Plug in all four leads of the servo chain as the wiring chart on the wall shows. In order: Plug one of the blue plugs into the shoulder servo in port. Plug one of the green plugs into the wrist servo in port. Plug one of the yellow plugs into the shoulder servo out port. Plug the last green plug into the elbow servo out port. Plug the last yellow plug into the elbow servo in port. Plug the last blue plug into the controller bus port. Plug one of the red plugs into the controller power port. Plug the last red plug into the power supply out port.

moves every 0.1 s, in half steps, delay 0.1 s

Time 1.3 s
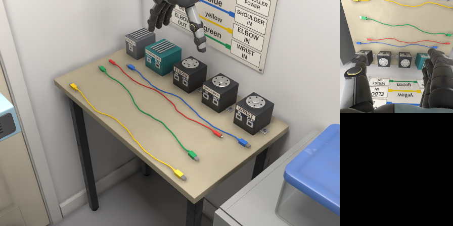C540 R508646521500600500432500574152t500408676i530590678m500590678r470590678e441509455

hold
Ri500503499r500503499
Ri500513494r500513494
Ri500520490r500520490
Ri500527483r500527483
Ri500521485r500521485
Ri500513489r500513489
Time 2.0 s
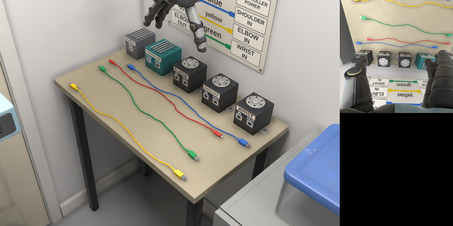C540 R508646521500600500432500574152t500407676i530618663m500590678r470618663e441509455

Ri500507494r500507494
hold
hold
R499504494500506500500t500504500m500497500
R499510485498514498500t500507500m500493500
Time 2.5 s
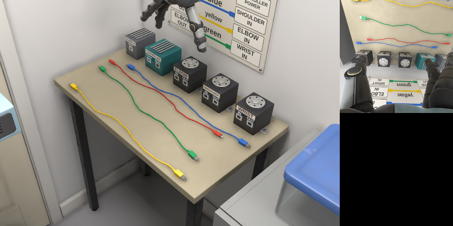C540 R508646521500600500434500575152t500408676i530625657m500589678r470625657e441509455

R496516477497522495500t500510500m500490500
R496522471495528493500t500510499m500490499
R495526462493532493500t500509499m500490499
R496528460493536495500t500508500m500490500
R496528460493536495500t500507500m500490500
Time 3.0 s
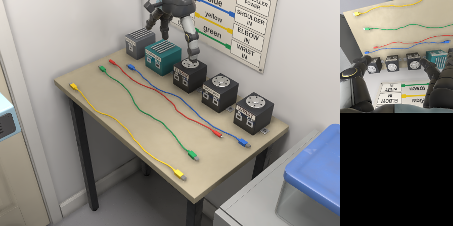C540 R507652512504600495456507590126t500423676i530625657m500573678r470625657e438507458

R496528460491536494500t500506500m500490500
R496528458491536494500t500507500m500489500
R496528460491538496500t500507500m500489500
R496528458491538496500t500508499m500489500
R498530461491536496500t500509499m500489500
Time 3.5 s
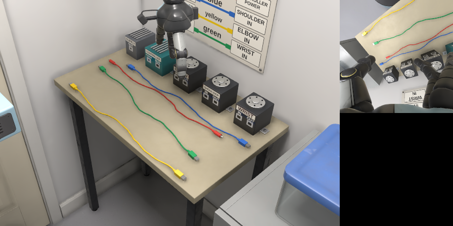C540 R506660501505599485490515598100t500433676i530625657m500556678r470625657e437508464

R496530460490536498500t500509500m500489498
R496528458490536498500t500509500m500488492
R496528456488536500500t500509500m500488487
R495530454488536500500t500509500m500490485
R493530454490536500500t500509499m500491490
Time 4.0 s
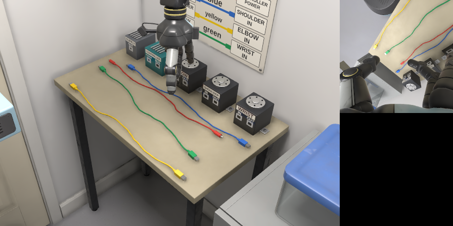C540 R505667490500597476520523595071t500444676i530625657m500538667r470625657e439511468

R492530449492536500500t500510494m500491495
R493532444489538502500t500511489m500490499
R494534440489538502500t500511485m500495499
R490534437491536504500t500510487m500495500
R489534431491536504500t500510492m500495500
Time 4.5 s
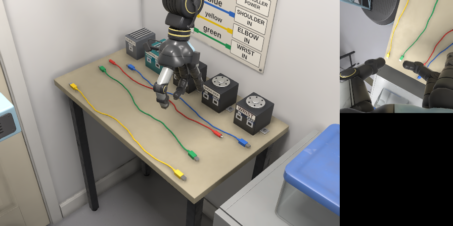C540 R502677474488594469554532578039t500463661i530625657m500526660r470625657e446518472

R490536429491536504500t500508497m500496500
R489538431491536504500t500506500
R491538433493536505500t500505501
R492538435493534505500t500506501
R497542444495528505500t500503499i500498502m500495498r500498502
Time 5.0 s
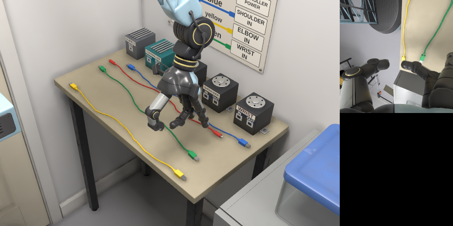C540 R499687455473591469574540553026t500473658i530625657m500522660r470625657e456525469

R500544459497522505500t500501500i500500501m500499500r500500501
R503542472497516504500
R505534485498512502500t500503499i500498502m500496499r500498502
R503522495t500502500i500499500m500502500r500499500
R500510498500502500500i500501499r500501499
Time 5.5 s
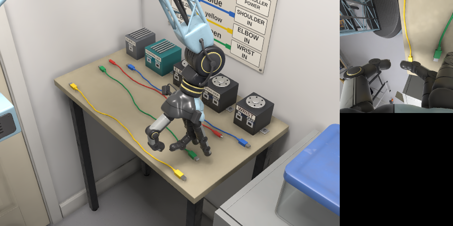C540 R499696449466589471580544541020t500476657i530623659m500518659r470623659e465534468

Ri500503497m500503501r500503497
R500498500
hold
hold
R502512488506492491500
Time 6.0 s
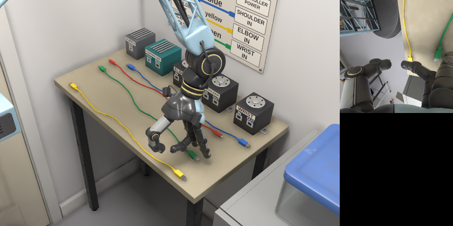C540 R499696449466589471580544541022t500476658i530622659m500521660r470622659e465534468

R505522476512482480500
R503526472515478474500
R503524474515480476500
R506526489509488485500
R510524502
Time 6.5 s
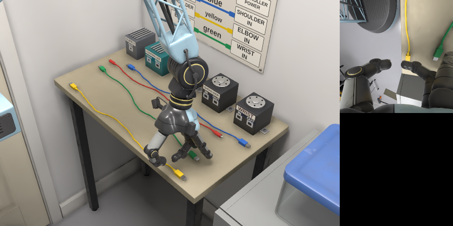C540 R501703443486596477578525557022t500476658i530622659m500521660r470622659e464531462

R509528506
R502528500
R490518490
R479504482
R476498479i500502498
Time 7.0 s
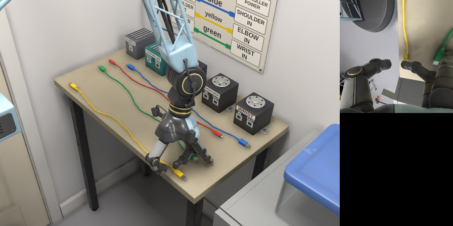C540 R500708442487596477578524557022t500476658i530622659m500521660r470622659e467534463

R482498480i500504496
R483500482i500504496
R486496487i500504496
R496480497
R512466513
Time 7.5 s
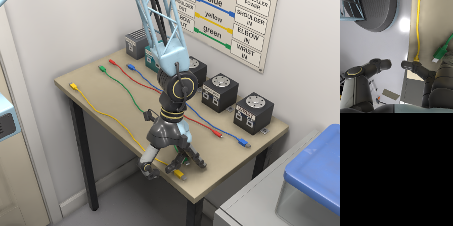C540 R496707438487596477578524557022t500476658i530622659m500521660r470622659e465531461

R534472533500496500500
R551488549500494500500
R560498555500492500500
R560498555500492500500
R560498555500492500500
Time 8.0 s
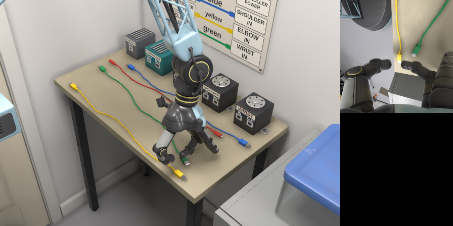C540 R509703450488596477575524561022t500476658i530622659m500521660r470622659e465533465

R560498557500492500500
R560498555500492500500
R557500552500492500500
R542510537
R520520520
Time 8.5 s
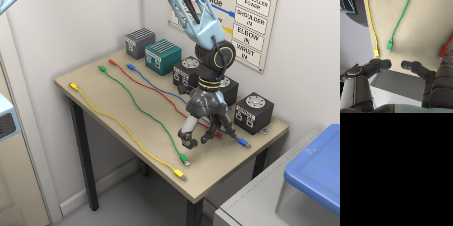C540 R524703463489596475571525566022t500476658i530622659m500521660r470622659e468540470

R507528507
R500528500
R491518492
R485504483
R476498475i500502498
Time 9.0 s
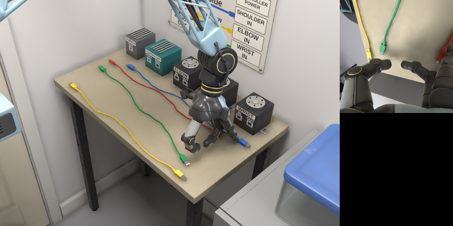C540 R523708463489596476571525566022t500476658i530623659m500521660r470622659e470543471

R474498475i500502498
R469500473
R467500473i500504496
R469500473500500500500i500504496
R469500473
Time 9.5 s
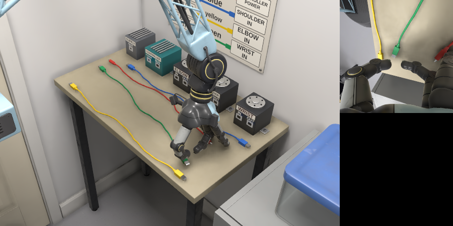C540 R516708456490597476571524566022t500476658i530622659m500521660r470622659e469539468

R464500475
R467496481
R485480495
R511464508
R541472510
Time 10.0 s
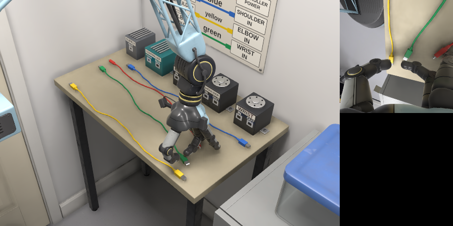C540 R511704453490597476571524566022t500476658i530622659m500521660r470622659e465534467

R564490507
R575500503
R575498503
R575496503
R575498503
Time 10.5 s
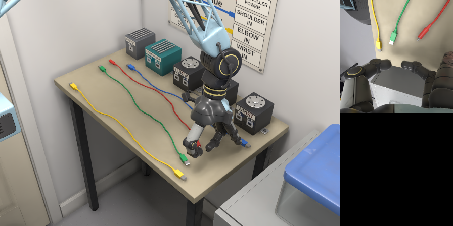C540 R529703454489596476571525566022t500476658i530622659m500521660r470622659e471541464

R575498503
R569500503
R550510506
R525522509
R507528507500500498500
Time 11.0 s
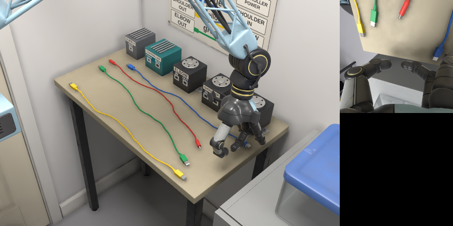C540 R544705455489596476571525566022t500476658i530622659m500521660r470622659e478549463

R498526502
R490516490
R480504480500502498500
R464498475500508500500
R454498475500514500500
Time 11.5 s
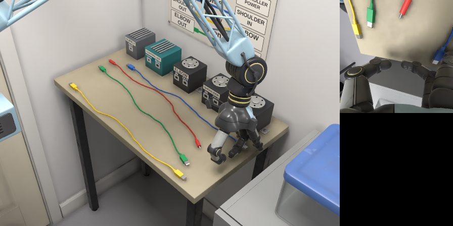C540 R540708452489596476573524564022t500476658i530622659m500521660r470622659e478549462

R445500481500520500500
R438500486500526500500
R434498491500530500500
R434500495500532502500
R435500497500530502500
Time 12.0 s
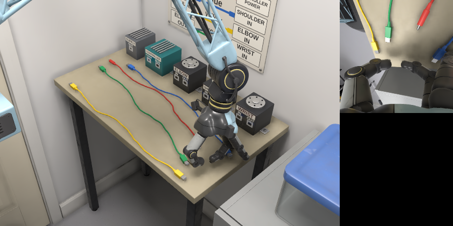C540 R523708449484597480586524545022t500476658i530622659m500521660r470622659e474543462

R443500499502526500500
R478500510505518495500
R513502525510512492500
R542502543513510484500
R555500552516512481500
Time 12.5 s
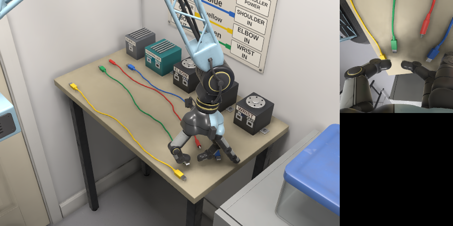C540 R521709454488599488594515531022t500476658i530622659m500521660r470622659e472540461

R558488556516510481500
R556482556516508481500
R549492549513508484500
R536508536508506489500
R522520523
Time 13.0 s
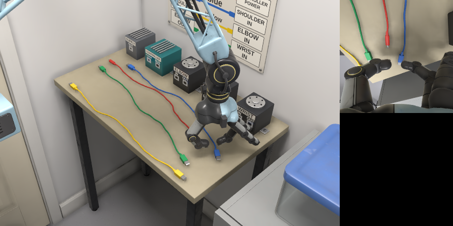C540 R535707467502600500597499524022t500476658i530622659m500521660r470622659e473540459

R510522512503500496500
R502516502
hold
R500500500
hold
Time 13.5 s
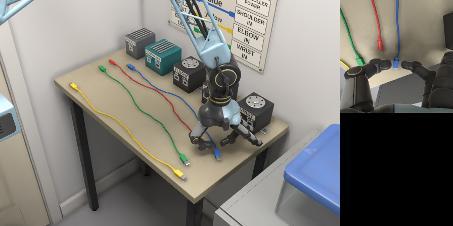C540 R536711468503600501597497524022t500476658i530622659m500521660r470622659e474542459

hold
R502504498500506500500
R503510496500512500500
R503516496500516500500
R501520496500514500500
R500522498500510500500
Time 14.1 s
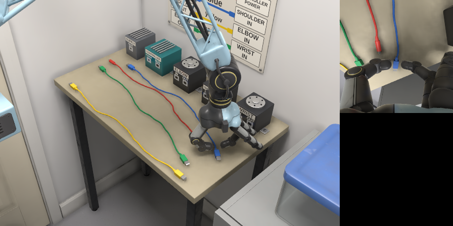C540 R537713468503600500599497515022t500476658i530622659m500521660r470622659e476545460

R500522500
R500512502
R499502504
R498502508
R498502510
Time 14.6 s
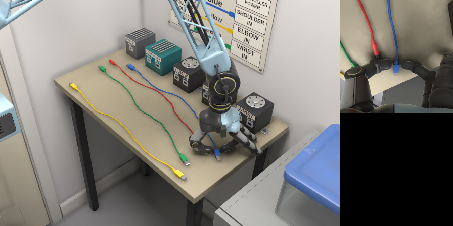C540 R537717468503600500599497512022t500476657i530622659m500521660r470622659e477547461

R498502508
R499504504t500500501
hold
hold
Rt500501501i500503498m500498500r500503497
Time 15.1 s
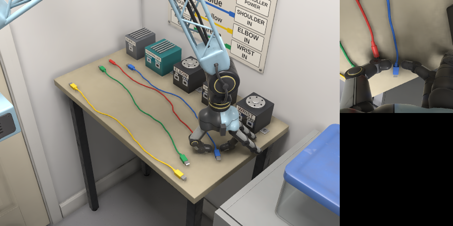C540 R536717469503600500599497512022t500477657i530622659m500521660r470622659e477547462

Rt500504501m500495500
hold
R500504500t500504501m500495500r500503497
Rt500503501m500495500
Rt500503501m500495500
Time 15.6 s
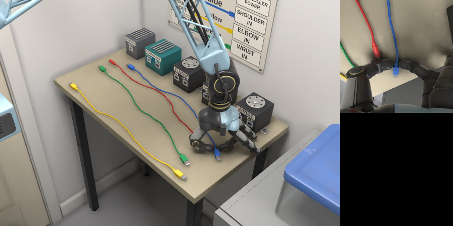C540 R536717470503600500599497512012t500481657i530624657m500516660r470621660e477547462

Rm500495500
Rt500503500m500495500
Rt500503500m500495500
Rt500504501m500496500
Rt500502500i500499501m500496498r500503497
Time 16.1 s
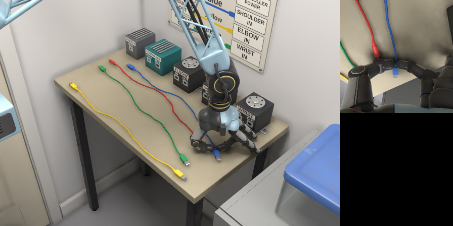C540 R536717470503600500599497512002t500484657i530625657m500509660r470621660e477547462

Rt500507497i500494505m500488493r500500499
Rt500511493i500493506m500481487r500496503
Rt500509495i500492506m500484490r500495504
Rt500507497i500492506m500488493r500497502
Rt500504498i500492506m500492496
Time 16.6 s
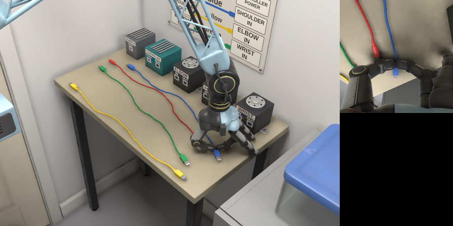C540 R536717470503600500599497512000t500486657i530618663m500508659r470614666e477547462

Rt500502499i500493505m500495498r500502498
Ri500497502r500505496
Ri500499500r500506495
R496504499500498502500
R496498499500490500500t500503499i500501500r500506495
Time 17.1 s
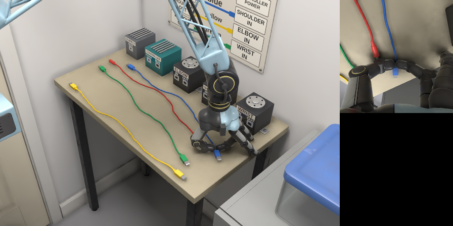C540 R537717470504600501599496512000t500485657i530614665m500508660r470613667e477547462

R496490499500482500500
R498480498500474500500
R498472498500470502500i500501499
R496470497502466502500i500503498
R496470497502462500500i500502498
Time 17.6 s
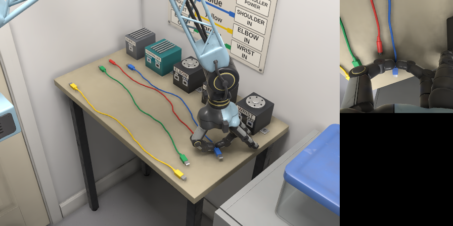C540 R536712469503600501595496532000t500485657i530616665m500508660r470614666e475543457

R497470495502462500500i500500499
R496472499500462500500
R498474500500464500500
R498478502502464502500
R498482502502464502500
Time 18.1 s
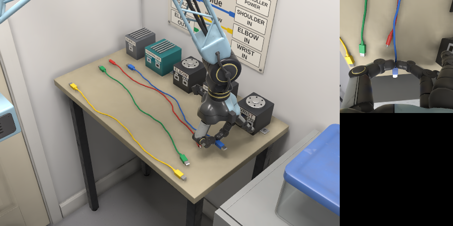C540 R535705469503600503577496563000t500485657i530616663m500508660r470614666e474538448

R499484504500462500500
R499486506500462500500
R499490506502464500500
R501494506502464502500
R500496508500462502500
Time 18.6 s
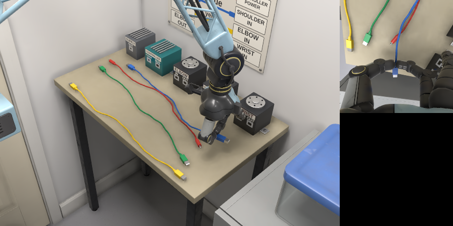C540 R535701470501600505551496586000t500485657i530616663m500508660r470614666e474537442

R500496508500462500500
R498494510502464500500
R498494508502464500500
R498496512500464500500
R495498517500464502500
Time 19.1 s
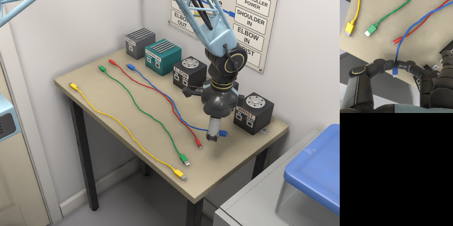C540 R534700472498600505518496598000t500485657i530616663m500508660r470614666e475537438

R491498523500464502500
R488500528500462500500
R483500535500462500500
R478502547502462500500
R475504552502464502500
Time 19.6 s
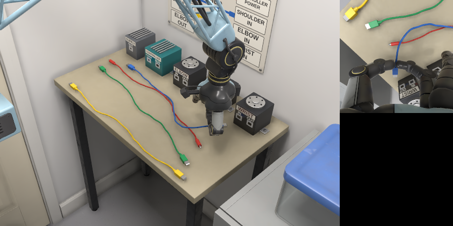C540 R531700480496600504483496598000t500485657i530616663m500508660r470614666e476539439

R472504558500464502500
R469504563500462500500
R466506567500462500500
R469508565500464500500
R473510564500466500500
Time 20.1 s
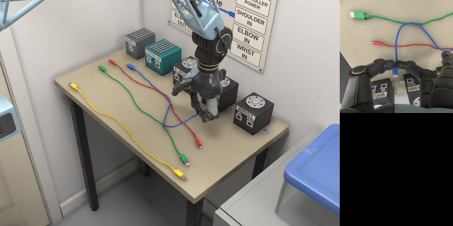C540 R523701497494600502450495587000t500485657i530616663m500508660r470614666e476541447

R478512559500468500500
R488516553500472500500
R499522545500478502500
R506522534500484500500
R508518522500490500500
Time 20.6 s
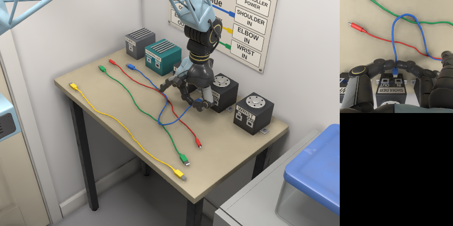C540 R520706511493600500429495571000t500485657i530616663m500508660r470614666e479548454

R504508511
R501504504
hold
hold
R502498500502500498500
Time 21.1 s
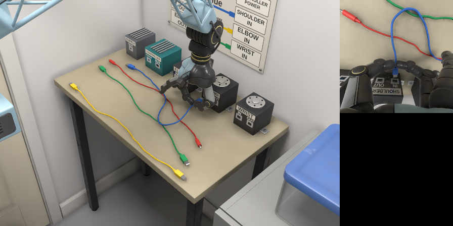C540 R521708513493600500427495569000t500485657i530616663m500508660r470614666e480550455

R504498503504500499500
R507498507509500498500
R509498508509500498500
R509498508
R505500505502500498500
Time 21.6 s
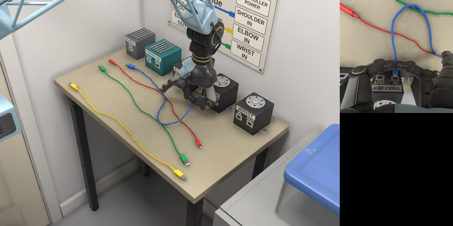C540 R523707515495600505427493568000t500485657i530616663m500508660r470614666e481550453

hold
hold
R500498500
hold
R502500502
R504500503500500498500
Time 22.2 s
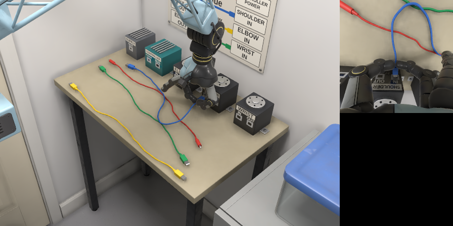C540 R523707515495600505427493568000t500485657i530616663m500508660r470614666e481550453

R505500505
R503500505
R503500507500496500500
R504498509500492500500i500499501r500505496
R504498513500490500500t500504499i500498502m500494497
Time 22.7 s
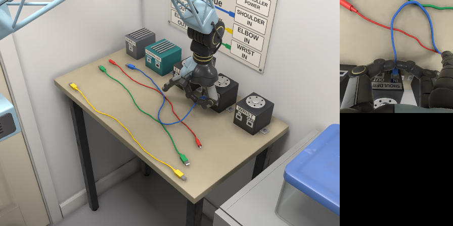C540 R524708516496600505426494567000t500485657i530616663m500508660r470614666e481550453

R504498513502492500500t500504498m500493496r500504497
R506500513500494500500t500505498i500497502m500492496
R507498514t500506497i500497502m500492495r500501499
R509500516i500497502m500491495
R511498516t500507496i500497502m500490494r500499501
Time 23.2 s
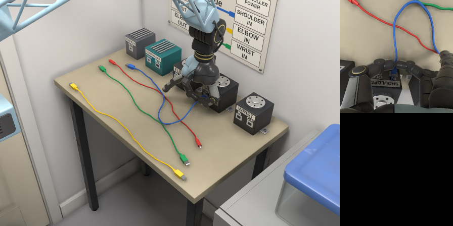C540 R525707518496600505423494563000t500485658i530613666m500507660r470617664e481552454

R511498514i500497502r500497502
Rt500508496i500497502m500489494
R505498507i500497502m500488493
R499500504t500509495i500496502m500487492r500496503
R496500499t500510495i500496502m500486492r500495503
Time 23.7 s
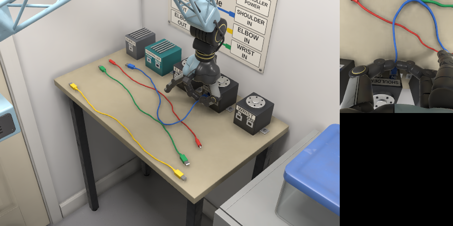C540 R526707518496600505423494563000t500485658i530609669m500507660r470614666e481552454

R495500497
R495500497t500511494i500498502m500485491r500496502
R494500499500498500500i500497502m500484490r500495503
Rt500512493i500496502m500484489r500494504
Rt500513493i500496502m500483489r500494503
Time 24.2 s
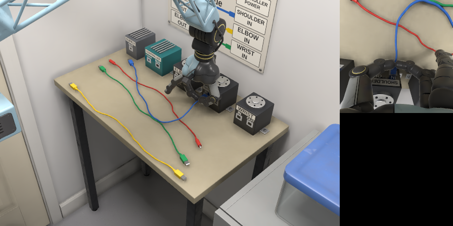C540 R525707519496600505422494563000t500485659i530604672m500506660r470606671e481551454

Rr500496502
R498502500t500508494i500505498m500490492r500504498
R500502500t500500498i500514492m500503497r500515490
Rt500494500i500516489m500512499r500521485
R500500502t500493501i500515489m500513501r500516489
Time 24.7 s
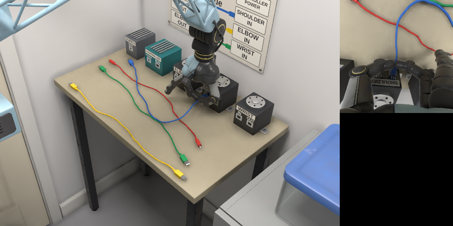C540 R525708518496600505422494563000t500485658i530610668m500508659r470611667e481552454

Rt500492501i500512491m500511502r500510492
Rt500494500m500504501
R498496498t500498499m500499500
R496478491500502500500t500498500i500501499m500502500r500504496
R491462486500508500500t500499500r500503497
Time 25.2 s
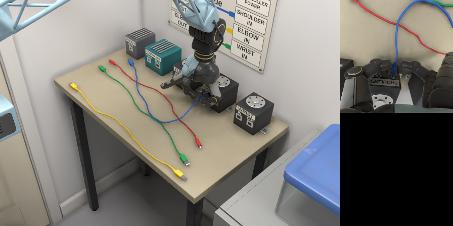C540 R525707518496600505422494563019t500477658i530623658m500519660r470621660e481550453

R482466478500520500500
R475478473500530500500
R471488470500536502500
R472490468498538502500r500503497
R472494464498538500500
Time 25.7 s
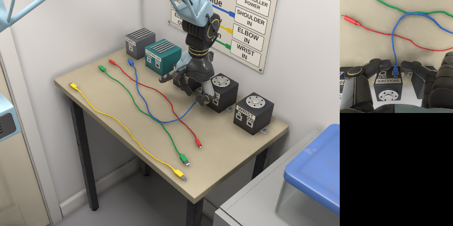C540 R519700512497600506440494580022t500476658i530623658m500522660r470620661e474540452

R471496462500538500500
R472496458500538502500r500503497
R474496454498538502500
R474498454498538500500r500503497
R473500450500538500500r500503497
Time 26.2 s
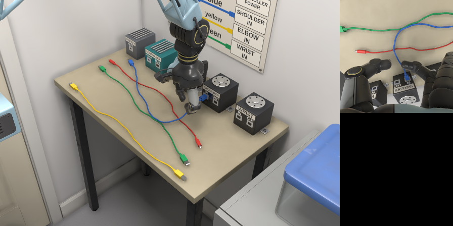C540 R512699501500600506472494596023t500476658i530623658m500522660r470617663e468531453

R472500444500538502500
R475500442498538502500r500505496
R474500446498538502500
R476500446498538500500r500506495
R482500446500538500500r500505496
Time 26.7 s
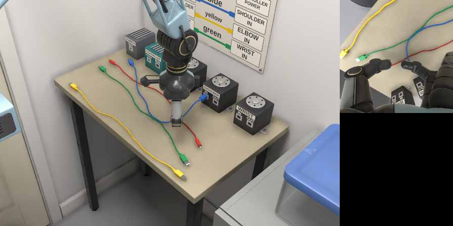C540 R505699486501600505508495600023t500476658i530623658m500522660r470620661e463526452

R485502452500538502500r500504496
R492504458498538502500
R499504465498538502500
R506502471500538500500
R511504474500538500500
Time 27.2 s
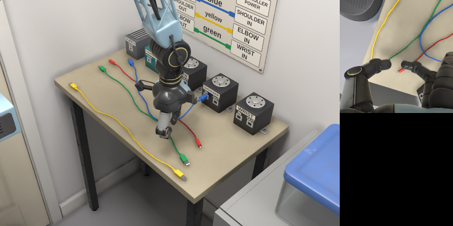C540 R503700475502600504543495590023t500476658i530623658m500522660r470624657e461524450

R516506479500538502500
R520506483498538502500
R524506484498538500500
R522508484500538500500
R520512483500536500500
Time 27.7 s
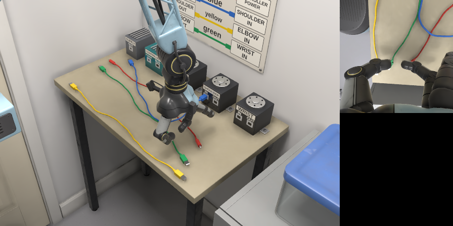C540 R508701469503600503572496569023t500476658i530623658m500522660r470624657e463526452

R518516481500534500500
R511526484500528500500
R505532483500522500500
R501534484500516500500
R498528487500510500500
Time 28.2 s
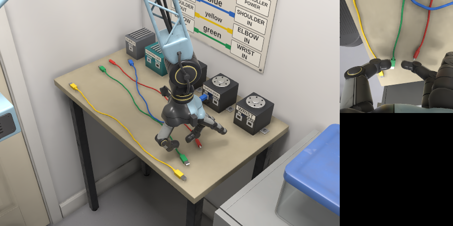C540 R511708465503600502588496548023t500476658i530623658m500522660r470624657e468532453

R497516493
hold
hold
hold
R498516500500502500500
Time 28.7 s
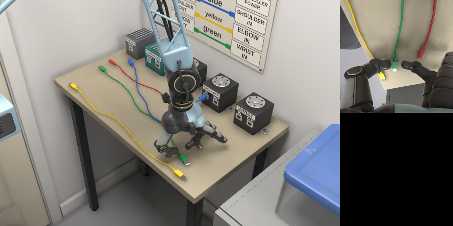C540 R510711463503600502589496545023t500476658i530623658m500522660r470624657e469533453

R496530501500504500500
R496534501
R498526500
R500514500
Rt500500501
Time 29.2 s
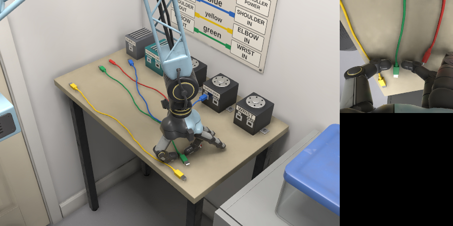C540 R510717463503600502590497543022t500476657i530623658m500522660r470624657e472538455

hold
Rt500500502
Rm500499500
Rt500504501m500495500
hold
Rm500495500
Rt500502501m500496500
Rt500502502m500496501
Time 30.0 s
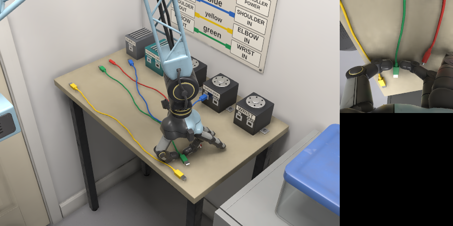C540 R510717463503600502590497543013t500480656i530623658m500516659r470624657e472538455

Rt500502502m500496501
Rt500503501m500496500
R500506500t500503501m500495500
Rt500503501m500495500
Rt500503501
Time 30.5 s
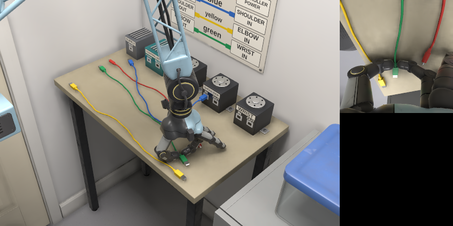C540 R510717463503600502590497543003t500483657i530623658m500510660r470624657e472538454

Rt500501500i500501499m500497498
Rt500506498i500498502m500489494r500495505
Rt500510495i500494505m500482489r500493506
Rt500511494i500491507m500481488r500493506
Rt500509496i500492506m500484491r500492506
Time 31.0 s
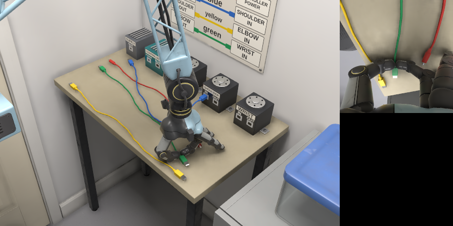C540 R510717463503600502590497543000t500485656i530616664m500507659r470618662e472538454

Rt500507497m500488493r500492506
Rt500505499m500492496r500492506
Rt500503500i500501500m500495498r500495504
R498504500i500503498m500496499r500499501
R500492502498492502500i500504496m500496498r500503498
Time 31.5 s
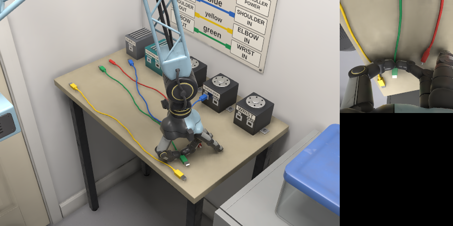C540 R510717464504600502590495543000t500485657i530614666m500508660r470614666e472537454

R503476505498484502500i500504497r500505496
R509460508500476502500m500495497
R511454508500470502500i500504497
R512462511500466502500
R513474515502464500500i500502498
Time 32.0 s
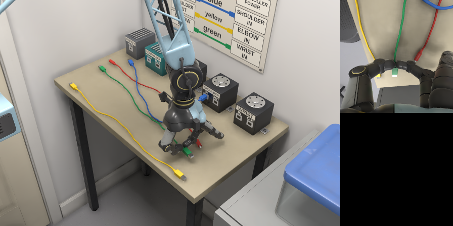C540 R512708466503600502577496563000t500484658i530618663m500508660r470617664e468531452

R515486515502462500500r500503498
R516490513502462500500
R515494515500464500500
R515496515500464500500
R516496513502464502500
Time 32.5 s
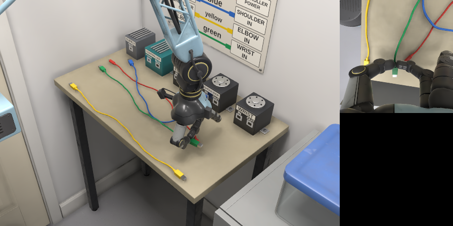C540 R516705470501600504551496586000t500484658i530616665m500508660r470619662e469532447

R516496513502464502500
R514496513502464500500
R515496517502464500500
R515496515500464500500
R516498513500464500500
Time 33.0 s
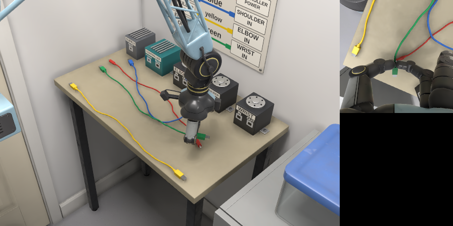C540 R520704474499600504519496598000t500485658i530616665m500508660r470619662e472534442

R515498515502464500500
R518498514502464500500
R520498512500464500500
R520498514500464500500
R524500513500464500500
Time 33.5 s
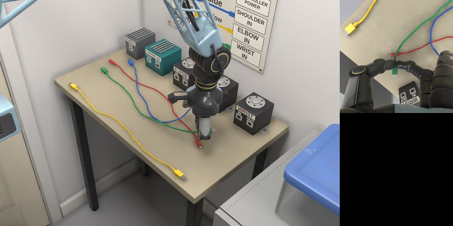C540 R525704477497600504485495599000t500485658i530616665m500508660r470619662e475538438

R525502509500464500500
R529502510500464500500
R529502510500464500500
R531504510500464502500
R535506511500464500500
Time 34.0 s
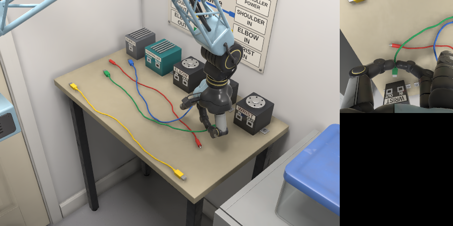C540 R532704480495600503456495589000t500485658i530616665m500508660r470619662e479542435

R534506513500466500500
R532508513500468500500
R533510519500474500500
R533512521500480500500
R528510522500486500500
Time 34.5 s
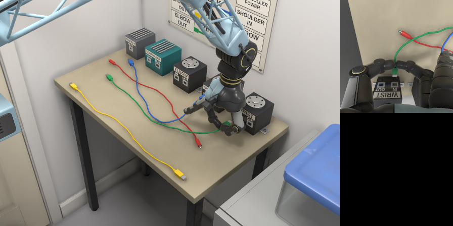C540 R542707484493600501431495572000t500485658i530616665m500508660r470619662e485553433

R521508516500490500500
R512504511r500499501
Ri500503497
R500498500500500498500i500502498r500498501
Ri500502498r500498501
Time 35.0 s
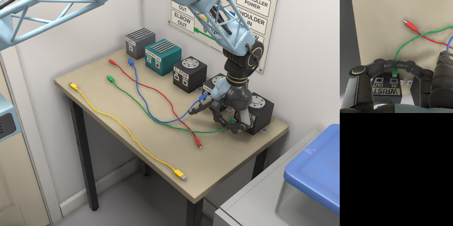C540 R545708486493600500427495569000t500485658i530615666m500508660r470619662e487556435

Rr500499501
Ri500504497r500495504
R503500505505500497500
R509498508507500495500r500499501
R513498509507500495500r500501499
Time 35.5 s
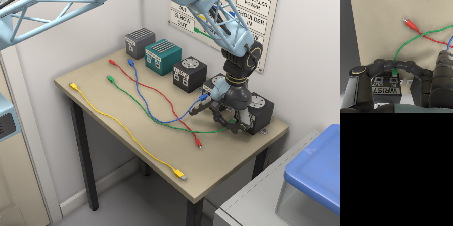C540 R546708487496600503427495568000t500485658i530614666m500508660r470613666e486556434

R511498508505500495500
R507500507
Rr500499501
Rr500497502
Rr500498501
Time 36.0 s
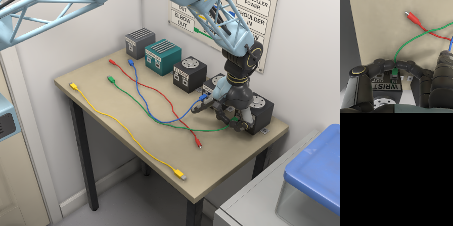C540 R547708489498600505427495568000t500485658i530615666m500508660r470613666e486556433

Rr500501499
R502500500502500502500r500499500
R504500503503500505500
R505500503
R503500505
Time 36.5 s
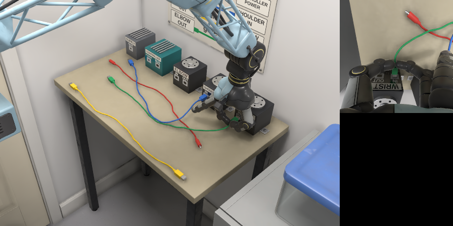C540 R548708489496600507427492568000t500485658i530615666m500508660r470611667e487557432

R502500509500496500500
R504500509500492500500
R506500511500490500500t500504498i500501499m500494497r500498502
R506498513500492498500m500493497r500497502
R507498514500494498500t500505497i500500499m500492496
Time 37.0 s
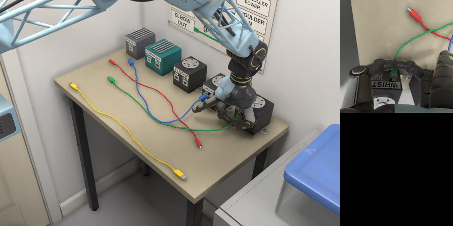C540 R549708491495600506424492564000t500485658i530614666m500507660r470610668e488559432

R507498514t500506497m500491495
R511498516
R511498518t500507496i500505496m500490494
R511496518m500489494
R507498514500498500500t500508495i500506496
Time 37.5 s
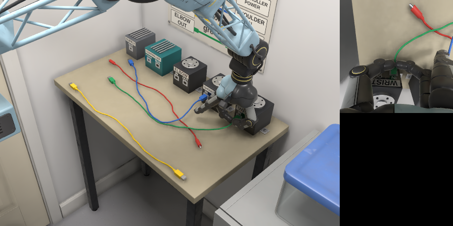C540 R550708492496600506423493563000t500485658i530609669m500507660r470607670e488560433

R502498509i500505496m500488493r500499501
R499498504
R496500501t500509495i500502498m500486492r500498501
R494500499t500510494i500503498m500486491r500497501
R494500499
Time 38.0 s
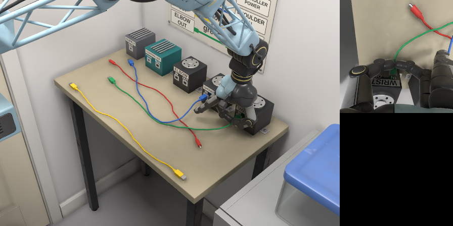C540 R549708492496600506423493563000t500484658i530609670m500506660r470605671e488559433

Rt500511493i500503498m500485490r500497502
hold
Rt500512493i500499500m500483489r500497502
hold
R498500500t500508495i500503497m500490493r500504497
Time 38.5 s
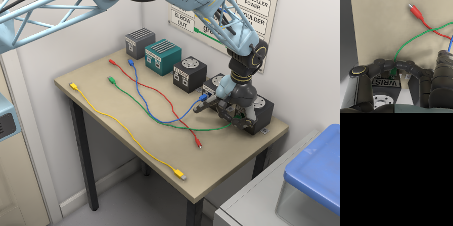C540 R549708492495600506423493563000t500485658i530610668m500506660r470602673e488559433

R500500502t500500498i500510492m500503498r500515490
Rt500494500i500513490m500512500r500520487
Rt500493501i500510492m500514501r500517488
Rt500493501r500510492
Ri500502498m500504501r500503497
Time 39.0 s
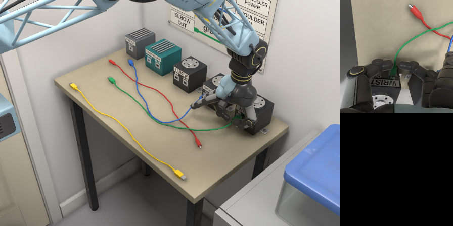C540 R549708492495600506422493563017t500479658i530624658m500519660r470622659e488559433

R500496500t500500499m500499500r500503497
R497478493t500498500m500502500
R490460488500504500500m500502500r500504496
R480458480500516500500
R473472474500528500500
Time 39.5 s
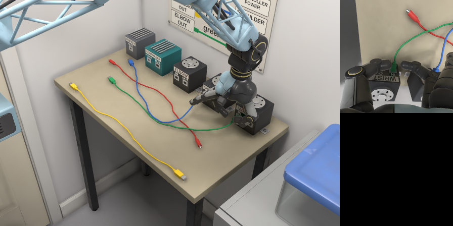C540 R547701490496600506426493566021t500476658i530624657m500521660r470622660e485553431

R471486472500534500500
R473494474498536500500
R474496477498536502500
R474498477500536502500
R476500475500536500500
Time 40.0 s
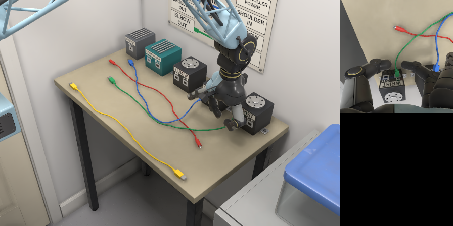C540 R541699484498600507449493585022t500476658i530624657m500521660r470622660e481545432

R476500477498536500500
R476500479498536502500
R476500477500536502500
R477500473500536502500
R476500477498536500500
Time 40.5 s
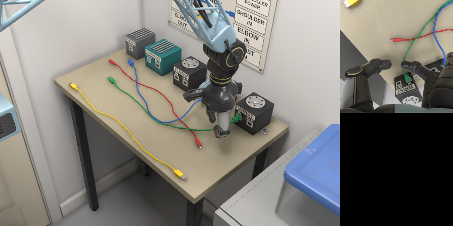C540 R534699476500600506484494599022t500476658i530624657m500521660r470622660e475537434

R472502476498536500500
R473500474498536502500
R471500470500538502500
R469502469500538502500
R468504467498536500500
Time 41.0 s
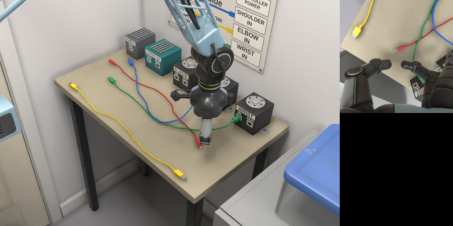C540 R527700470502600505516495599022t500476658i530624657m500521660r470622660e472533437

R464504464498536500500
R459506461500536502500
R457506459500536502500
R458508457500536502500
R457508459498536502500
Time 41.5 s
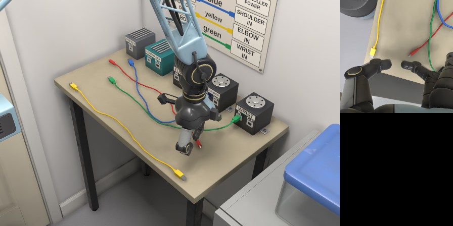C540 R515701459503600504551495586022t500476658i530624657m500521660r470622660e467528439

R459512459498534502500
R463516462500530502500
R468526467500524502500
R474532475500520500500
R483532484500514500500
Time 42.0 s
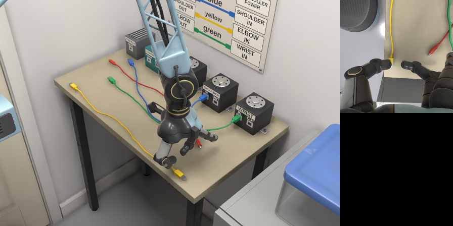C540 R506707450503600503572496570022t500476658i530624657m500521660r470622660e468528438

R488526489498508500500
R495516493
R498504500500500500500
hold
hold
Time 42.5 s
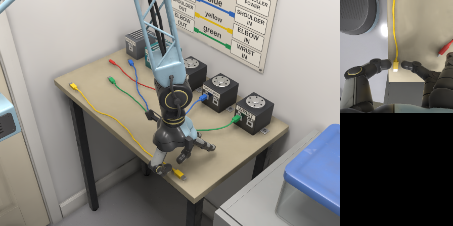C540 R504710448503600502574496567022t500476658i530624657m500521660r470622660e470530439

R500506502503500496500
R500514502505500495500
R500522498507500493500
R500526500505500493500
R498524502
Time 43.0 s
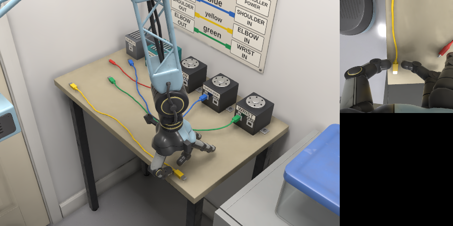C540 R505715448507600506574490567022t500476658i530625657m500521660r470622660e472534434

R500516502
R500508500
R500508500502498500500
R500506500
hold
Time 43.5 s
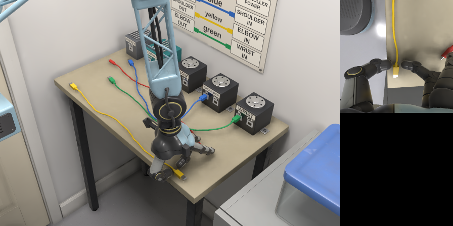C540 R504716448507599507573490567021t500477657i530625657m500521660r470622660e474535434

Rt500501502m500498500r500503497
Rt500504502m500495500
Rm500495500
Rt500503501m500495500
Rt500502501m500495500
Rt500502501m500495500
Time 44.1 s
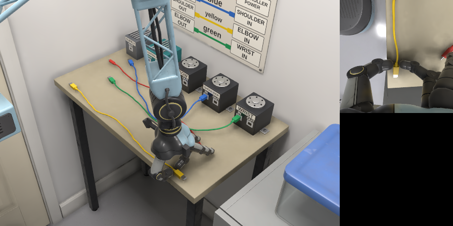C540 R504716448507599507573490567011t500481657i530625657m500516660r470621660e474535434

Rt500502501m500495500
Rt500503501m500495499
Rt500503501m500495499
Rt500503501m500496500
Rt500501500i500499501m500496498r500503497
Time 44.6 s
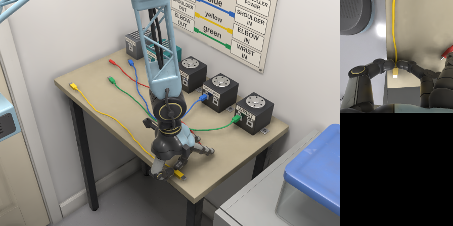C540 R505717448508599507573490567002t500485657i530625657m500510660r470621660e474535433

Rt500502500i500496504m500494497r500501499
Ri500494505r500501499
Rt500502500r500501499
Rr500501499
Ri500498502
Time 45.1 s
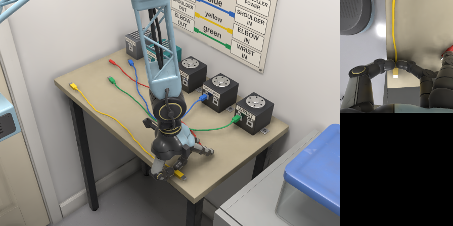C540 R505717448508599507573490567000t500485657i530618662m500509660r470618663e474535433

hold
R500500500
R504482503500494500500i500499500
R507460507500486500500i500501499
R512444513500476500500t500503499i500500499m500495498
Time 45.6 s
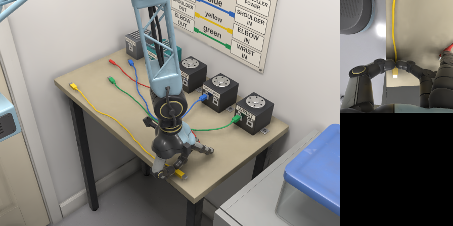C540 R505714449507599507571490569000t500485657i530616664m500508660r470617664e473534433

R517440516502470500500i500498501m500494497r500502498
R523454519502466500500t500504498i500497502m500493496
R522470521500464502500t500505498i500497503m500492496r500502499
R524482523500464502500
R526488523502464502500t500506497i500496503m500491495r500502499
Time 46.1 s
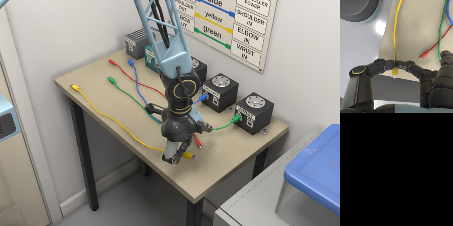C540 R511702455504599509545490589000t500485658i530614666m500507660r470617664e467527427

R526492522502464500500i500498501m500490494r500499501
R526496523502464500500
R524496525502464502500t500507496i500497502m500488493
R524496523502464502500
R524496523500464500500t500508496i500495503m500487492r500498501
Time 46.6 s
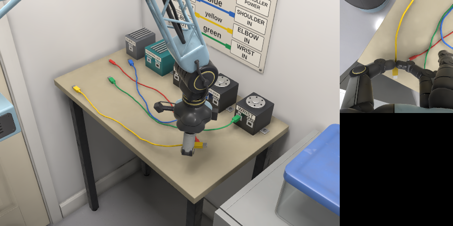C540 R517700461499599511512489599000t500486658i530610668m500507660r470616665e470531422

R523496527500464500500
R522498533502464500500t500509495i500496502m500485491r500498501
R520498534502466500500t500510494i500497502m500484490r500495504
R514500542500464500500i500497502r500493505
R510502551500464500500t500511494i500497502m500483489r500495503
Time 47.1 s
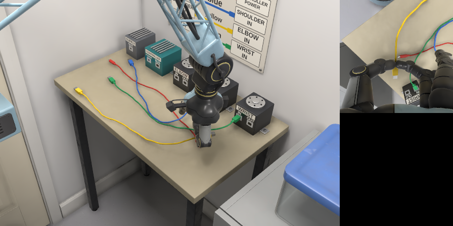C540 R523700468495599511482489598000t500486658i530605671m500507661r470612668e473535421

R507504558500464502500i500497502m500482488r500499500
R503504568500464502500t500512493i500497501r500499501
R499506577500464500500m500480487r500495503
R496508583500464500500t500513492i500497501m500480486r500496502
R498512581500466500500i500497501m500479486r500499500
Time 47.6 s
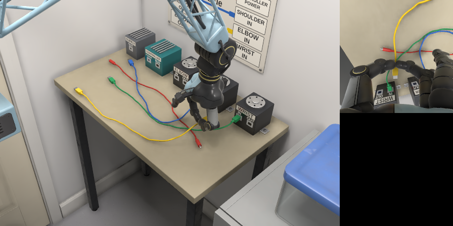C540 R523701488490599507447489584000t500486658i530600674m500507661r470604673e479543430

R505516576500470500500t500514492i500496502m500478485r500498501
R511520565500478500500r500495503
R519522551500484500500
R520520534500490500500
R516516522500494500500
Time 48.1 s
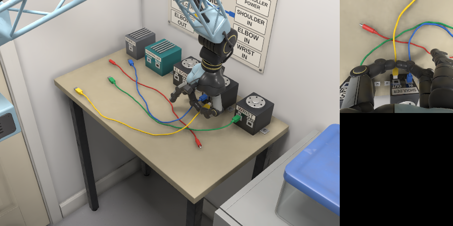C540 R527707504488599505432489572000t500486659i530596676m500507661r470600675e485553439

R508508512
R501502504500498498500
Rt500514491i500499501
hold
R500500500
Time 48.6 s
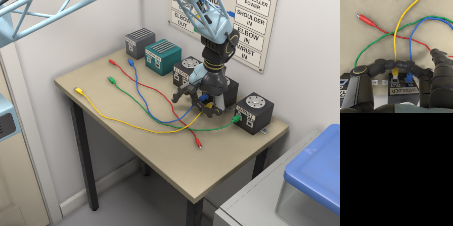C540 R528708505489599504431489571000t500487659i530595676m500507661r470599675e485555440

R505502505499500506500
R509502508498500510500
R512502511498500508500
R510500510497498505500
hold
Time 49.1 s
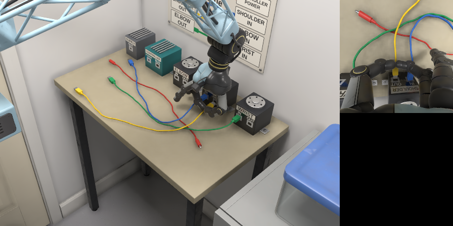C540 R530708507483599503431486571000t500487659i530595677m500507661r470599675e488559441

R502500502
hold
hold
R502500502
R505500503
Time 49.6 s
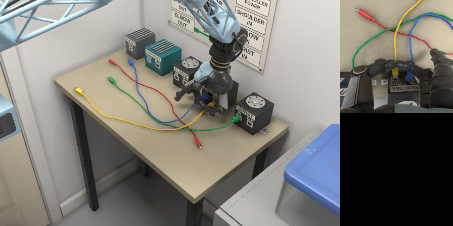C540 R530708507483598502431486571000t500487659i530595677m500507661r470599675e488560442

R505500503
R505500505
R505498507500496498500
R504496509503494496500
R506494511503492496500
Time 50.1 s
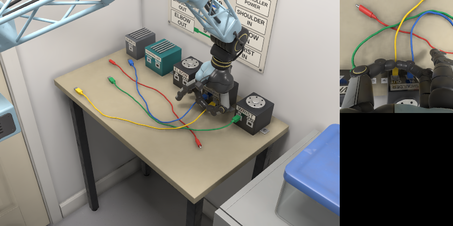C540 R531708508483599502429487570000t500486659i530595677m500507661r470599675e488561443

R506494511503492496500
R507496514
R509496514502498498500
R513496517502498498500
R513496517
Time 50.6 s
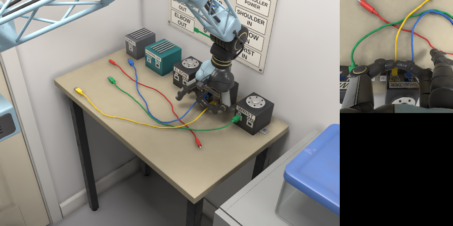C540 R532708509485599503427487567000t500486659i530595677m500507661r470599675e488561443

R513496517
hold
R506496509
R501498506
R498498502
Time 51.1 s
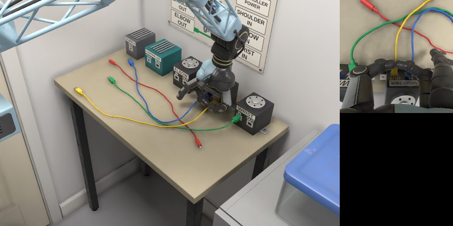C540 R533707510485599503427487566000t500486659i530595677m500507661r470599675e488561443

R496500499
R496500499
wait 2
R498500502t500513491i500503498m500480486r500502498
R500500502t500505496i500514492m500493493r500512493
Rt500495499i500520489m500507497r500516490
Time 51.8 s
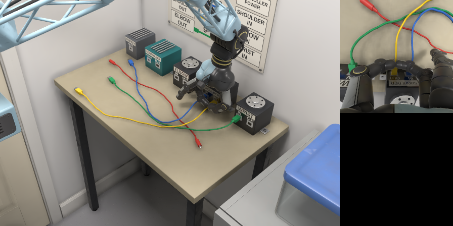C540 R533707510485599503426487566000t500486659i530599674m500507661r470603673e488561443

R500500502t500492501i500521487m500513499r500516489
Rt500491500i500515489m500514500r500513490
Rt500492500i500507494m500508501r500511491
Rt500497499i500505495
R498486498i500504496
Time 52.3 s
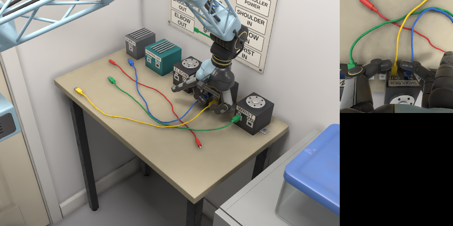C540 R533707510485599503426487566020t500477658i530620661m500520660r470623658e488561443

R495464495500498500500t500499500m500502500
R478456500500490498500i500505496
R451466513500476498500
R432482525500468498500i500505496
R430490533498464498500i500502498
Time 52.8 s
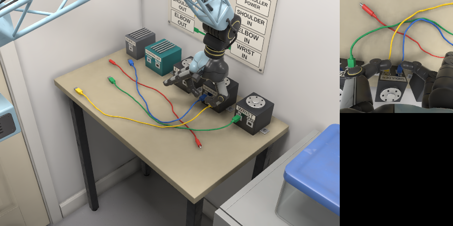C540 R524700513487599502417488554022t500476658i530624658m500522660r470624657e484552443

R434496536499462496500
R435498538501460496500i500501499
R435500538500462498500i500503497
R438500537500462498500i500503497e491494523
R435502538500462498500
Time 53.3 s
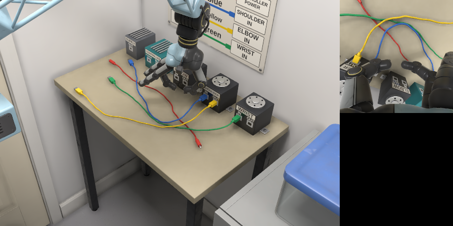C540 R506699523490599498403491521023t500476658i530623659m500522660r470624657e480548450

R433502540502462498500
R427502541503462496500
R422502542503462496500
R415502546502462498500
R411504550502462498500
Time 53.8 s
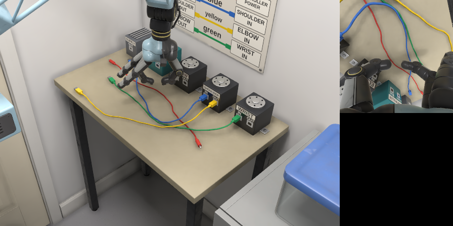C540 R486700534494600497401493485023t500476658i530622659m500522660r470624657e476545460

R405508548502464498500
R402508550502464498500
R405512548502466498500e481504553
R409516545502470498500
R423524538502474500500
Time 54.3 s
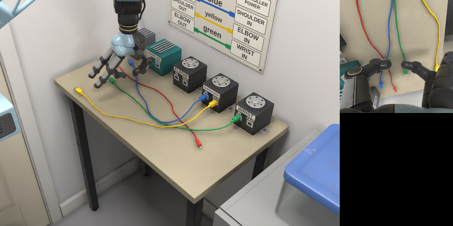C540 R462703547497600497411496455023t500476658i530622659m500522660r470624657e470545475

R439530531502480500500
R459534520502486500500
R475530511502492500500
R489520506
R495508503
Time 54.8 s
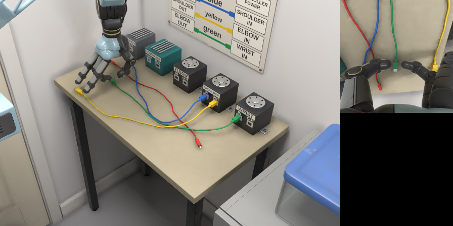C540 R451710553497600498417496444023t500476658i530622659m500522660r470624657e468550485

hold
hold
hold
R500506500497498504500
R500514502495498507500
R500524502494500509500
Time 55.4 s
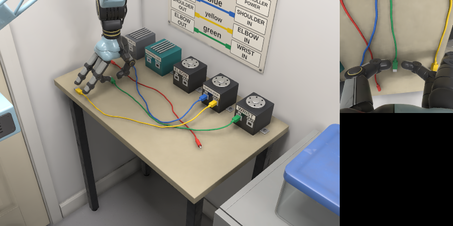C540 R451712553495600496418493444023t500476658i530622659m500522660r470624657e470553485

R500526502496500507500
R498524500
R498518500
hold
R498506500
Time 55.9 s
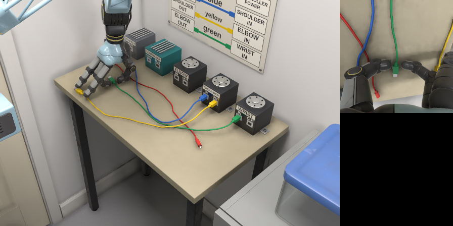C540 R451717553492599495418490444022t500477657i530622659m500522660r470624657e472558485

hold
Rt500499502
Rt500500502i500502498m500499500
Rt500503501m500495500
hold
Rt500503501i500503497m500495500
Rt500502501m500495500
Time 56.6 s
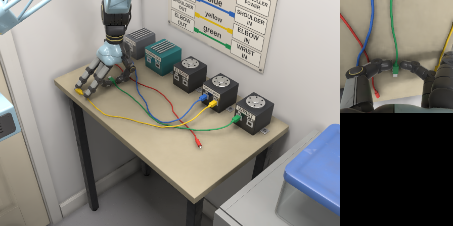C540 R451717553492600495418490444014t500480656i530621660m500517660r470624657e472558486

Rt500502501m500495500
Rt500502501m500495500
Rt500503501m500495500
Rt500498501m500499500
Rt500502499i500502498m500493496r500497503
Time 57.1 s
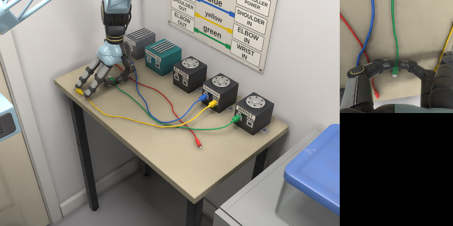C540 R451717553492600495418490444006t500482657i530621661m500512660r470624657e472558486

Rt500507496i500498501m500486491r500493506
Rt500511495i500495504m500482488r500493506
Rt500511496i500494505m500485491r500492506
Ri500495503m500484491r500492506
Rt500511495i500496502r500492506
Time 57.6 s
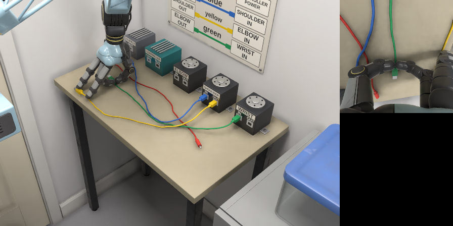C540 R451717553491599494418489444000t500485656i530612668m500507658r470619662e473558485

Rt500511495i500496503m500482490r500492506
Rt500512494i500492505m500482489
Rt500511495r500492506
Rt500509496i500498501m500486492
R502500498i500499500m500485491r500492506
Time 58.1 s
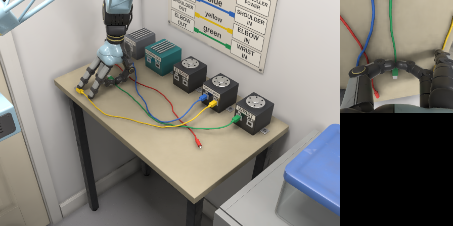C540 R451717553490599494418488444000t500485657i530604672m500507659r470616664e473559485

R507482497499508496500m500486492
R513462494499518496500t500508496m500487492r500494504
R522452492498524498500t500509496i500498500m500486492r500499501
R529456487498530500500t500509495m500485491r500499500
R535468487498536500500
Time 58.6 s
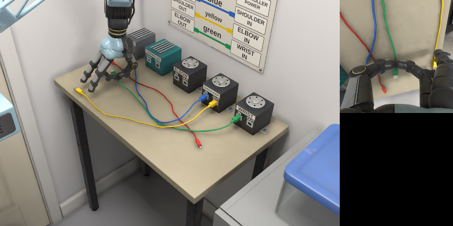C540 R455708551490599494409489459000t500486658i530601673m500507660r470610669e471551480

R535480487496536499500t500510494i500500501m500483489
R537488487496536501500t500511494i500499501r500495503e509494477
R540494485496538501500i500498502m500482488r500494504e511500476
R540496483498538502500e508498479
R538494485498536502500t500512493i500497501m500480487r500496502
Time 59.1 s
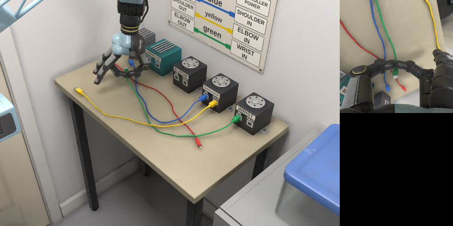C540 R465705547488599495401488493000t500486658i530601674m500507660r470603673e473549474

R538494485498536502500
R540496483498536502500
R542496482498536502500t500513492i500497501m500479486r500497501
R545498478498536502500r500496502
R548500475498538502500
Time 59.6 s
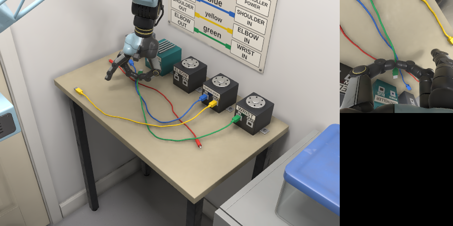C540 R475703543485599497404486524000t500486658i530596675m500507660r470599674e474548470

R551502471498538502500r500496502
R558504467498536502500
R560506463497536504500
R562508465499534504500
R559510469500530502500
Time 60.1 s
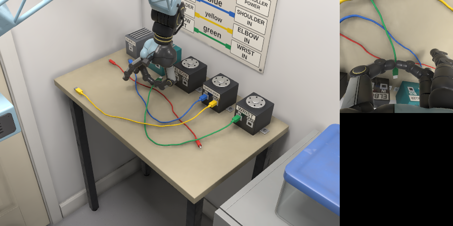C540 R491705534482598501420485558000t500486658i530595676m500507660r470595676e478549461

R557512481500526500500
R548514493500520500500
R540512504500512500500
R527510505500508500500t500512493i500499501m500482488r500499500
R513506505t500509496i500497501m500487492r500498501
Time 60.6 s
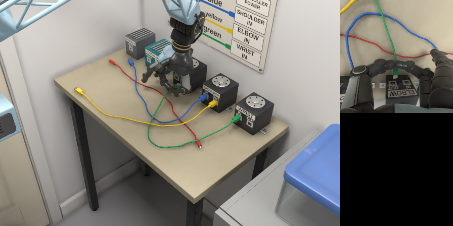C540 R503708532482598504431484570000t500486658i530595676m500507660r470594677e482554459

Rt500507497m500489494
R500498500i500499500
Rt500507496i500501500r500500499
Rr500501499
hold
R504498503
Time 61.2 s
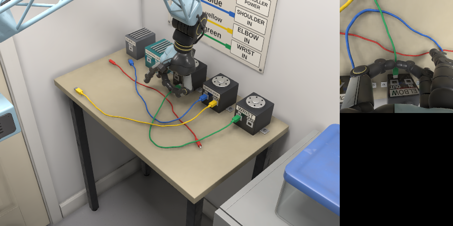C540 R503708532482598504431484571000t500486659i530594676m500507661r470593677e482555459

R511496506500500502500
R515496509
R513498509
R507498505
hold
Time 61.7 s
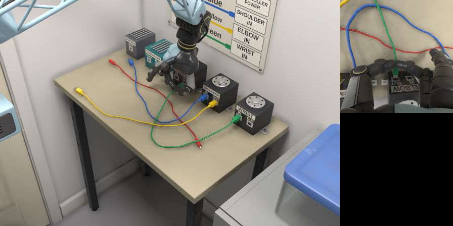C540 R506708534481598504431484571000t500486659i530594677m500507661r470594676e482556459

hold
hold
R500500502502500500500
R502500502
R504500503502500502500
R505500505
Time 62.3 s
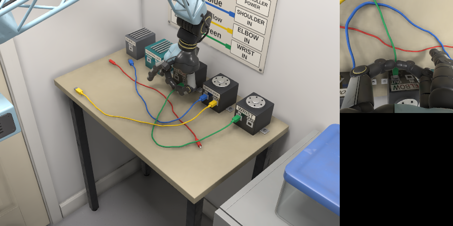C540 R506707534481598505431483571000t500486659i530594677m500507661r470594676e483557459

R505500507502496498500
R504498511503494496500
R504496513503492496500t500508495i500501500m500487492
R506498513503492496500t500510494m500485490r500501500
R508498512t500511493m500483489
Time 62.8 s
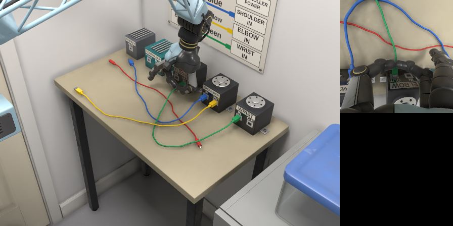C540 R507707536482598506428483567000t500486659i530595676m500507661r470594676e483558459

R509496514502498498500t500512492m500481487
R511496516t500514491m500479485
R513498517m500478485
R510498512
hold
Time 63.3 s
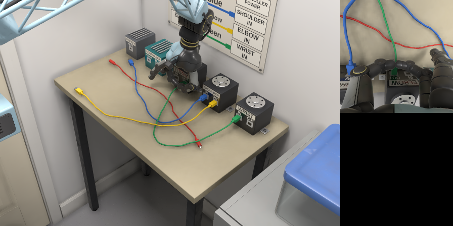C540 R508707537482598506427483566000t500486659i530595676m500507661r470595676e484558459

R507498507
R501500504
R498500500
R495500497
hold
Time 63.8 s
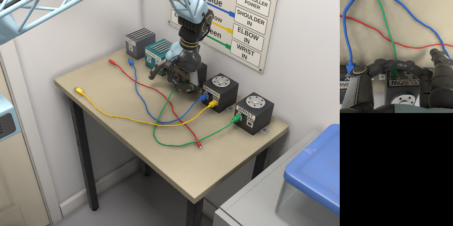C540 R508707537483598507427483566000t500486659i530595676m500507661r470595676e483558459

hold
R498500502m500479485
R500500502t500509493i500508496m500486489r500508496
Rt500500497i500517491m500501496r500517491
R500500502t500493499i500527482m500512499r500521488
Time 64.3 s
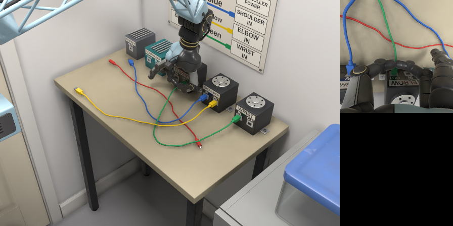C540 R508707537482598506427483566000t500486658i530603673m500507660r470603673e483558459

Rt500492500m500513500r500516489
Rt500492501i500513490m500512501r500512491
Rt500494501i500506495m500505501r500509492
Rt500499500m500499500
R497482495500498500500t500498500m500501500
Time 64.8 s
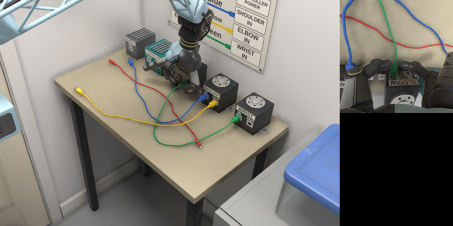C540 R508707538482598507427483566020t500477658i530625657m500520660r470623658e483558459

R492460490500496500500t500499500m500502500
R472456488500486498500r500501499
R449470492498474498500e484466491
R437486500498466498500
R439492500499464496500
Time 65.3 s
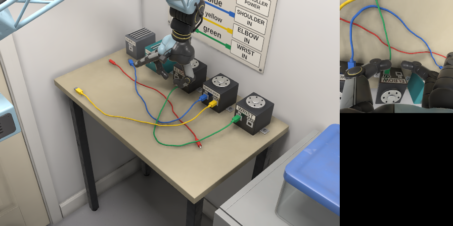C540 R499699536483599503416484552022t500476658i530625657m500522660r470624657e479550457

R439496500501462496500
R440498502500462498500
R444502503498462498500
R445502501499462496500
R442500503501462496500
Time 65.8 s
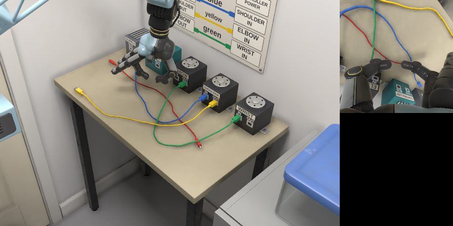C540 R483699536487599498403488520022t500476658i530625657m500522660r470624657e475545461

R442498503501464496500
R441500500501464496500
R434502501502462498500
R429502500502462498500
R427504500503462496500
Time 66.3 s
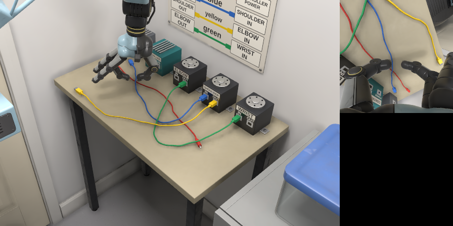C540 R466700536491600496402491484022t500476658i530625657m500522660r470624657e471541466

R420504501503462496500
R414506499502464498500
R409506498502464498500
R404508499502462498500
R406512500502464498500e471494545
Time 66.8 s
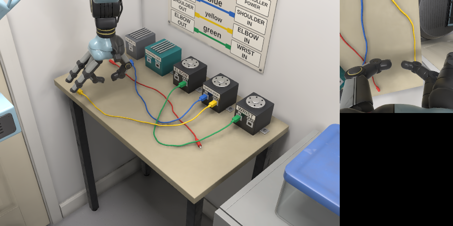C540 R443701537496600496413494451022t500476658i530625657m500522660r470624657e462536476

R413518499502468498500e470500547
R427526498502474498500
R443532499502480500500
R464532499502486500500
R478528498502492500500
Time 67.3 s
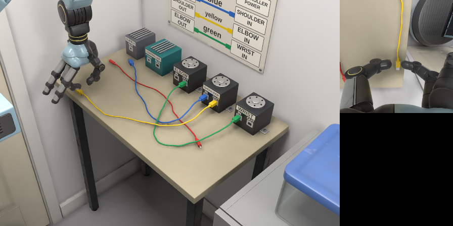C540 R426708537498600497426496433022t500476658i530625657m500522660r470624657e456538489

R488516498500496500500
hold
R502500500
hold
R500502500
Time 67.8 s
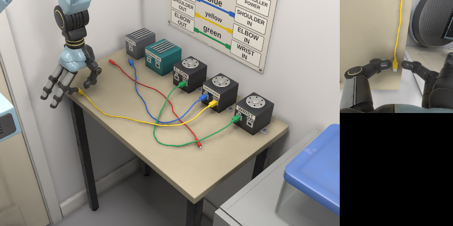C540 R424710537498600497427497431022t500476658i530625657m500522660r470624657e455539492

R500512500
R500526500500498500500
R502532500
R500526500
R500514500
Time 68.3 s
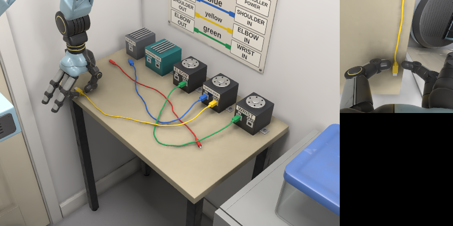C540 R424716537497600497428496431022t500476658i530625657m500522660r470624657e455544496

R500506500
hold
hold
Rt500502501m500497500
Rt500505501m500495500
Rm500495500
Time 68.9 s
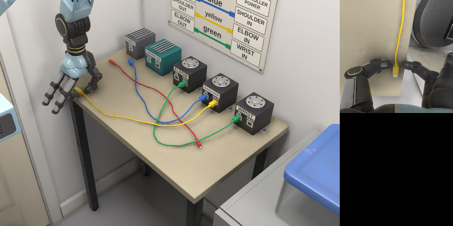C540 R425717537498600498428497431020t500478657i530625657m500520660r470624657e455544496

Rm500495500
Rt500503501m500495500
Rm500495500
Rt500503501m500495500
Rt500503501m500495500
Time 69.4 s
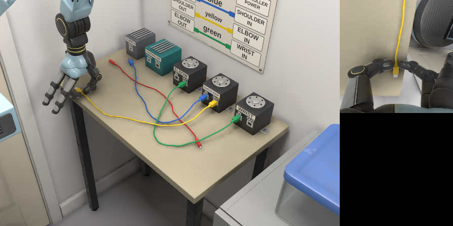C540 R425717537498600498428497431008t500483657i530625657m500513660r470624657e455544496

Rt500504500m500495500
Rt500499500m500499500
Rt500503498i500497502m500493496r500498502
Rt500508495i500494505m500485491r500495504
Rt500513493i500493506m500480487r500493506
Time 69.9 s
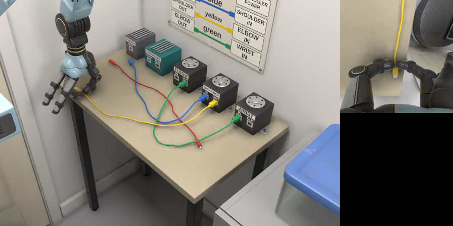C540 R425717537498600498428497431001t500485657i530623658m500509660r470624658e455544496

Rt500511494i500492506m500482489r500492506
Rt500509496i500492506m500486492r500492506
Rt500507497i500492506m500490494r500492506
Rt500504498i500492505m500493496r500494505
Rt500503499i500496502m500496498r500496503
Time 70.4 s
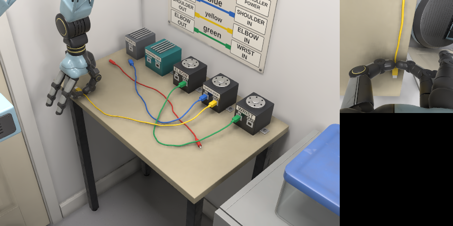C540 R424717537498600498428497431000t500485657i530610668m500508660r470611667e455544496

Ri500502499r500501500
R502494500500502500500i500506496r500503498
R510476500500510500500i500505497r500504497
R518460500500518500500i500503498r500504497
R529454500500526500500r500502498
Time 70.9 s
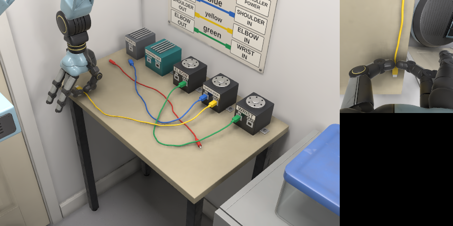C540 R427712537498600498423497436000t500485658i530614665m500509660r470614666e455540492

R536462503500532498500i500501499r500501499
R542472504500536498500
R544482503500538498500i500501499r500501499
R549488501498538498500
R547492501498538500500e514500482
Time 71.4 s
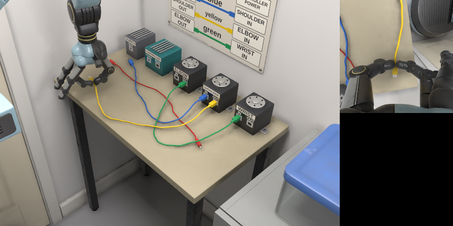C540 R438705537499600498407498464000t500485658i530615664m500509660r470615664e455535485

R546496503500536498500e515502485
R548496503500536498500e509500487
R546496503498536498500e504500491
R548494503498536498500e506500491
R551496502498538498500
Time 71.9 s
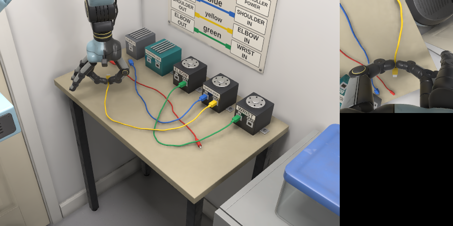C540 R449704538499600498400499495000t500485658i530615664m500509660r470615664e458535482

R553496500500538498500
R555498501500536498500
R561498500498536498500
R568502497498538498500
R572504496498538500500
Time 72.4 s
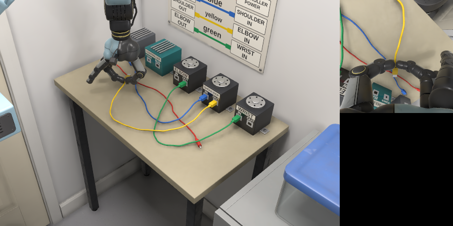C540 R466704538500600497406501533000t500485658i530615664m500509660r470615664e461536479

R576504495498536500500
R580506498498536498500
R580508499498534498500
R575508503500530498500
R567512509500524498500
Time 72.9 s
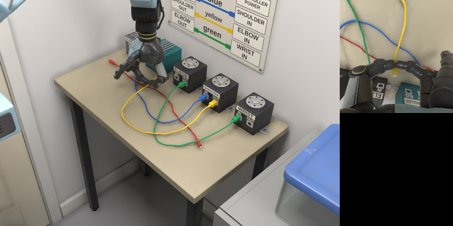C540 R487706537499600496421502561000t500485658i530615664m500509660r470615664e468542475

R555512513500516498500
R538510514500510500500
R527506509
R513504507500502498500
R502502502
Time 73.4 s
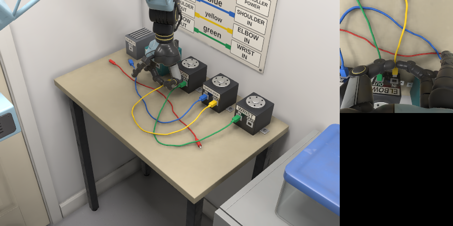C540 R497708540499600495427502568000t500485658i530615664m500509660r470615664e471548476

hold
hold
R502500502502500498500
R503498505505500495500
R503498505507500493500
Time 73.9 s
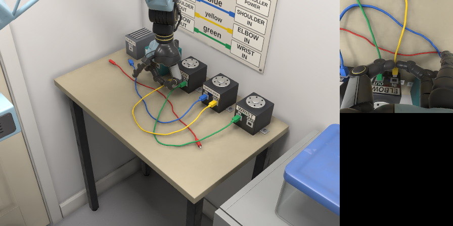C540 R497708540501600497427503569000t500485658i530615664m500509660r470615664e470547477

R503498505507500493500
R507498507505500495500
R509498508
hold
hold
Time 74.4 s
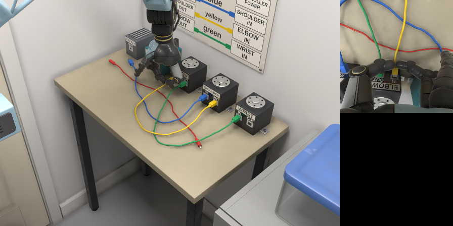C540 R499708542505600501427503569000t500485658i530615664m500509660r470615664e469546477

R500500500
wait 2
R502500502
R504500503
R503500505
R505500505
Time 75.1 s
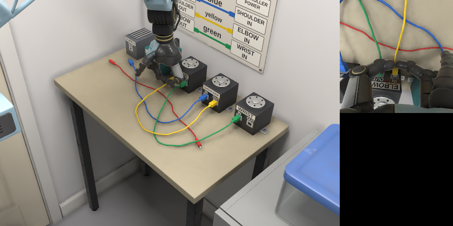C540 R499708543505600501427503569000t500485658i530615664m500509660r470615664e469546477

R505500507496496497500
R504500509493492493500
R504498513492490490500
R505496515494490491500
R509498514495494493500
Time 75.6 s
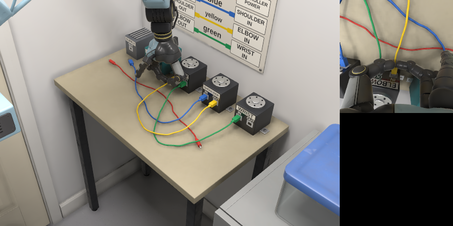C540 R500708544510599496424510564000t500485658i530615664m500508660r470615664e466546483

R509498516497496495500
R511498516
R513496517
R513496517
R509498516500498500500
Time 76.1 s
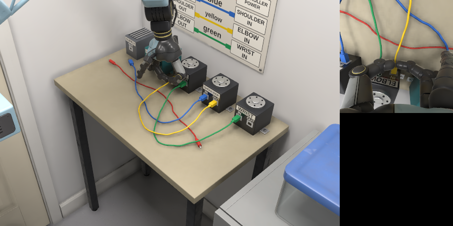C540 R501708545512599495423512563000t500485658i530615664m500508660r470615664e465547485

R504498509
R499498504
R496498501
R494500499
Rm500495497
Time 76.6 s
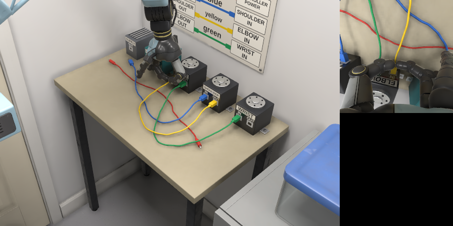C540 R501708545512599495423512562000t500485658i530615664m500508659r470615664e465546485

Rt500504498i500499501m500494497r500499501
Rt500505498i500497502m500493497r500497502
Rt500505497i500493505m500493496r500493505
Ri500493505m500493496r500493505
R502500500t500503498i500499501m500497498r500499501
R504500503t500497499i500509493m500506499r500509493
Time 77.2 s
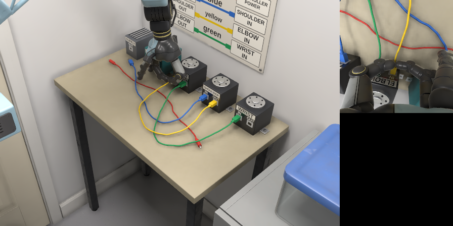C540 R500708545512599495423512562000t500485658i530609669m500507659r470609669e465546485

Rt500494500i500514489m500512500r500515489
Rt500493501i500513490m500513501r500513490
Rt500493501m500508502
Rm500503501
R498496500t500499499
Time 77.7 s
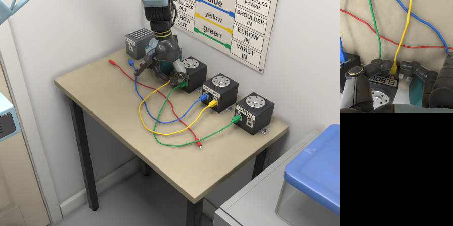C540 R501708546512599495423512562019t500477658i530625657m500520660r470625657e465546485

R488478498500496500500t500499500m500502500
R478460496500492500500t500499500
R464458497502482502500e489466471
R449470500501470504500e495474473
R446484506501464504500
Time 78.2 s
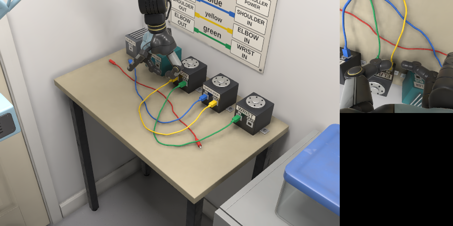C540 R493700545511599497415511551022t500477658i530625657m500521660r470625657e462539480

R444492515501462506500
R447498522501462506500
R451502521499462506500
R450504525499462506500
R449506529501462506500
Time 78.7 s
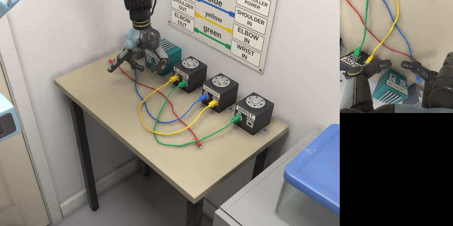C540 R479699551507600501402506518022t500476658i530625657m500522660r470625657e463539480

R452508527501462504500
R452508527499462504500
R449508529499462506500
R453508529499462506500
R457510530499462506500
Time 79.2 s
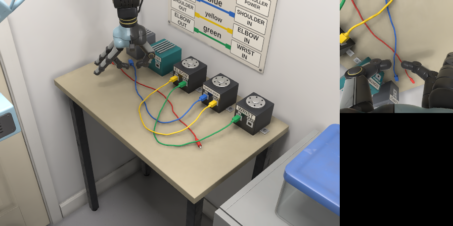C540 R467701558502600502401502486022t500476658i530625657m500522660r470625657e464543482

R458512535497462504500
R462514539497462504500
R465516542497462504500
R482520549497464504500
R497524556497468504500e519562526
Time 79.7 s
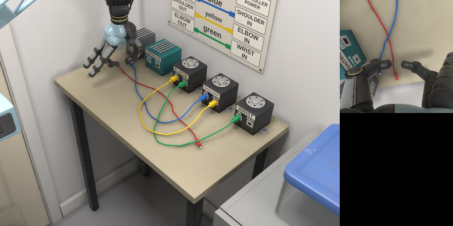C540 R457705570498600499414498449022t500476658i530625657m500522660r470625657e468554489

R518524554500480502500
R531520547500490502500
R532514535
R526510523
R514504511502502498500
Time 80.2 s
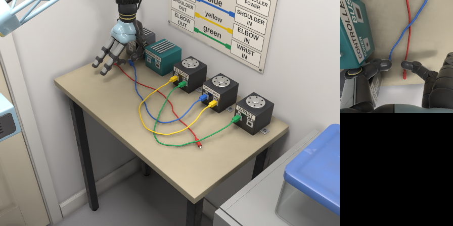C540 R464710581496600497420495440022t500476658i530625657m500522660r470625657e471567494

hold
hold
R505516505
R508530510500502500500
R507534507
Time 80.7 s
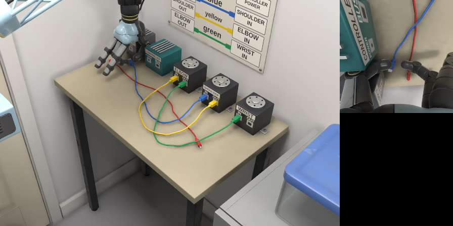C540 R465714582497600498419496441022t500476658i530625657m500522660r470625657e471570496

R504524503
R498512500
R498504500
hold
hold
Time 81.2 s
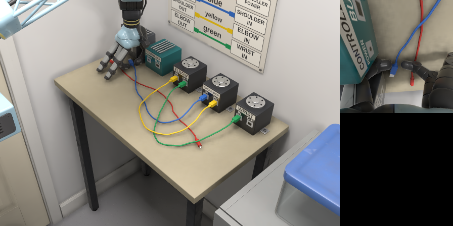C540 R466717582497600498419497441022t500477657i530625657m500522660r470625657e471572497

Rt500503501m500496500
Rt500505501m500495500
Rm500495500
Rm500495500
Rt500503501m500495500
Rm500495500
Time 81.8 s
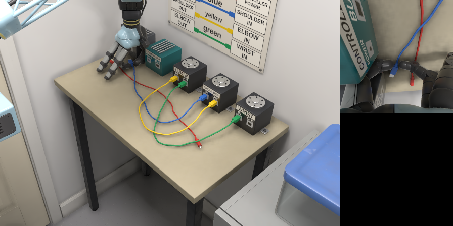C540 R466717583497600498419497441012t500481657i530625657m500516660r470625657e471571497

Rt500503500m500495500
Rt500504500m500494500
Rt500504500m500498499
Rt500499500m500499499
Rt500504498i500498502m500491495r500498502
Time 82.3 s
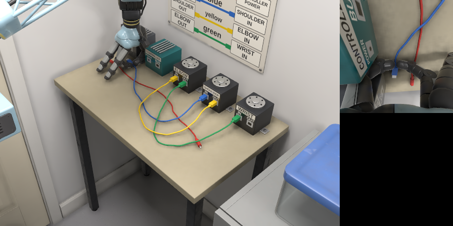C540 R466717582497600498419497441002t500485658i530625657m500510660r470625657e471572497

Rt500508495i500494505m500484490r500495505
Rt500512493i500491508m500479487r500491508
Rt500510495i500492506m500484490r500492507
Rt500508497i500492506m500487493r500492506
Rt500505498i500494505m500491496r500496503
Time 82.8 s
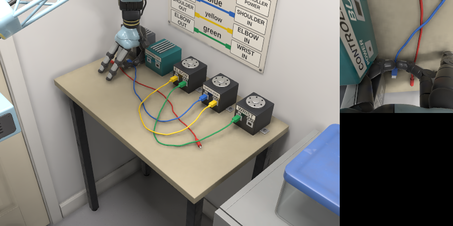C540 R465717582497600498419496441000t500485657i530616664m500507659r470617664e471572497

Rt500503499i500494504m500494498r500499500
Ri500499501m500495498r500503498
Ri500502498r500504497
R498492498r500505496
R489472492i500503497r500504496
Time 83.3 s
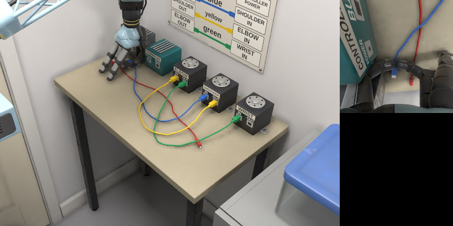C540 R465717582496600497419496441000t500485658i530614666m500508660r470615665e472571496

R472456478500502498500i500501499
R451452458500504498500r500504497
R451462448500512500500e489440473
R471476451500526502500
R493488462498534502500
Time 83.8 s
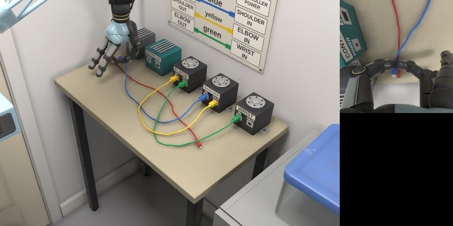C540 R456707573498600498415497447000t500485658i530616664m500508660r470618663e468556491

R505492473498538502500
R511494478498538502500
R516494481500538502500
R516496481500536502500
R518496481498536502500
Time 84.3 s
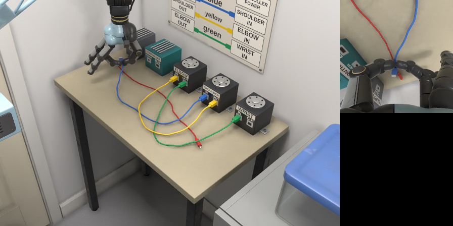C540 R458705567496600499402496480000t500485658i530615664m500508660r470619662e466551488

R518496483498538500500
R518498483500538500500
R520498483500536502500
R522498484500536502500
R524498484498538500500
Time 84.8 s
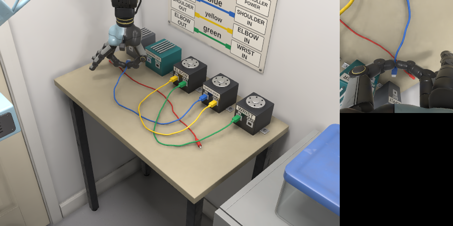C540 R462704562495600500401495511000t500485658i530615664m500508660r470619662e465548487

R523498486498538500500
R525500487500538500500
R529502487500536502500
R529502489500536502500
R530504492500534500500
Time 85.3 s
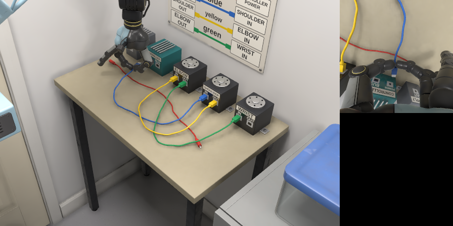C540 R470704558494600501412494548000t500485658i530615664m500508660r470619662e465545485

R529506496500530500500
R526508501500524500500
R525510507500518500500
R520512514500512500500
R514512513500506500500
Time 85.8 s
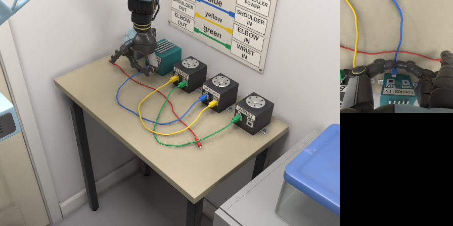C540 R476706558494600502425494566000t500485658i530615664m500508660r470619662e466547485

R507506505
hold
hold
hold
R504500503505500495500
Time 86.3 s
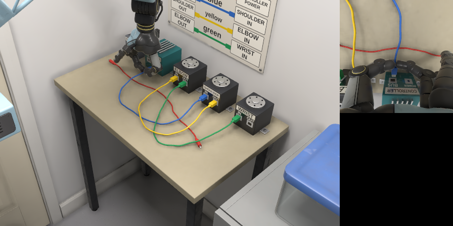C540 R478708560494600502427494568000t500485658i530615664m500508660r470619662e466549487

R507500505508502491500
R509498508507502493500
R509498508505500495500
hold
hold
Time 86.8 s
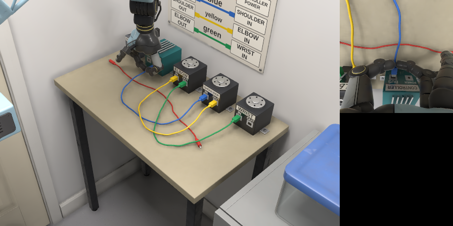C540 R480707561499600507427495568000t500485658i530615664m500508660r470619662e464547488

hold
hold
R502502502502500500500
R504502503
R505502503502500500500
R505500505e507506493
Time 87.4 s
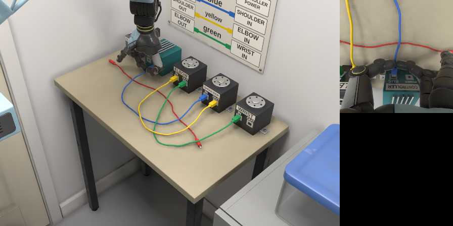C540 R481708562499600508427494568000t500485658i530615664m500508660r470619662e465547487

R505498507500496500500
R507498507500492500500
R508498510500490500500
R508498512500492500500
R510498512500494500500
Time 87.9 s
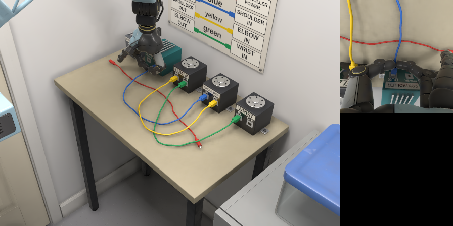C540 R482708563499600508424494564000t500485658i530615664m500508660r470619662e467549486

R510496512
R511498514
R513498515
R513498515
hold
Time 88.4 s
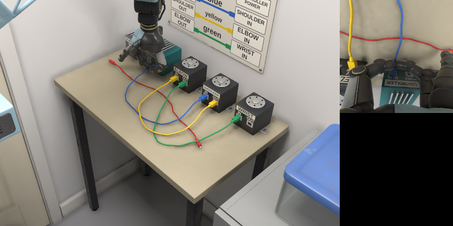C540 R483708565498600508423494563000t500485658i530615664m500508660r470619662e467551486

R505496507502498498500
R502498502
R498498500
R495498497
hold
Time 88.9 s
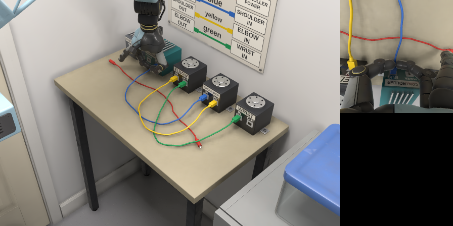C540 R483708564499600509422494563000t500485658i530615664m500507660r470619662e467549486

hold
hold
R500500500i500501499m500497498r500501499
R502500502t500500499i500504497m500503499r500503497
R504500503t500495500i500508494m500510500r500505496
Rt500494500i500508494m500512501r500505496
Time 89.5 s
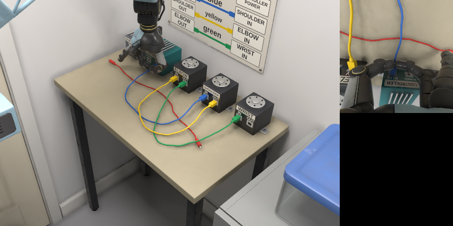C540 R483708564499600509422494563000t500484658i530617663m500507659r470619662e467550486

Rt500493500i500505496m500510501
Rt500495500r500504496
Rt500501500m500499500
R496486497t500499500m500502500
R491464492500498500500t500498500m500503500
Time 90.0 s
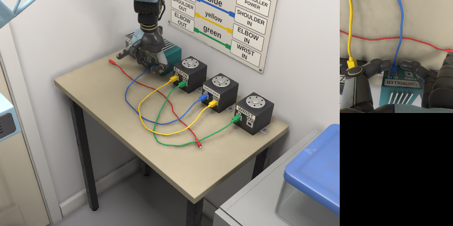C540 R483707565499600509422494562017t500478658i530625657m500518660r470624657e467549486

R483452493498490500500t500498500
R475456501498476500500
R471470511498468502500
R473482515498464502500
R476490516498464502500
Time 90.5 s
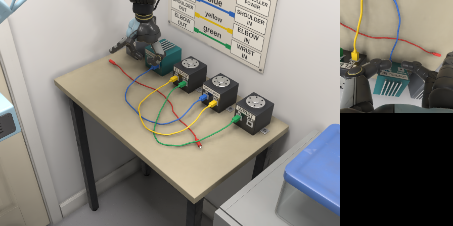C540 R478697565498600507412494547022t500477658i530625657m500522660r470625657e465544482

R478494518498462500500
R478494518498462500500
R478494516498464500500
R478494518498464500500
R478496518498462500500
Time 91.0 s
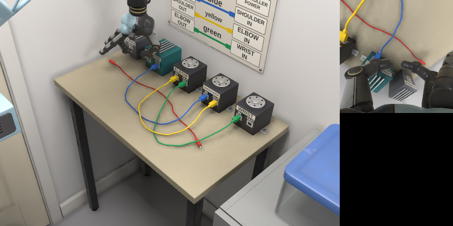C540 R472696570496600504401495514022t500477658i530625657m500522660r470625657e467547483

R474496519498462500500
R474498517498464500500
R472498519500464500500e506518509
R469502520500464500500e506520511
R467502520498464500500e501518516
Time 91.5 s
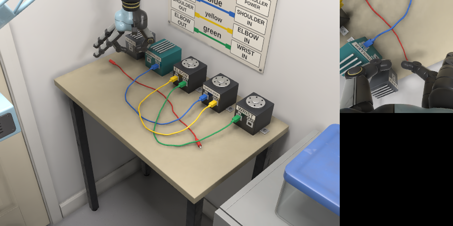C540 R465695575495600502402495479022t500477658i530625657m500522660r470625657e468551486

R463504523498464498500
R460508525498462498500
R459512522498462500500
R461518521500464500500
R461528521500468498500
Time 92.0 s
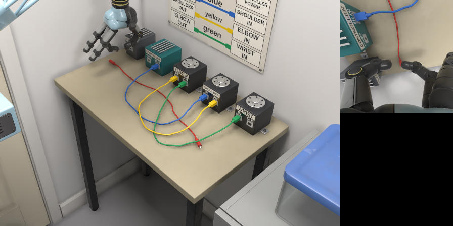C540 R456697580496600498414496450022t500477658i530625657m500522660r470625657e467555491

R468540518500474498500
R477550514500482500500
R488550508500490500500
R493538503
R496522501500498498500
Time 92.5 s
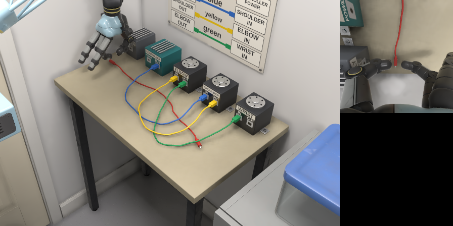C540 R448709584497600497427496432022t500477658i530625657m500522660r470625657e466564500

R500510500500498500500
hold
R500498500
hold
hold
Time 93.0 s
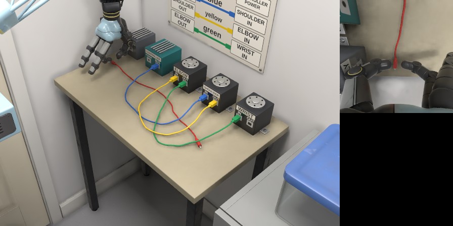C540 R448711585497600497427496431022t500477658i530625657m500522660r470625657e466565501

R500516500
R500532500e507524505
R500534500
R500524500
R500512500
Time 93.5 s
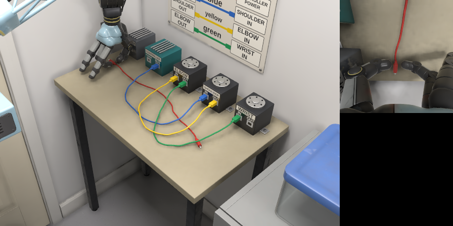C540 R448717585497600497427496431022t500477658i530625657m500522660r470625657e467570502

hold
hold
Rt500502501m500498500
Rt500505501m500495500
Rm500495500
Rm500495500
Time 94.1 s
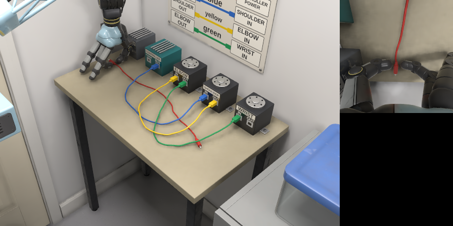C540 R448717585498600498427497431016t500480657i530625657m500519660r470625657e466570502

Rt500503501m500495500
Rm500495500
Rt500503500m500495500
Rt500503500m500495500
Rt500504500m500499500
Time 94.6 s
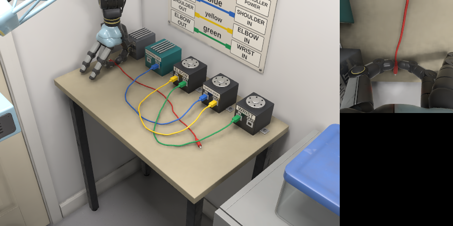C540 R448717585498600498427497431005t500484658i530625657m500512660r470625657e467570502

Rt500503498i500499501m500493496r500497502
R498504498t500507495i500495504m500486491r500493506
Rt500510493i500491507m500480487r500492506
Rt500511494i500492506m500481489r500492506
Ri500492506r500492506
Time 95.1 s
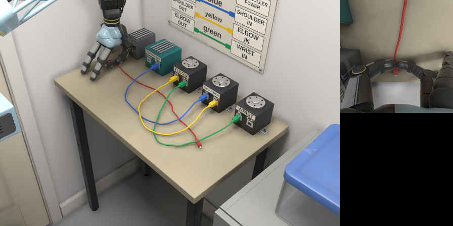C540 R448717585498600498427497431000t500486656i530618663m500508658r470617662e467570502

Ri500492505m500482489r500492505
Rt500512494i500492505r500492505
Rt500512493i500492505m500481488r500492505
R502500500502502498500i500492505r500492505
R500490500502510498500
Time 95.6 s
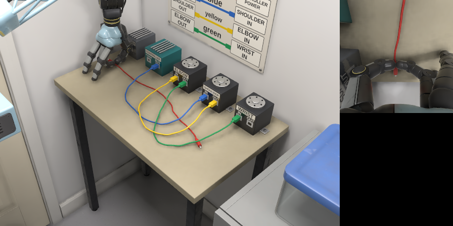C540 R448717585497600497427495431000t500486657i530612666m500508659r470612666e467570502

R498476498503518496500t500511494i500492505m500483490r500492505
R496460497501524494500t500509496i500492505m500487493r500494504
R495446495501530494500t500506497m500490495r500496503
R493444495501534494500t500504498i500501500m500493497r500501500
R493448495499536496500i500506496m500495497r500506497
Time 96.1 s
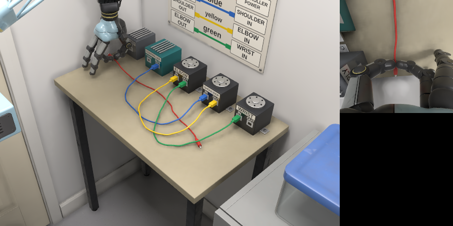C540 R447708584500600499414499448000t500487657i530602673m500508660r470603672e461558501

R493456496499536496500i500508495m500494497r500508495
R496464497499538496500t500504498i500507496m500493496
R496472497497538495500t500505498m500492496
R496478497497536495500i500501499m500492495e478480506
R498486498497536495500t500506497i500499500m500491495
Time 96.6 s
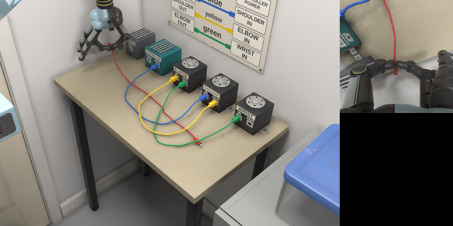C540 R446697583503600497402503481000t500487658i530612667m500508660r470611668e454548502

R498490498497536495500i500499501m500490494r500499501
R501492496497536495500
R505494495496538497500t500507496i500497502m500488493r500499500
R514498493496538497500i500498501r500501499
R523500486496540497500t500508495m500487492r500502499
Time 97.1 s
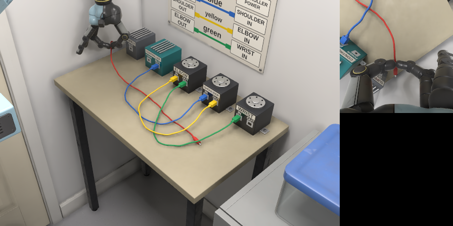C540 R447695581505600492401506514000t500487658i530609669m500508660r470604671e450545504

R533500478497540495500i500497501m500486491r500500501
R543502470497538495500t500509495i500496502r500497502
R553506461496536497500i500495503m500485491
R563512458496536499500t500510494m500484490
R565520462496536499500i500497502m500483489r500498501
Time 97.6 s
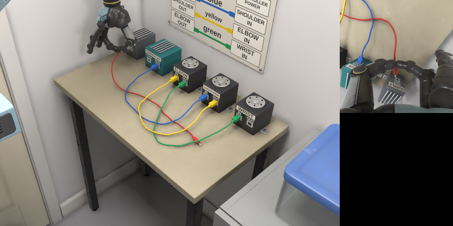C540 R458696573505599488412510547000t500487658i530604672m500508660r470603672e451544501

R561530469495532497500
R547540487496522497500t500511493i500497501m500482488r500497501
R536546501498514500500t500512493i500497501m500481488r500496502e524542511
R524540505498508500500i500497502m500481487e520540512
R517528505i500497502m500480486r500497502
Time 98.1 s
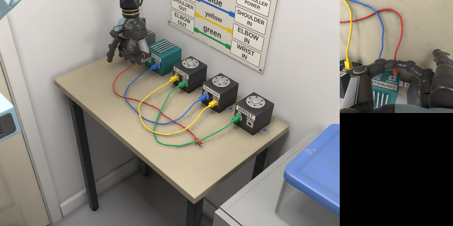C540 R471706569502599484425513565000t500487658i530600674m500508660r470600674e457553503

R505514503500502498500t500513492i500497502m500479486r500497501
hold
R500500500i500498501r500498501
hold
hold
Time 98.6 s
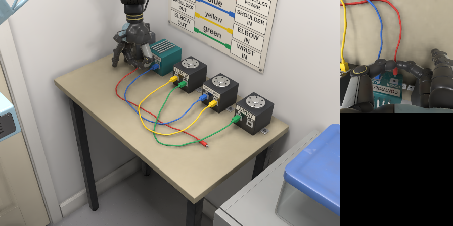C540 R472709569503599483426513566000t500487658i530596676m500508661r470596676e457555504

R505498503
R511496508
R512496511
R511498508
hold
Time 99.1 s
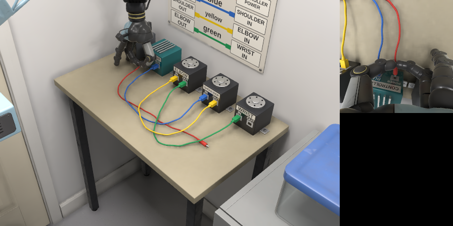C540 R474708571503599483426513566000t500487658i530596676m500508661r470596676e458556504

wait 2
R502500502
R503500505
R503500505
R505498505
R503498507500494500500
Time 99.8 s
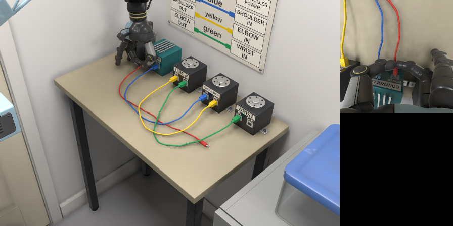C540 R475708572503599483426513566000t500487658i530596676m500508661r470596676e458557504

R502496509500490498500
R500494512502488498500
R501494515502490498500
R505496515500492498500
R509496518500494500500
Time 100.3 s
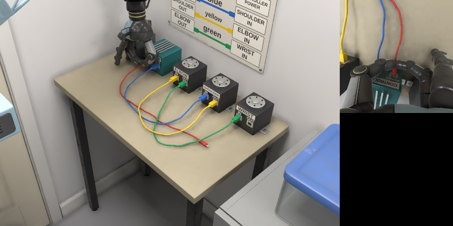C540 R475708572505599484422514561000t500487659i530596676m500508661r470596676e457556504

R508494520
R509496516
R509496516
hold
R506498511
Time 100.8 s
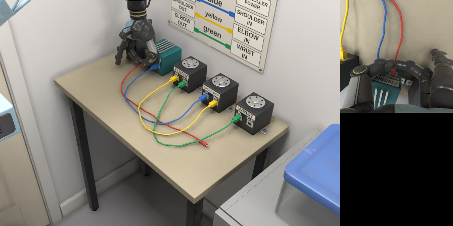C540 R476708574505598483421514559000t500487659i530596676m500508661r470596676e458558505

R500498508
R499500504
R496500501
hold
R496500501
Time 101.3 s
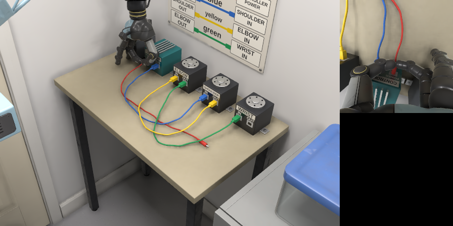C540 R476708574505599484421514559000t500487659i530596676m500508661r470596676e457557505

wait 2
R499500504t500513492i500502499m500481487r500502499
Rt500504496i500513493m500493493r500513493
R501500504t500495498i500521487m500507498r500520488
Rt500492499i500519488m500512499r500520487
Rt500491500i500515489m500513501r500516489
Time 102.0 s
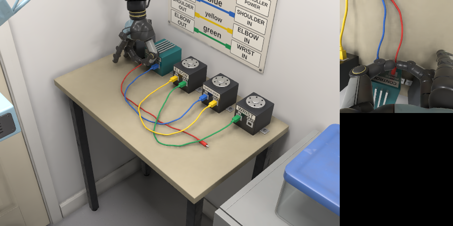C540 R475708574505599484420514559006t500483657i530615665m500513659r470613666e457557505

Rt500492501i500510492m500508501r500511491
Rt500498500m500500501
R495488497500502500500t500498500m500501500
R489468494500504500500m500502500
R485462483502512500500
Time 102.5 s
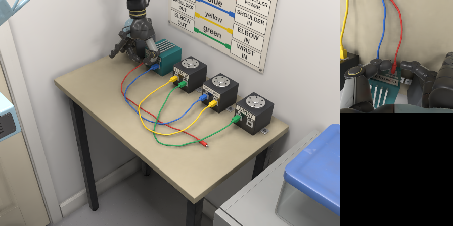C540 R475705574505599484421514560020t500477658i530624657m500520660r470624657e457554504

R484470468504524501500
R485484454504532501500
R486490448504536503500
R489492443504538503500
R499494434504538501500
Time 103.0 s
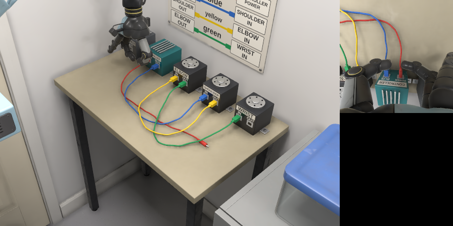C540 R471700562500599487442511580022t500476658i530624657m500522660r470624657e455544497

R507496424504536501500
R515498415504536501500
R523498407504536501500
R528498400504536501500e516470438
R533500396504536501500
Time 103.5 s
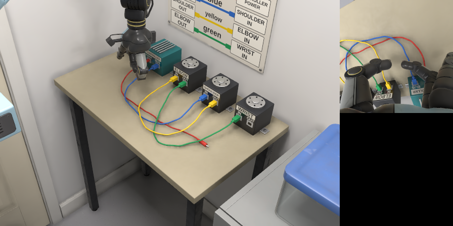C540 R475699539497600492472507596022t500476658i530624657m500522660r470624657e456534483

R535502397504536501500
R538500400502536498500
R542500400502534498500
R552500404502534498500
R559502408502536498500
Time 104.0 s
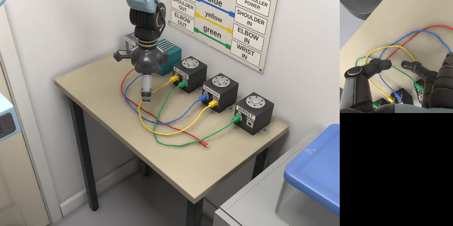C540 R486699512496600497505503600022t500476658i530624657m500522660r470624657e459528468

R566504413502536498500
R571504420502536498500
R578504426503534496500
R583504431503534496500
R586504436503534496500
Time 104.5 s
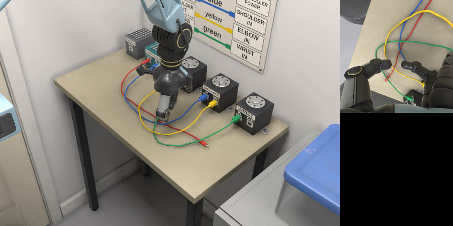C540 R505700491498600500537500593022t500476658i530624657m500522660r470624657e466529453

R586504436503534496500
R584506437503532496500
R577510442501528496500
R565516450501524496500
R553518461501520496500
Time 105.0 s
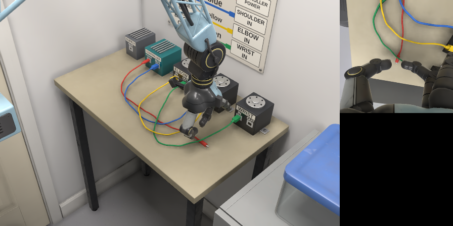C540 R526703475501600502562498579022t500476658i530624657m500522660r470624657e473535443

R538520471501514496500
R526520481500508498500
R514514489500506498500
hold
hold
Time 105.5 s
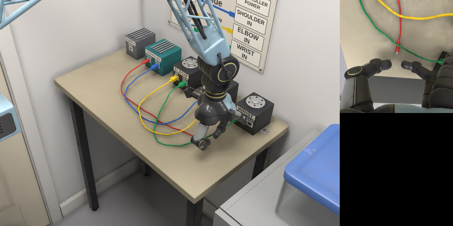C540 R532707470502600503568496573022t500476658i530624657m500522660r470624657e476539441

hold
R500502500
R500514502
R499528504500502500500
R499536506
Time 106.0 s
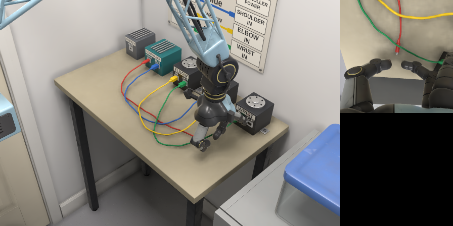C540 R532710470502600503569496573022t500476658i530624657m500522660r470624657e477541442

R499534506
R497526504
R497518504500502500500
R492512509500508500500
R487504514500514500500
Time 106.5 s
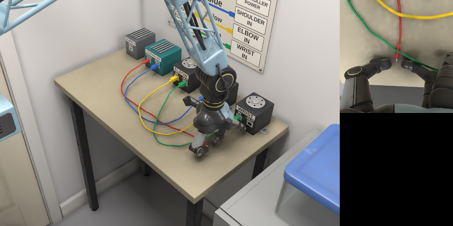C540 R532716471502600503570497572022t500476658i530624657m500522660r470624657e480545444

R480500520500522500500
R477500524500524500500
R475500524498524500500
R477500524498524500500
R482500519500520500500
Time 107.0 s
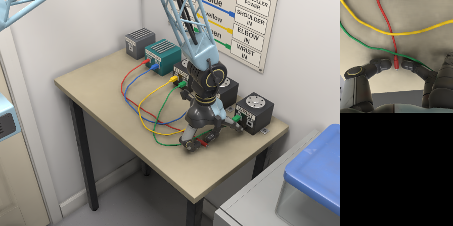C540 R526716478503600502584497554022t500476658i530624657m500522660r470624657e477544454

R487502512500514500500
R493504505
R497504504
R500504502m500499500
R500504502
Rt500499502
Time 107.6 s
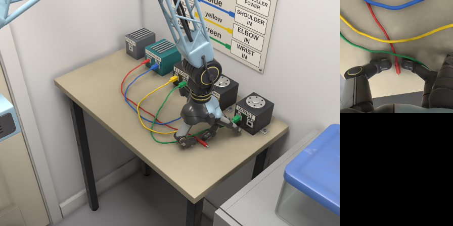C540 R524717479503600501587497549021t500477657i530624657m500521660r470624657e476543457

hold
Rt500500502m500498500
Rt500504501m500495500
Rm500495500
Rt500504501m500495500
Rt500503501m500495500
Rt500503501m500495500
Rt500503501m500495500
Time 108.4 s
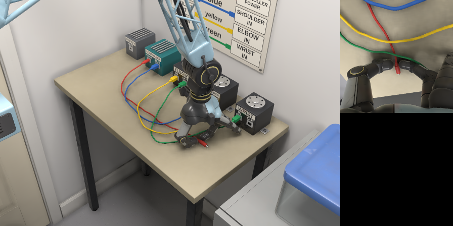C540 R524717479503600501587497549009t500482657i530624657m500514660r470624657e476543457

Rt500503501m500495500
Rt500503501m500495500
Rt500501499m500497498
Rt500506497i500497502m500489494r500496504
Rt500511494i500493506m500482488r500493506
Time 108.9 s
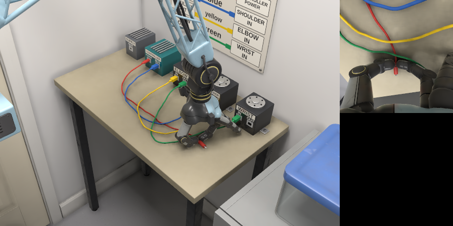C540 R524717479503600501587497549002t500484657i530624657m500510660r470624657e476544457

Rt500511494i500493506m500481488r500493506
Rt500509495i500492506m500485491r500492506
Rt500507497i500492506m500489494r500492506
Rt500504498i500495504m500492496r500492506
Rt500502499i500496503m500496498
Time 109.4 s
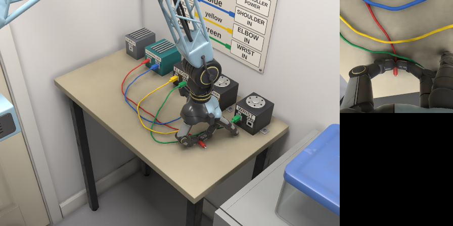C540 R524717479503600502587496549000t500485657i530615665m500508659r470615665e476543457

R500500500i500500499r500497502
R498480498i500503497r500499500
R495458495500496500500t500503499i500501499r500501499e484468476
R485438493502490498500i500499500m500495498e473448462
R470434486505482497500t500503499i500495503m500494497r500499501e466442455
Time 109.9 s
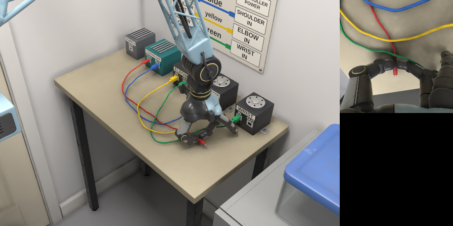C540 R524712479504600502587496550000t500485657i530616664m500508660r470613666e474540455

R456452487507472495500t500504499i500494504r500495503
R448474486509466496500t500505498m500493496r500494504
R446492485509464496500i500496503m500492496
R446498485511464494500t500505497i500497502m500491495
R443500487511464496500t500506497m500490494
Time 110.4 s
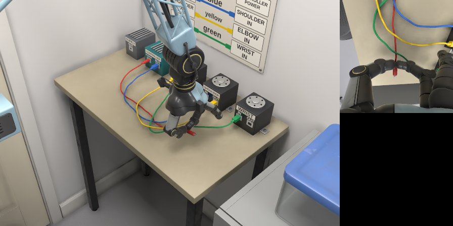C540 R511702475508599511568487572000t500486657i530609669m500508660r470608669e467527439

R443500487511466496500m500489494
R443500487513466498500t500507496m500489493r500499500
R443502487513464498500i500499501m500488492r500499501
R443502489513464498500
R442502497512464500500t500509496i500498501m500486492r500498501
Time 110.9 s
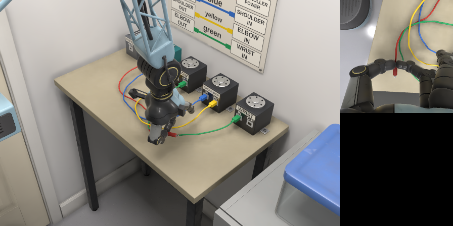C540 R496702472506597523541477588000t500486657i530607670m500507660r470607670e467527421

R437500508514464501500t500509495i500497501m500486491
R435500518514466503500i500497502m500485490r500497501
R428500535512466502500t500510494i500497502m500483489r500497501
R425498550512464502500
R422498564511466504500t500511494i500497502m500482489r500497502
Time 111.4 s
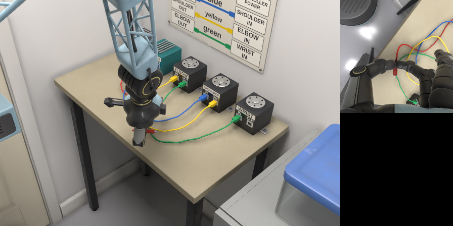C540 R478702478496594534510467594000t500486658i530603672m500507660r470603672e469531409

R423498570511470504500t500512493i500497501m500481488
R426498577509472504500i500497501m500481487r500497502
R425498579509472504500i500496501m500481488r500496502
R425498579509472506500t500509495i500495502m500486491r500495503
R427496579509472506500m500485491
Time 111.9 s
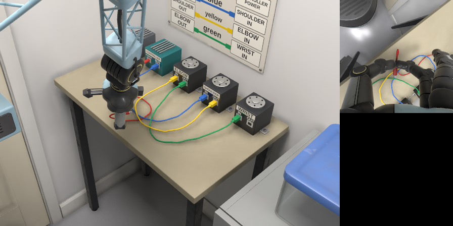C540 R457701498483591539485459590000t500486658i530598674m500507661r470599674e474536419

R433496582509472506500t500511494m500483489r500497501
R438498588509472506500t500508496i500497502m500488493r500497501
R451500594507474505500i500498501
R464500601507476504500t500507496m500489493
R481500606507480505500
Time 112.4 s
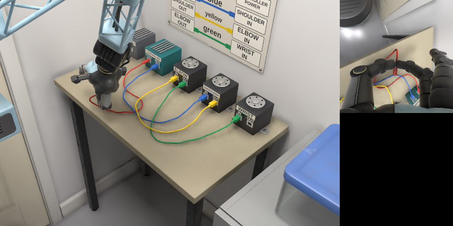C540 R441700522469587539465452581000t500486659i530593677m500507661r470594677e481547433

R497502606505484505500i500501500
R513502607505486503500t500508495m500488492r500501500
R521502608504488503500m500489493
R526504605504490503500
R530504604504490503500
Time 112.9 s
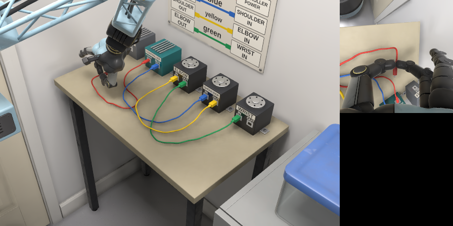C540 R442701548461585537456448574000t500486659i530594677m500507661r470595677e488560443

R530506606504490503500t500507496
R528506605504490503500
R525510599504490501500t500508495m500488492
R523510590504490501500t500507496m500489493
R515516576504490501500t500508495m500488492
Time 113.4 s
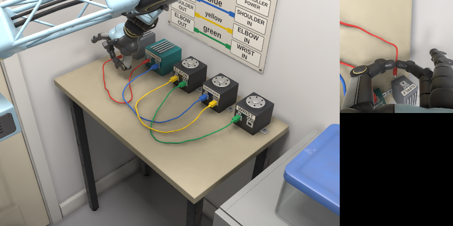C540 R450703578455583534450445567000t500486659i530594677m500507661r470595677e492582461

R508520561504492503500t500507496m500489493
R504518544504492503500
R502514529
R501508516502498498500
hold
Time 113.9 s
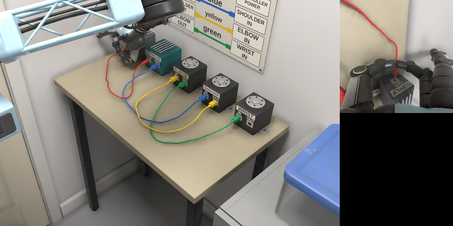C540 R452707591451581532446443562000t500486659i530594677m500507661r470594677e491593469

Rt500509495m500487492r500501499
Rt500510494m500485490
Rt500512493m500482488
R503500505t500513492m500480486e500506500
R509500508t500514491m500478485
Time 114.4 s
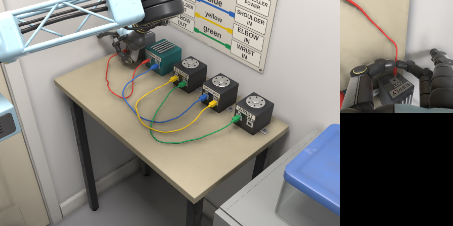C540 R453708591451581533446442561000t500487659i530594677m500507661r470593677e492594468

R511500508
R507500505
Rt500511493i500499500m500483489r500501500
hold
hold
R502500502i500501500r500501499
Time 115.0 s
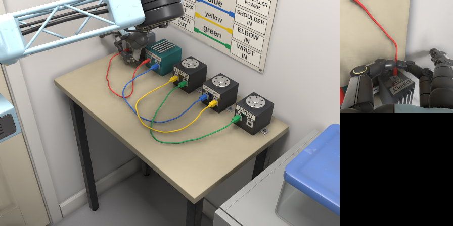C540 R454708592451581533446443561000t500487659i530593677m500507661r470593677e492595469

R503500505
R503500505
R505500505
R507498505t500512492m500481487
R509496504500502500500t500514491m500479485
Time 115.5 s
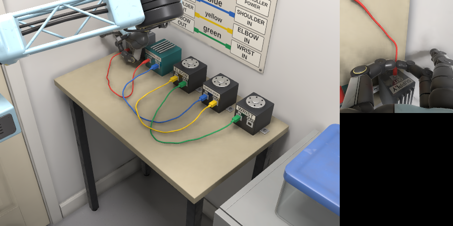C540 R455708593451581532446443562000t500487659i530594677m500507661r470593677e491595470

R509496504m500478485
R511496504502504498500
R515496507
R518494510
R518496512
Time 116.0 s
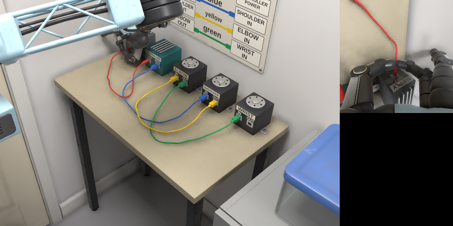C540 R456707594452581534447442562000t500487659i530594677m500507662r470594676e491595470

R515498509
R515498509
hold
R511498506
R505498503
R502500500
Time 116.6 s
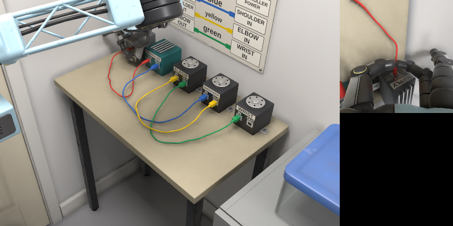C540 R457707594452581534447442562000t500487659i530594677m500507662r470594676e491595470

R500500498
R500500498
hold
Rt500512493i500499500m500482488
Rt500508495i500498501m500487492r500498501
R500500500i500499500m500488492r500499501
R502500502504502501500t500504496i500508496m500494494r500508497
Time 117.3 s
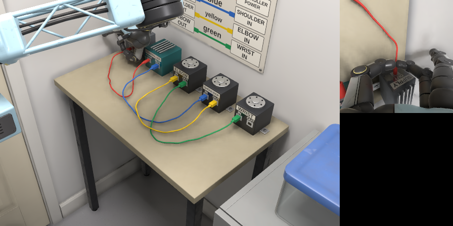C540 R457707594452581534447442562000t500487659i530593677m500507662r470593677e491595469

R504500503508506500500t500497498i500519490m500504497r500520489
R504500501516510499500t500492499i500521488m500511498r500523486
R502496500523512498500t500491500i500516490m500512500r500519487
R501490494523512498500t500492500i500508494m500509501r500514490
R499484484517510497500t500499500i500511491m500501500r500512490
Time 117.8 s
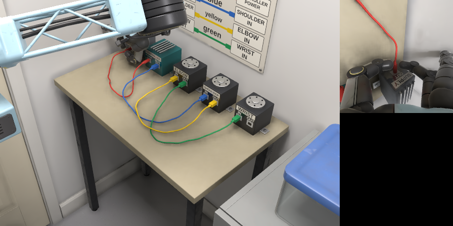C540 R457706594456575549451434558017t500479658i530616664m500519660r470618662e494596460

R500470471509506498500t500499500m500501500r500507494
R498454459499502496500t500496500m500504500r500504497
R495438442489500492500t500492500m500508500e493418462
R489428431484500487500t500489500m500511500e488410457
R489428431483500484500t500488502m500512500r500499501e478402465
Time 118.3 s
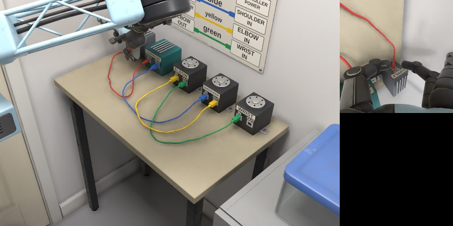C540 R456693582463579549449439561031t500472658i530624657m500526660r470626656e493579449

R488434436480498486500t500491502m500509502e467392481
R489442445482498486500e464400489
R489450451484498489500e463412493
R493462462487500491500m500501500
R495472475491500494500t500499500
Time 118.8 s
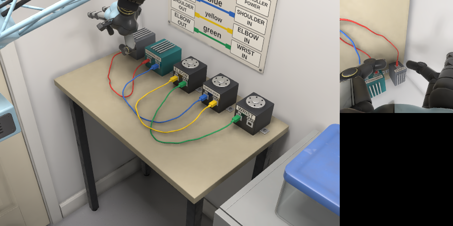C540 R454679567473589537443454568049t500463659i530624657m500535662r470625657e484553446

R497484485
hold
hold
hold
hold
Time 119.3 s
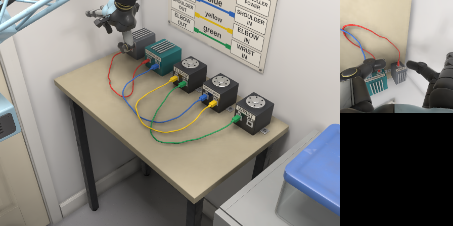C540 R453677565474590535442456569049t500462659i530624657m500535662r470625657e483550445

hold
hold
hold
hold
hold
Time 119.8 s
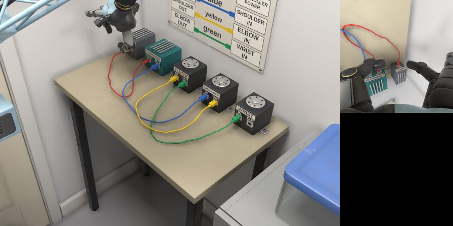C540 R453677565474590535442456569049t500462659i530624657m500535662r470625657e483551445

hold
hold
hold
hold
hold
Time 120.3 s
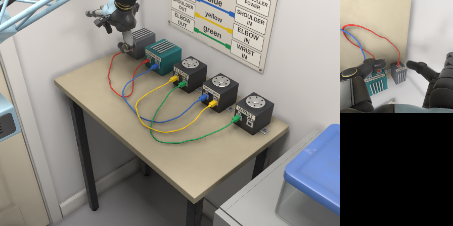C540 R453677565474590535442456569049t500462659i530624657m500535662r470625657e483551445

done
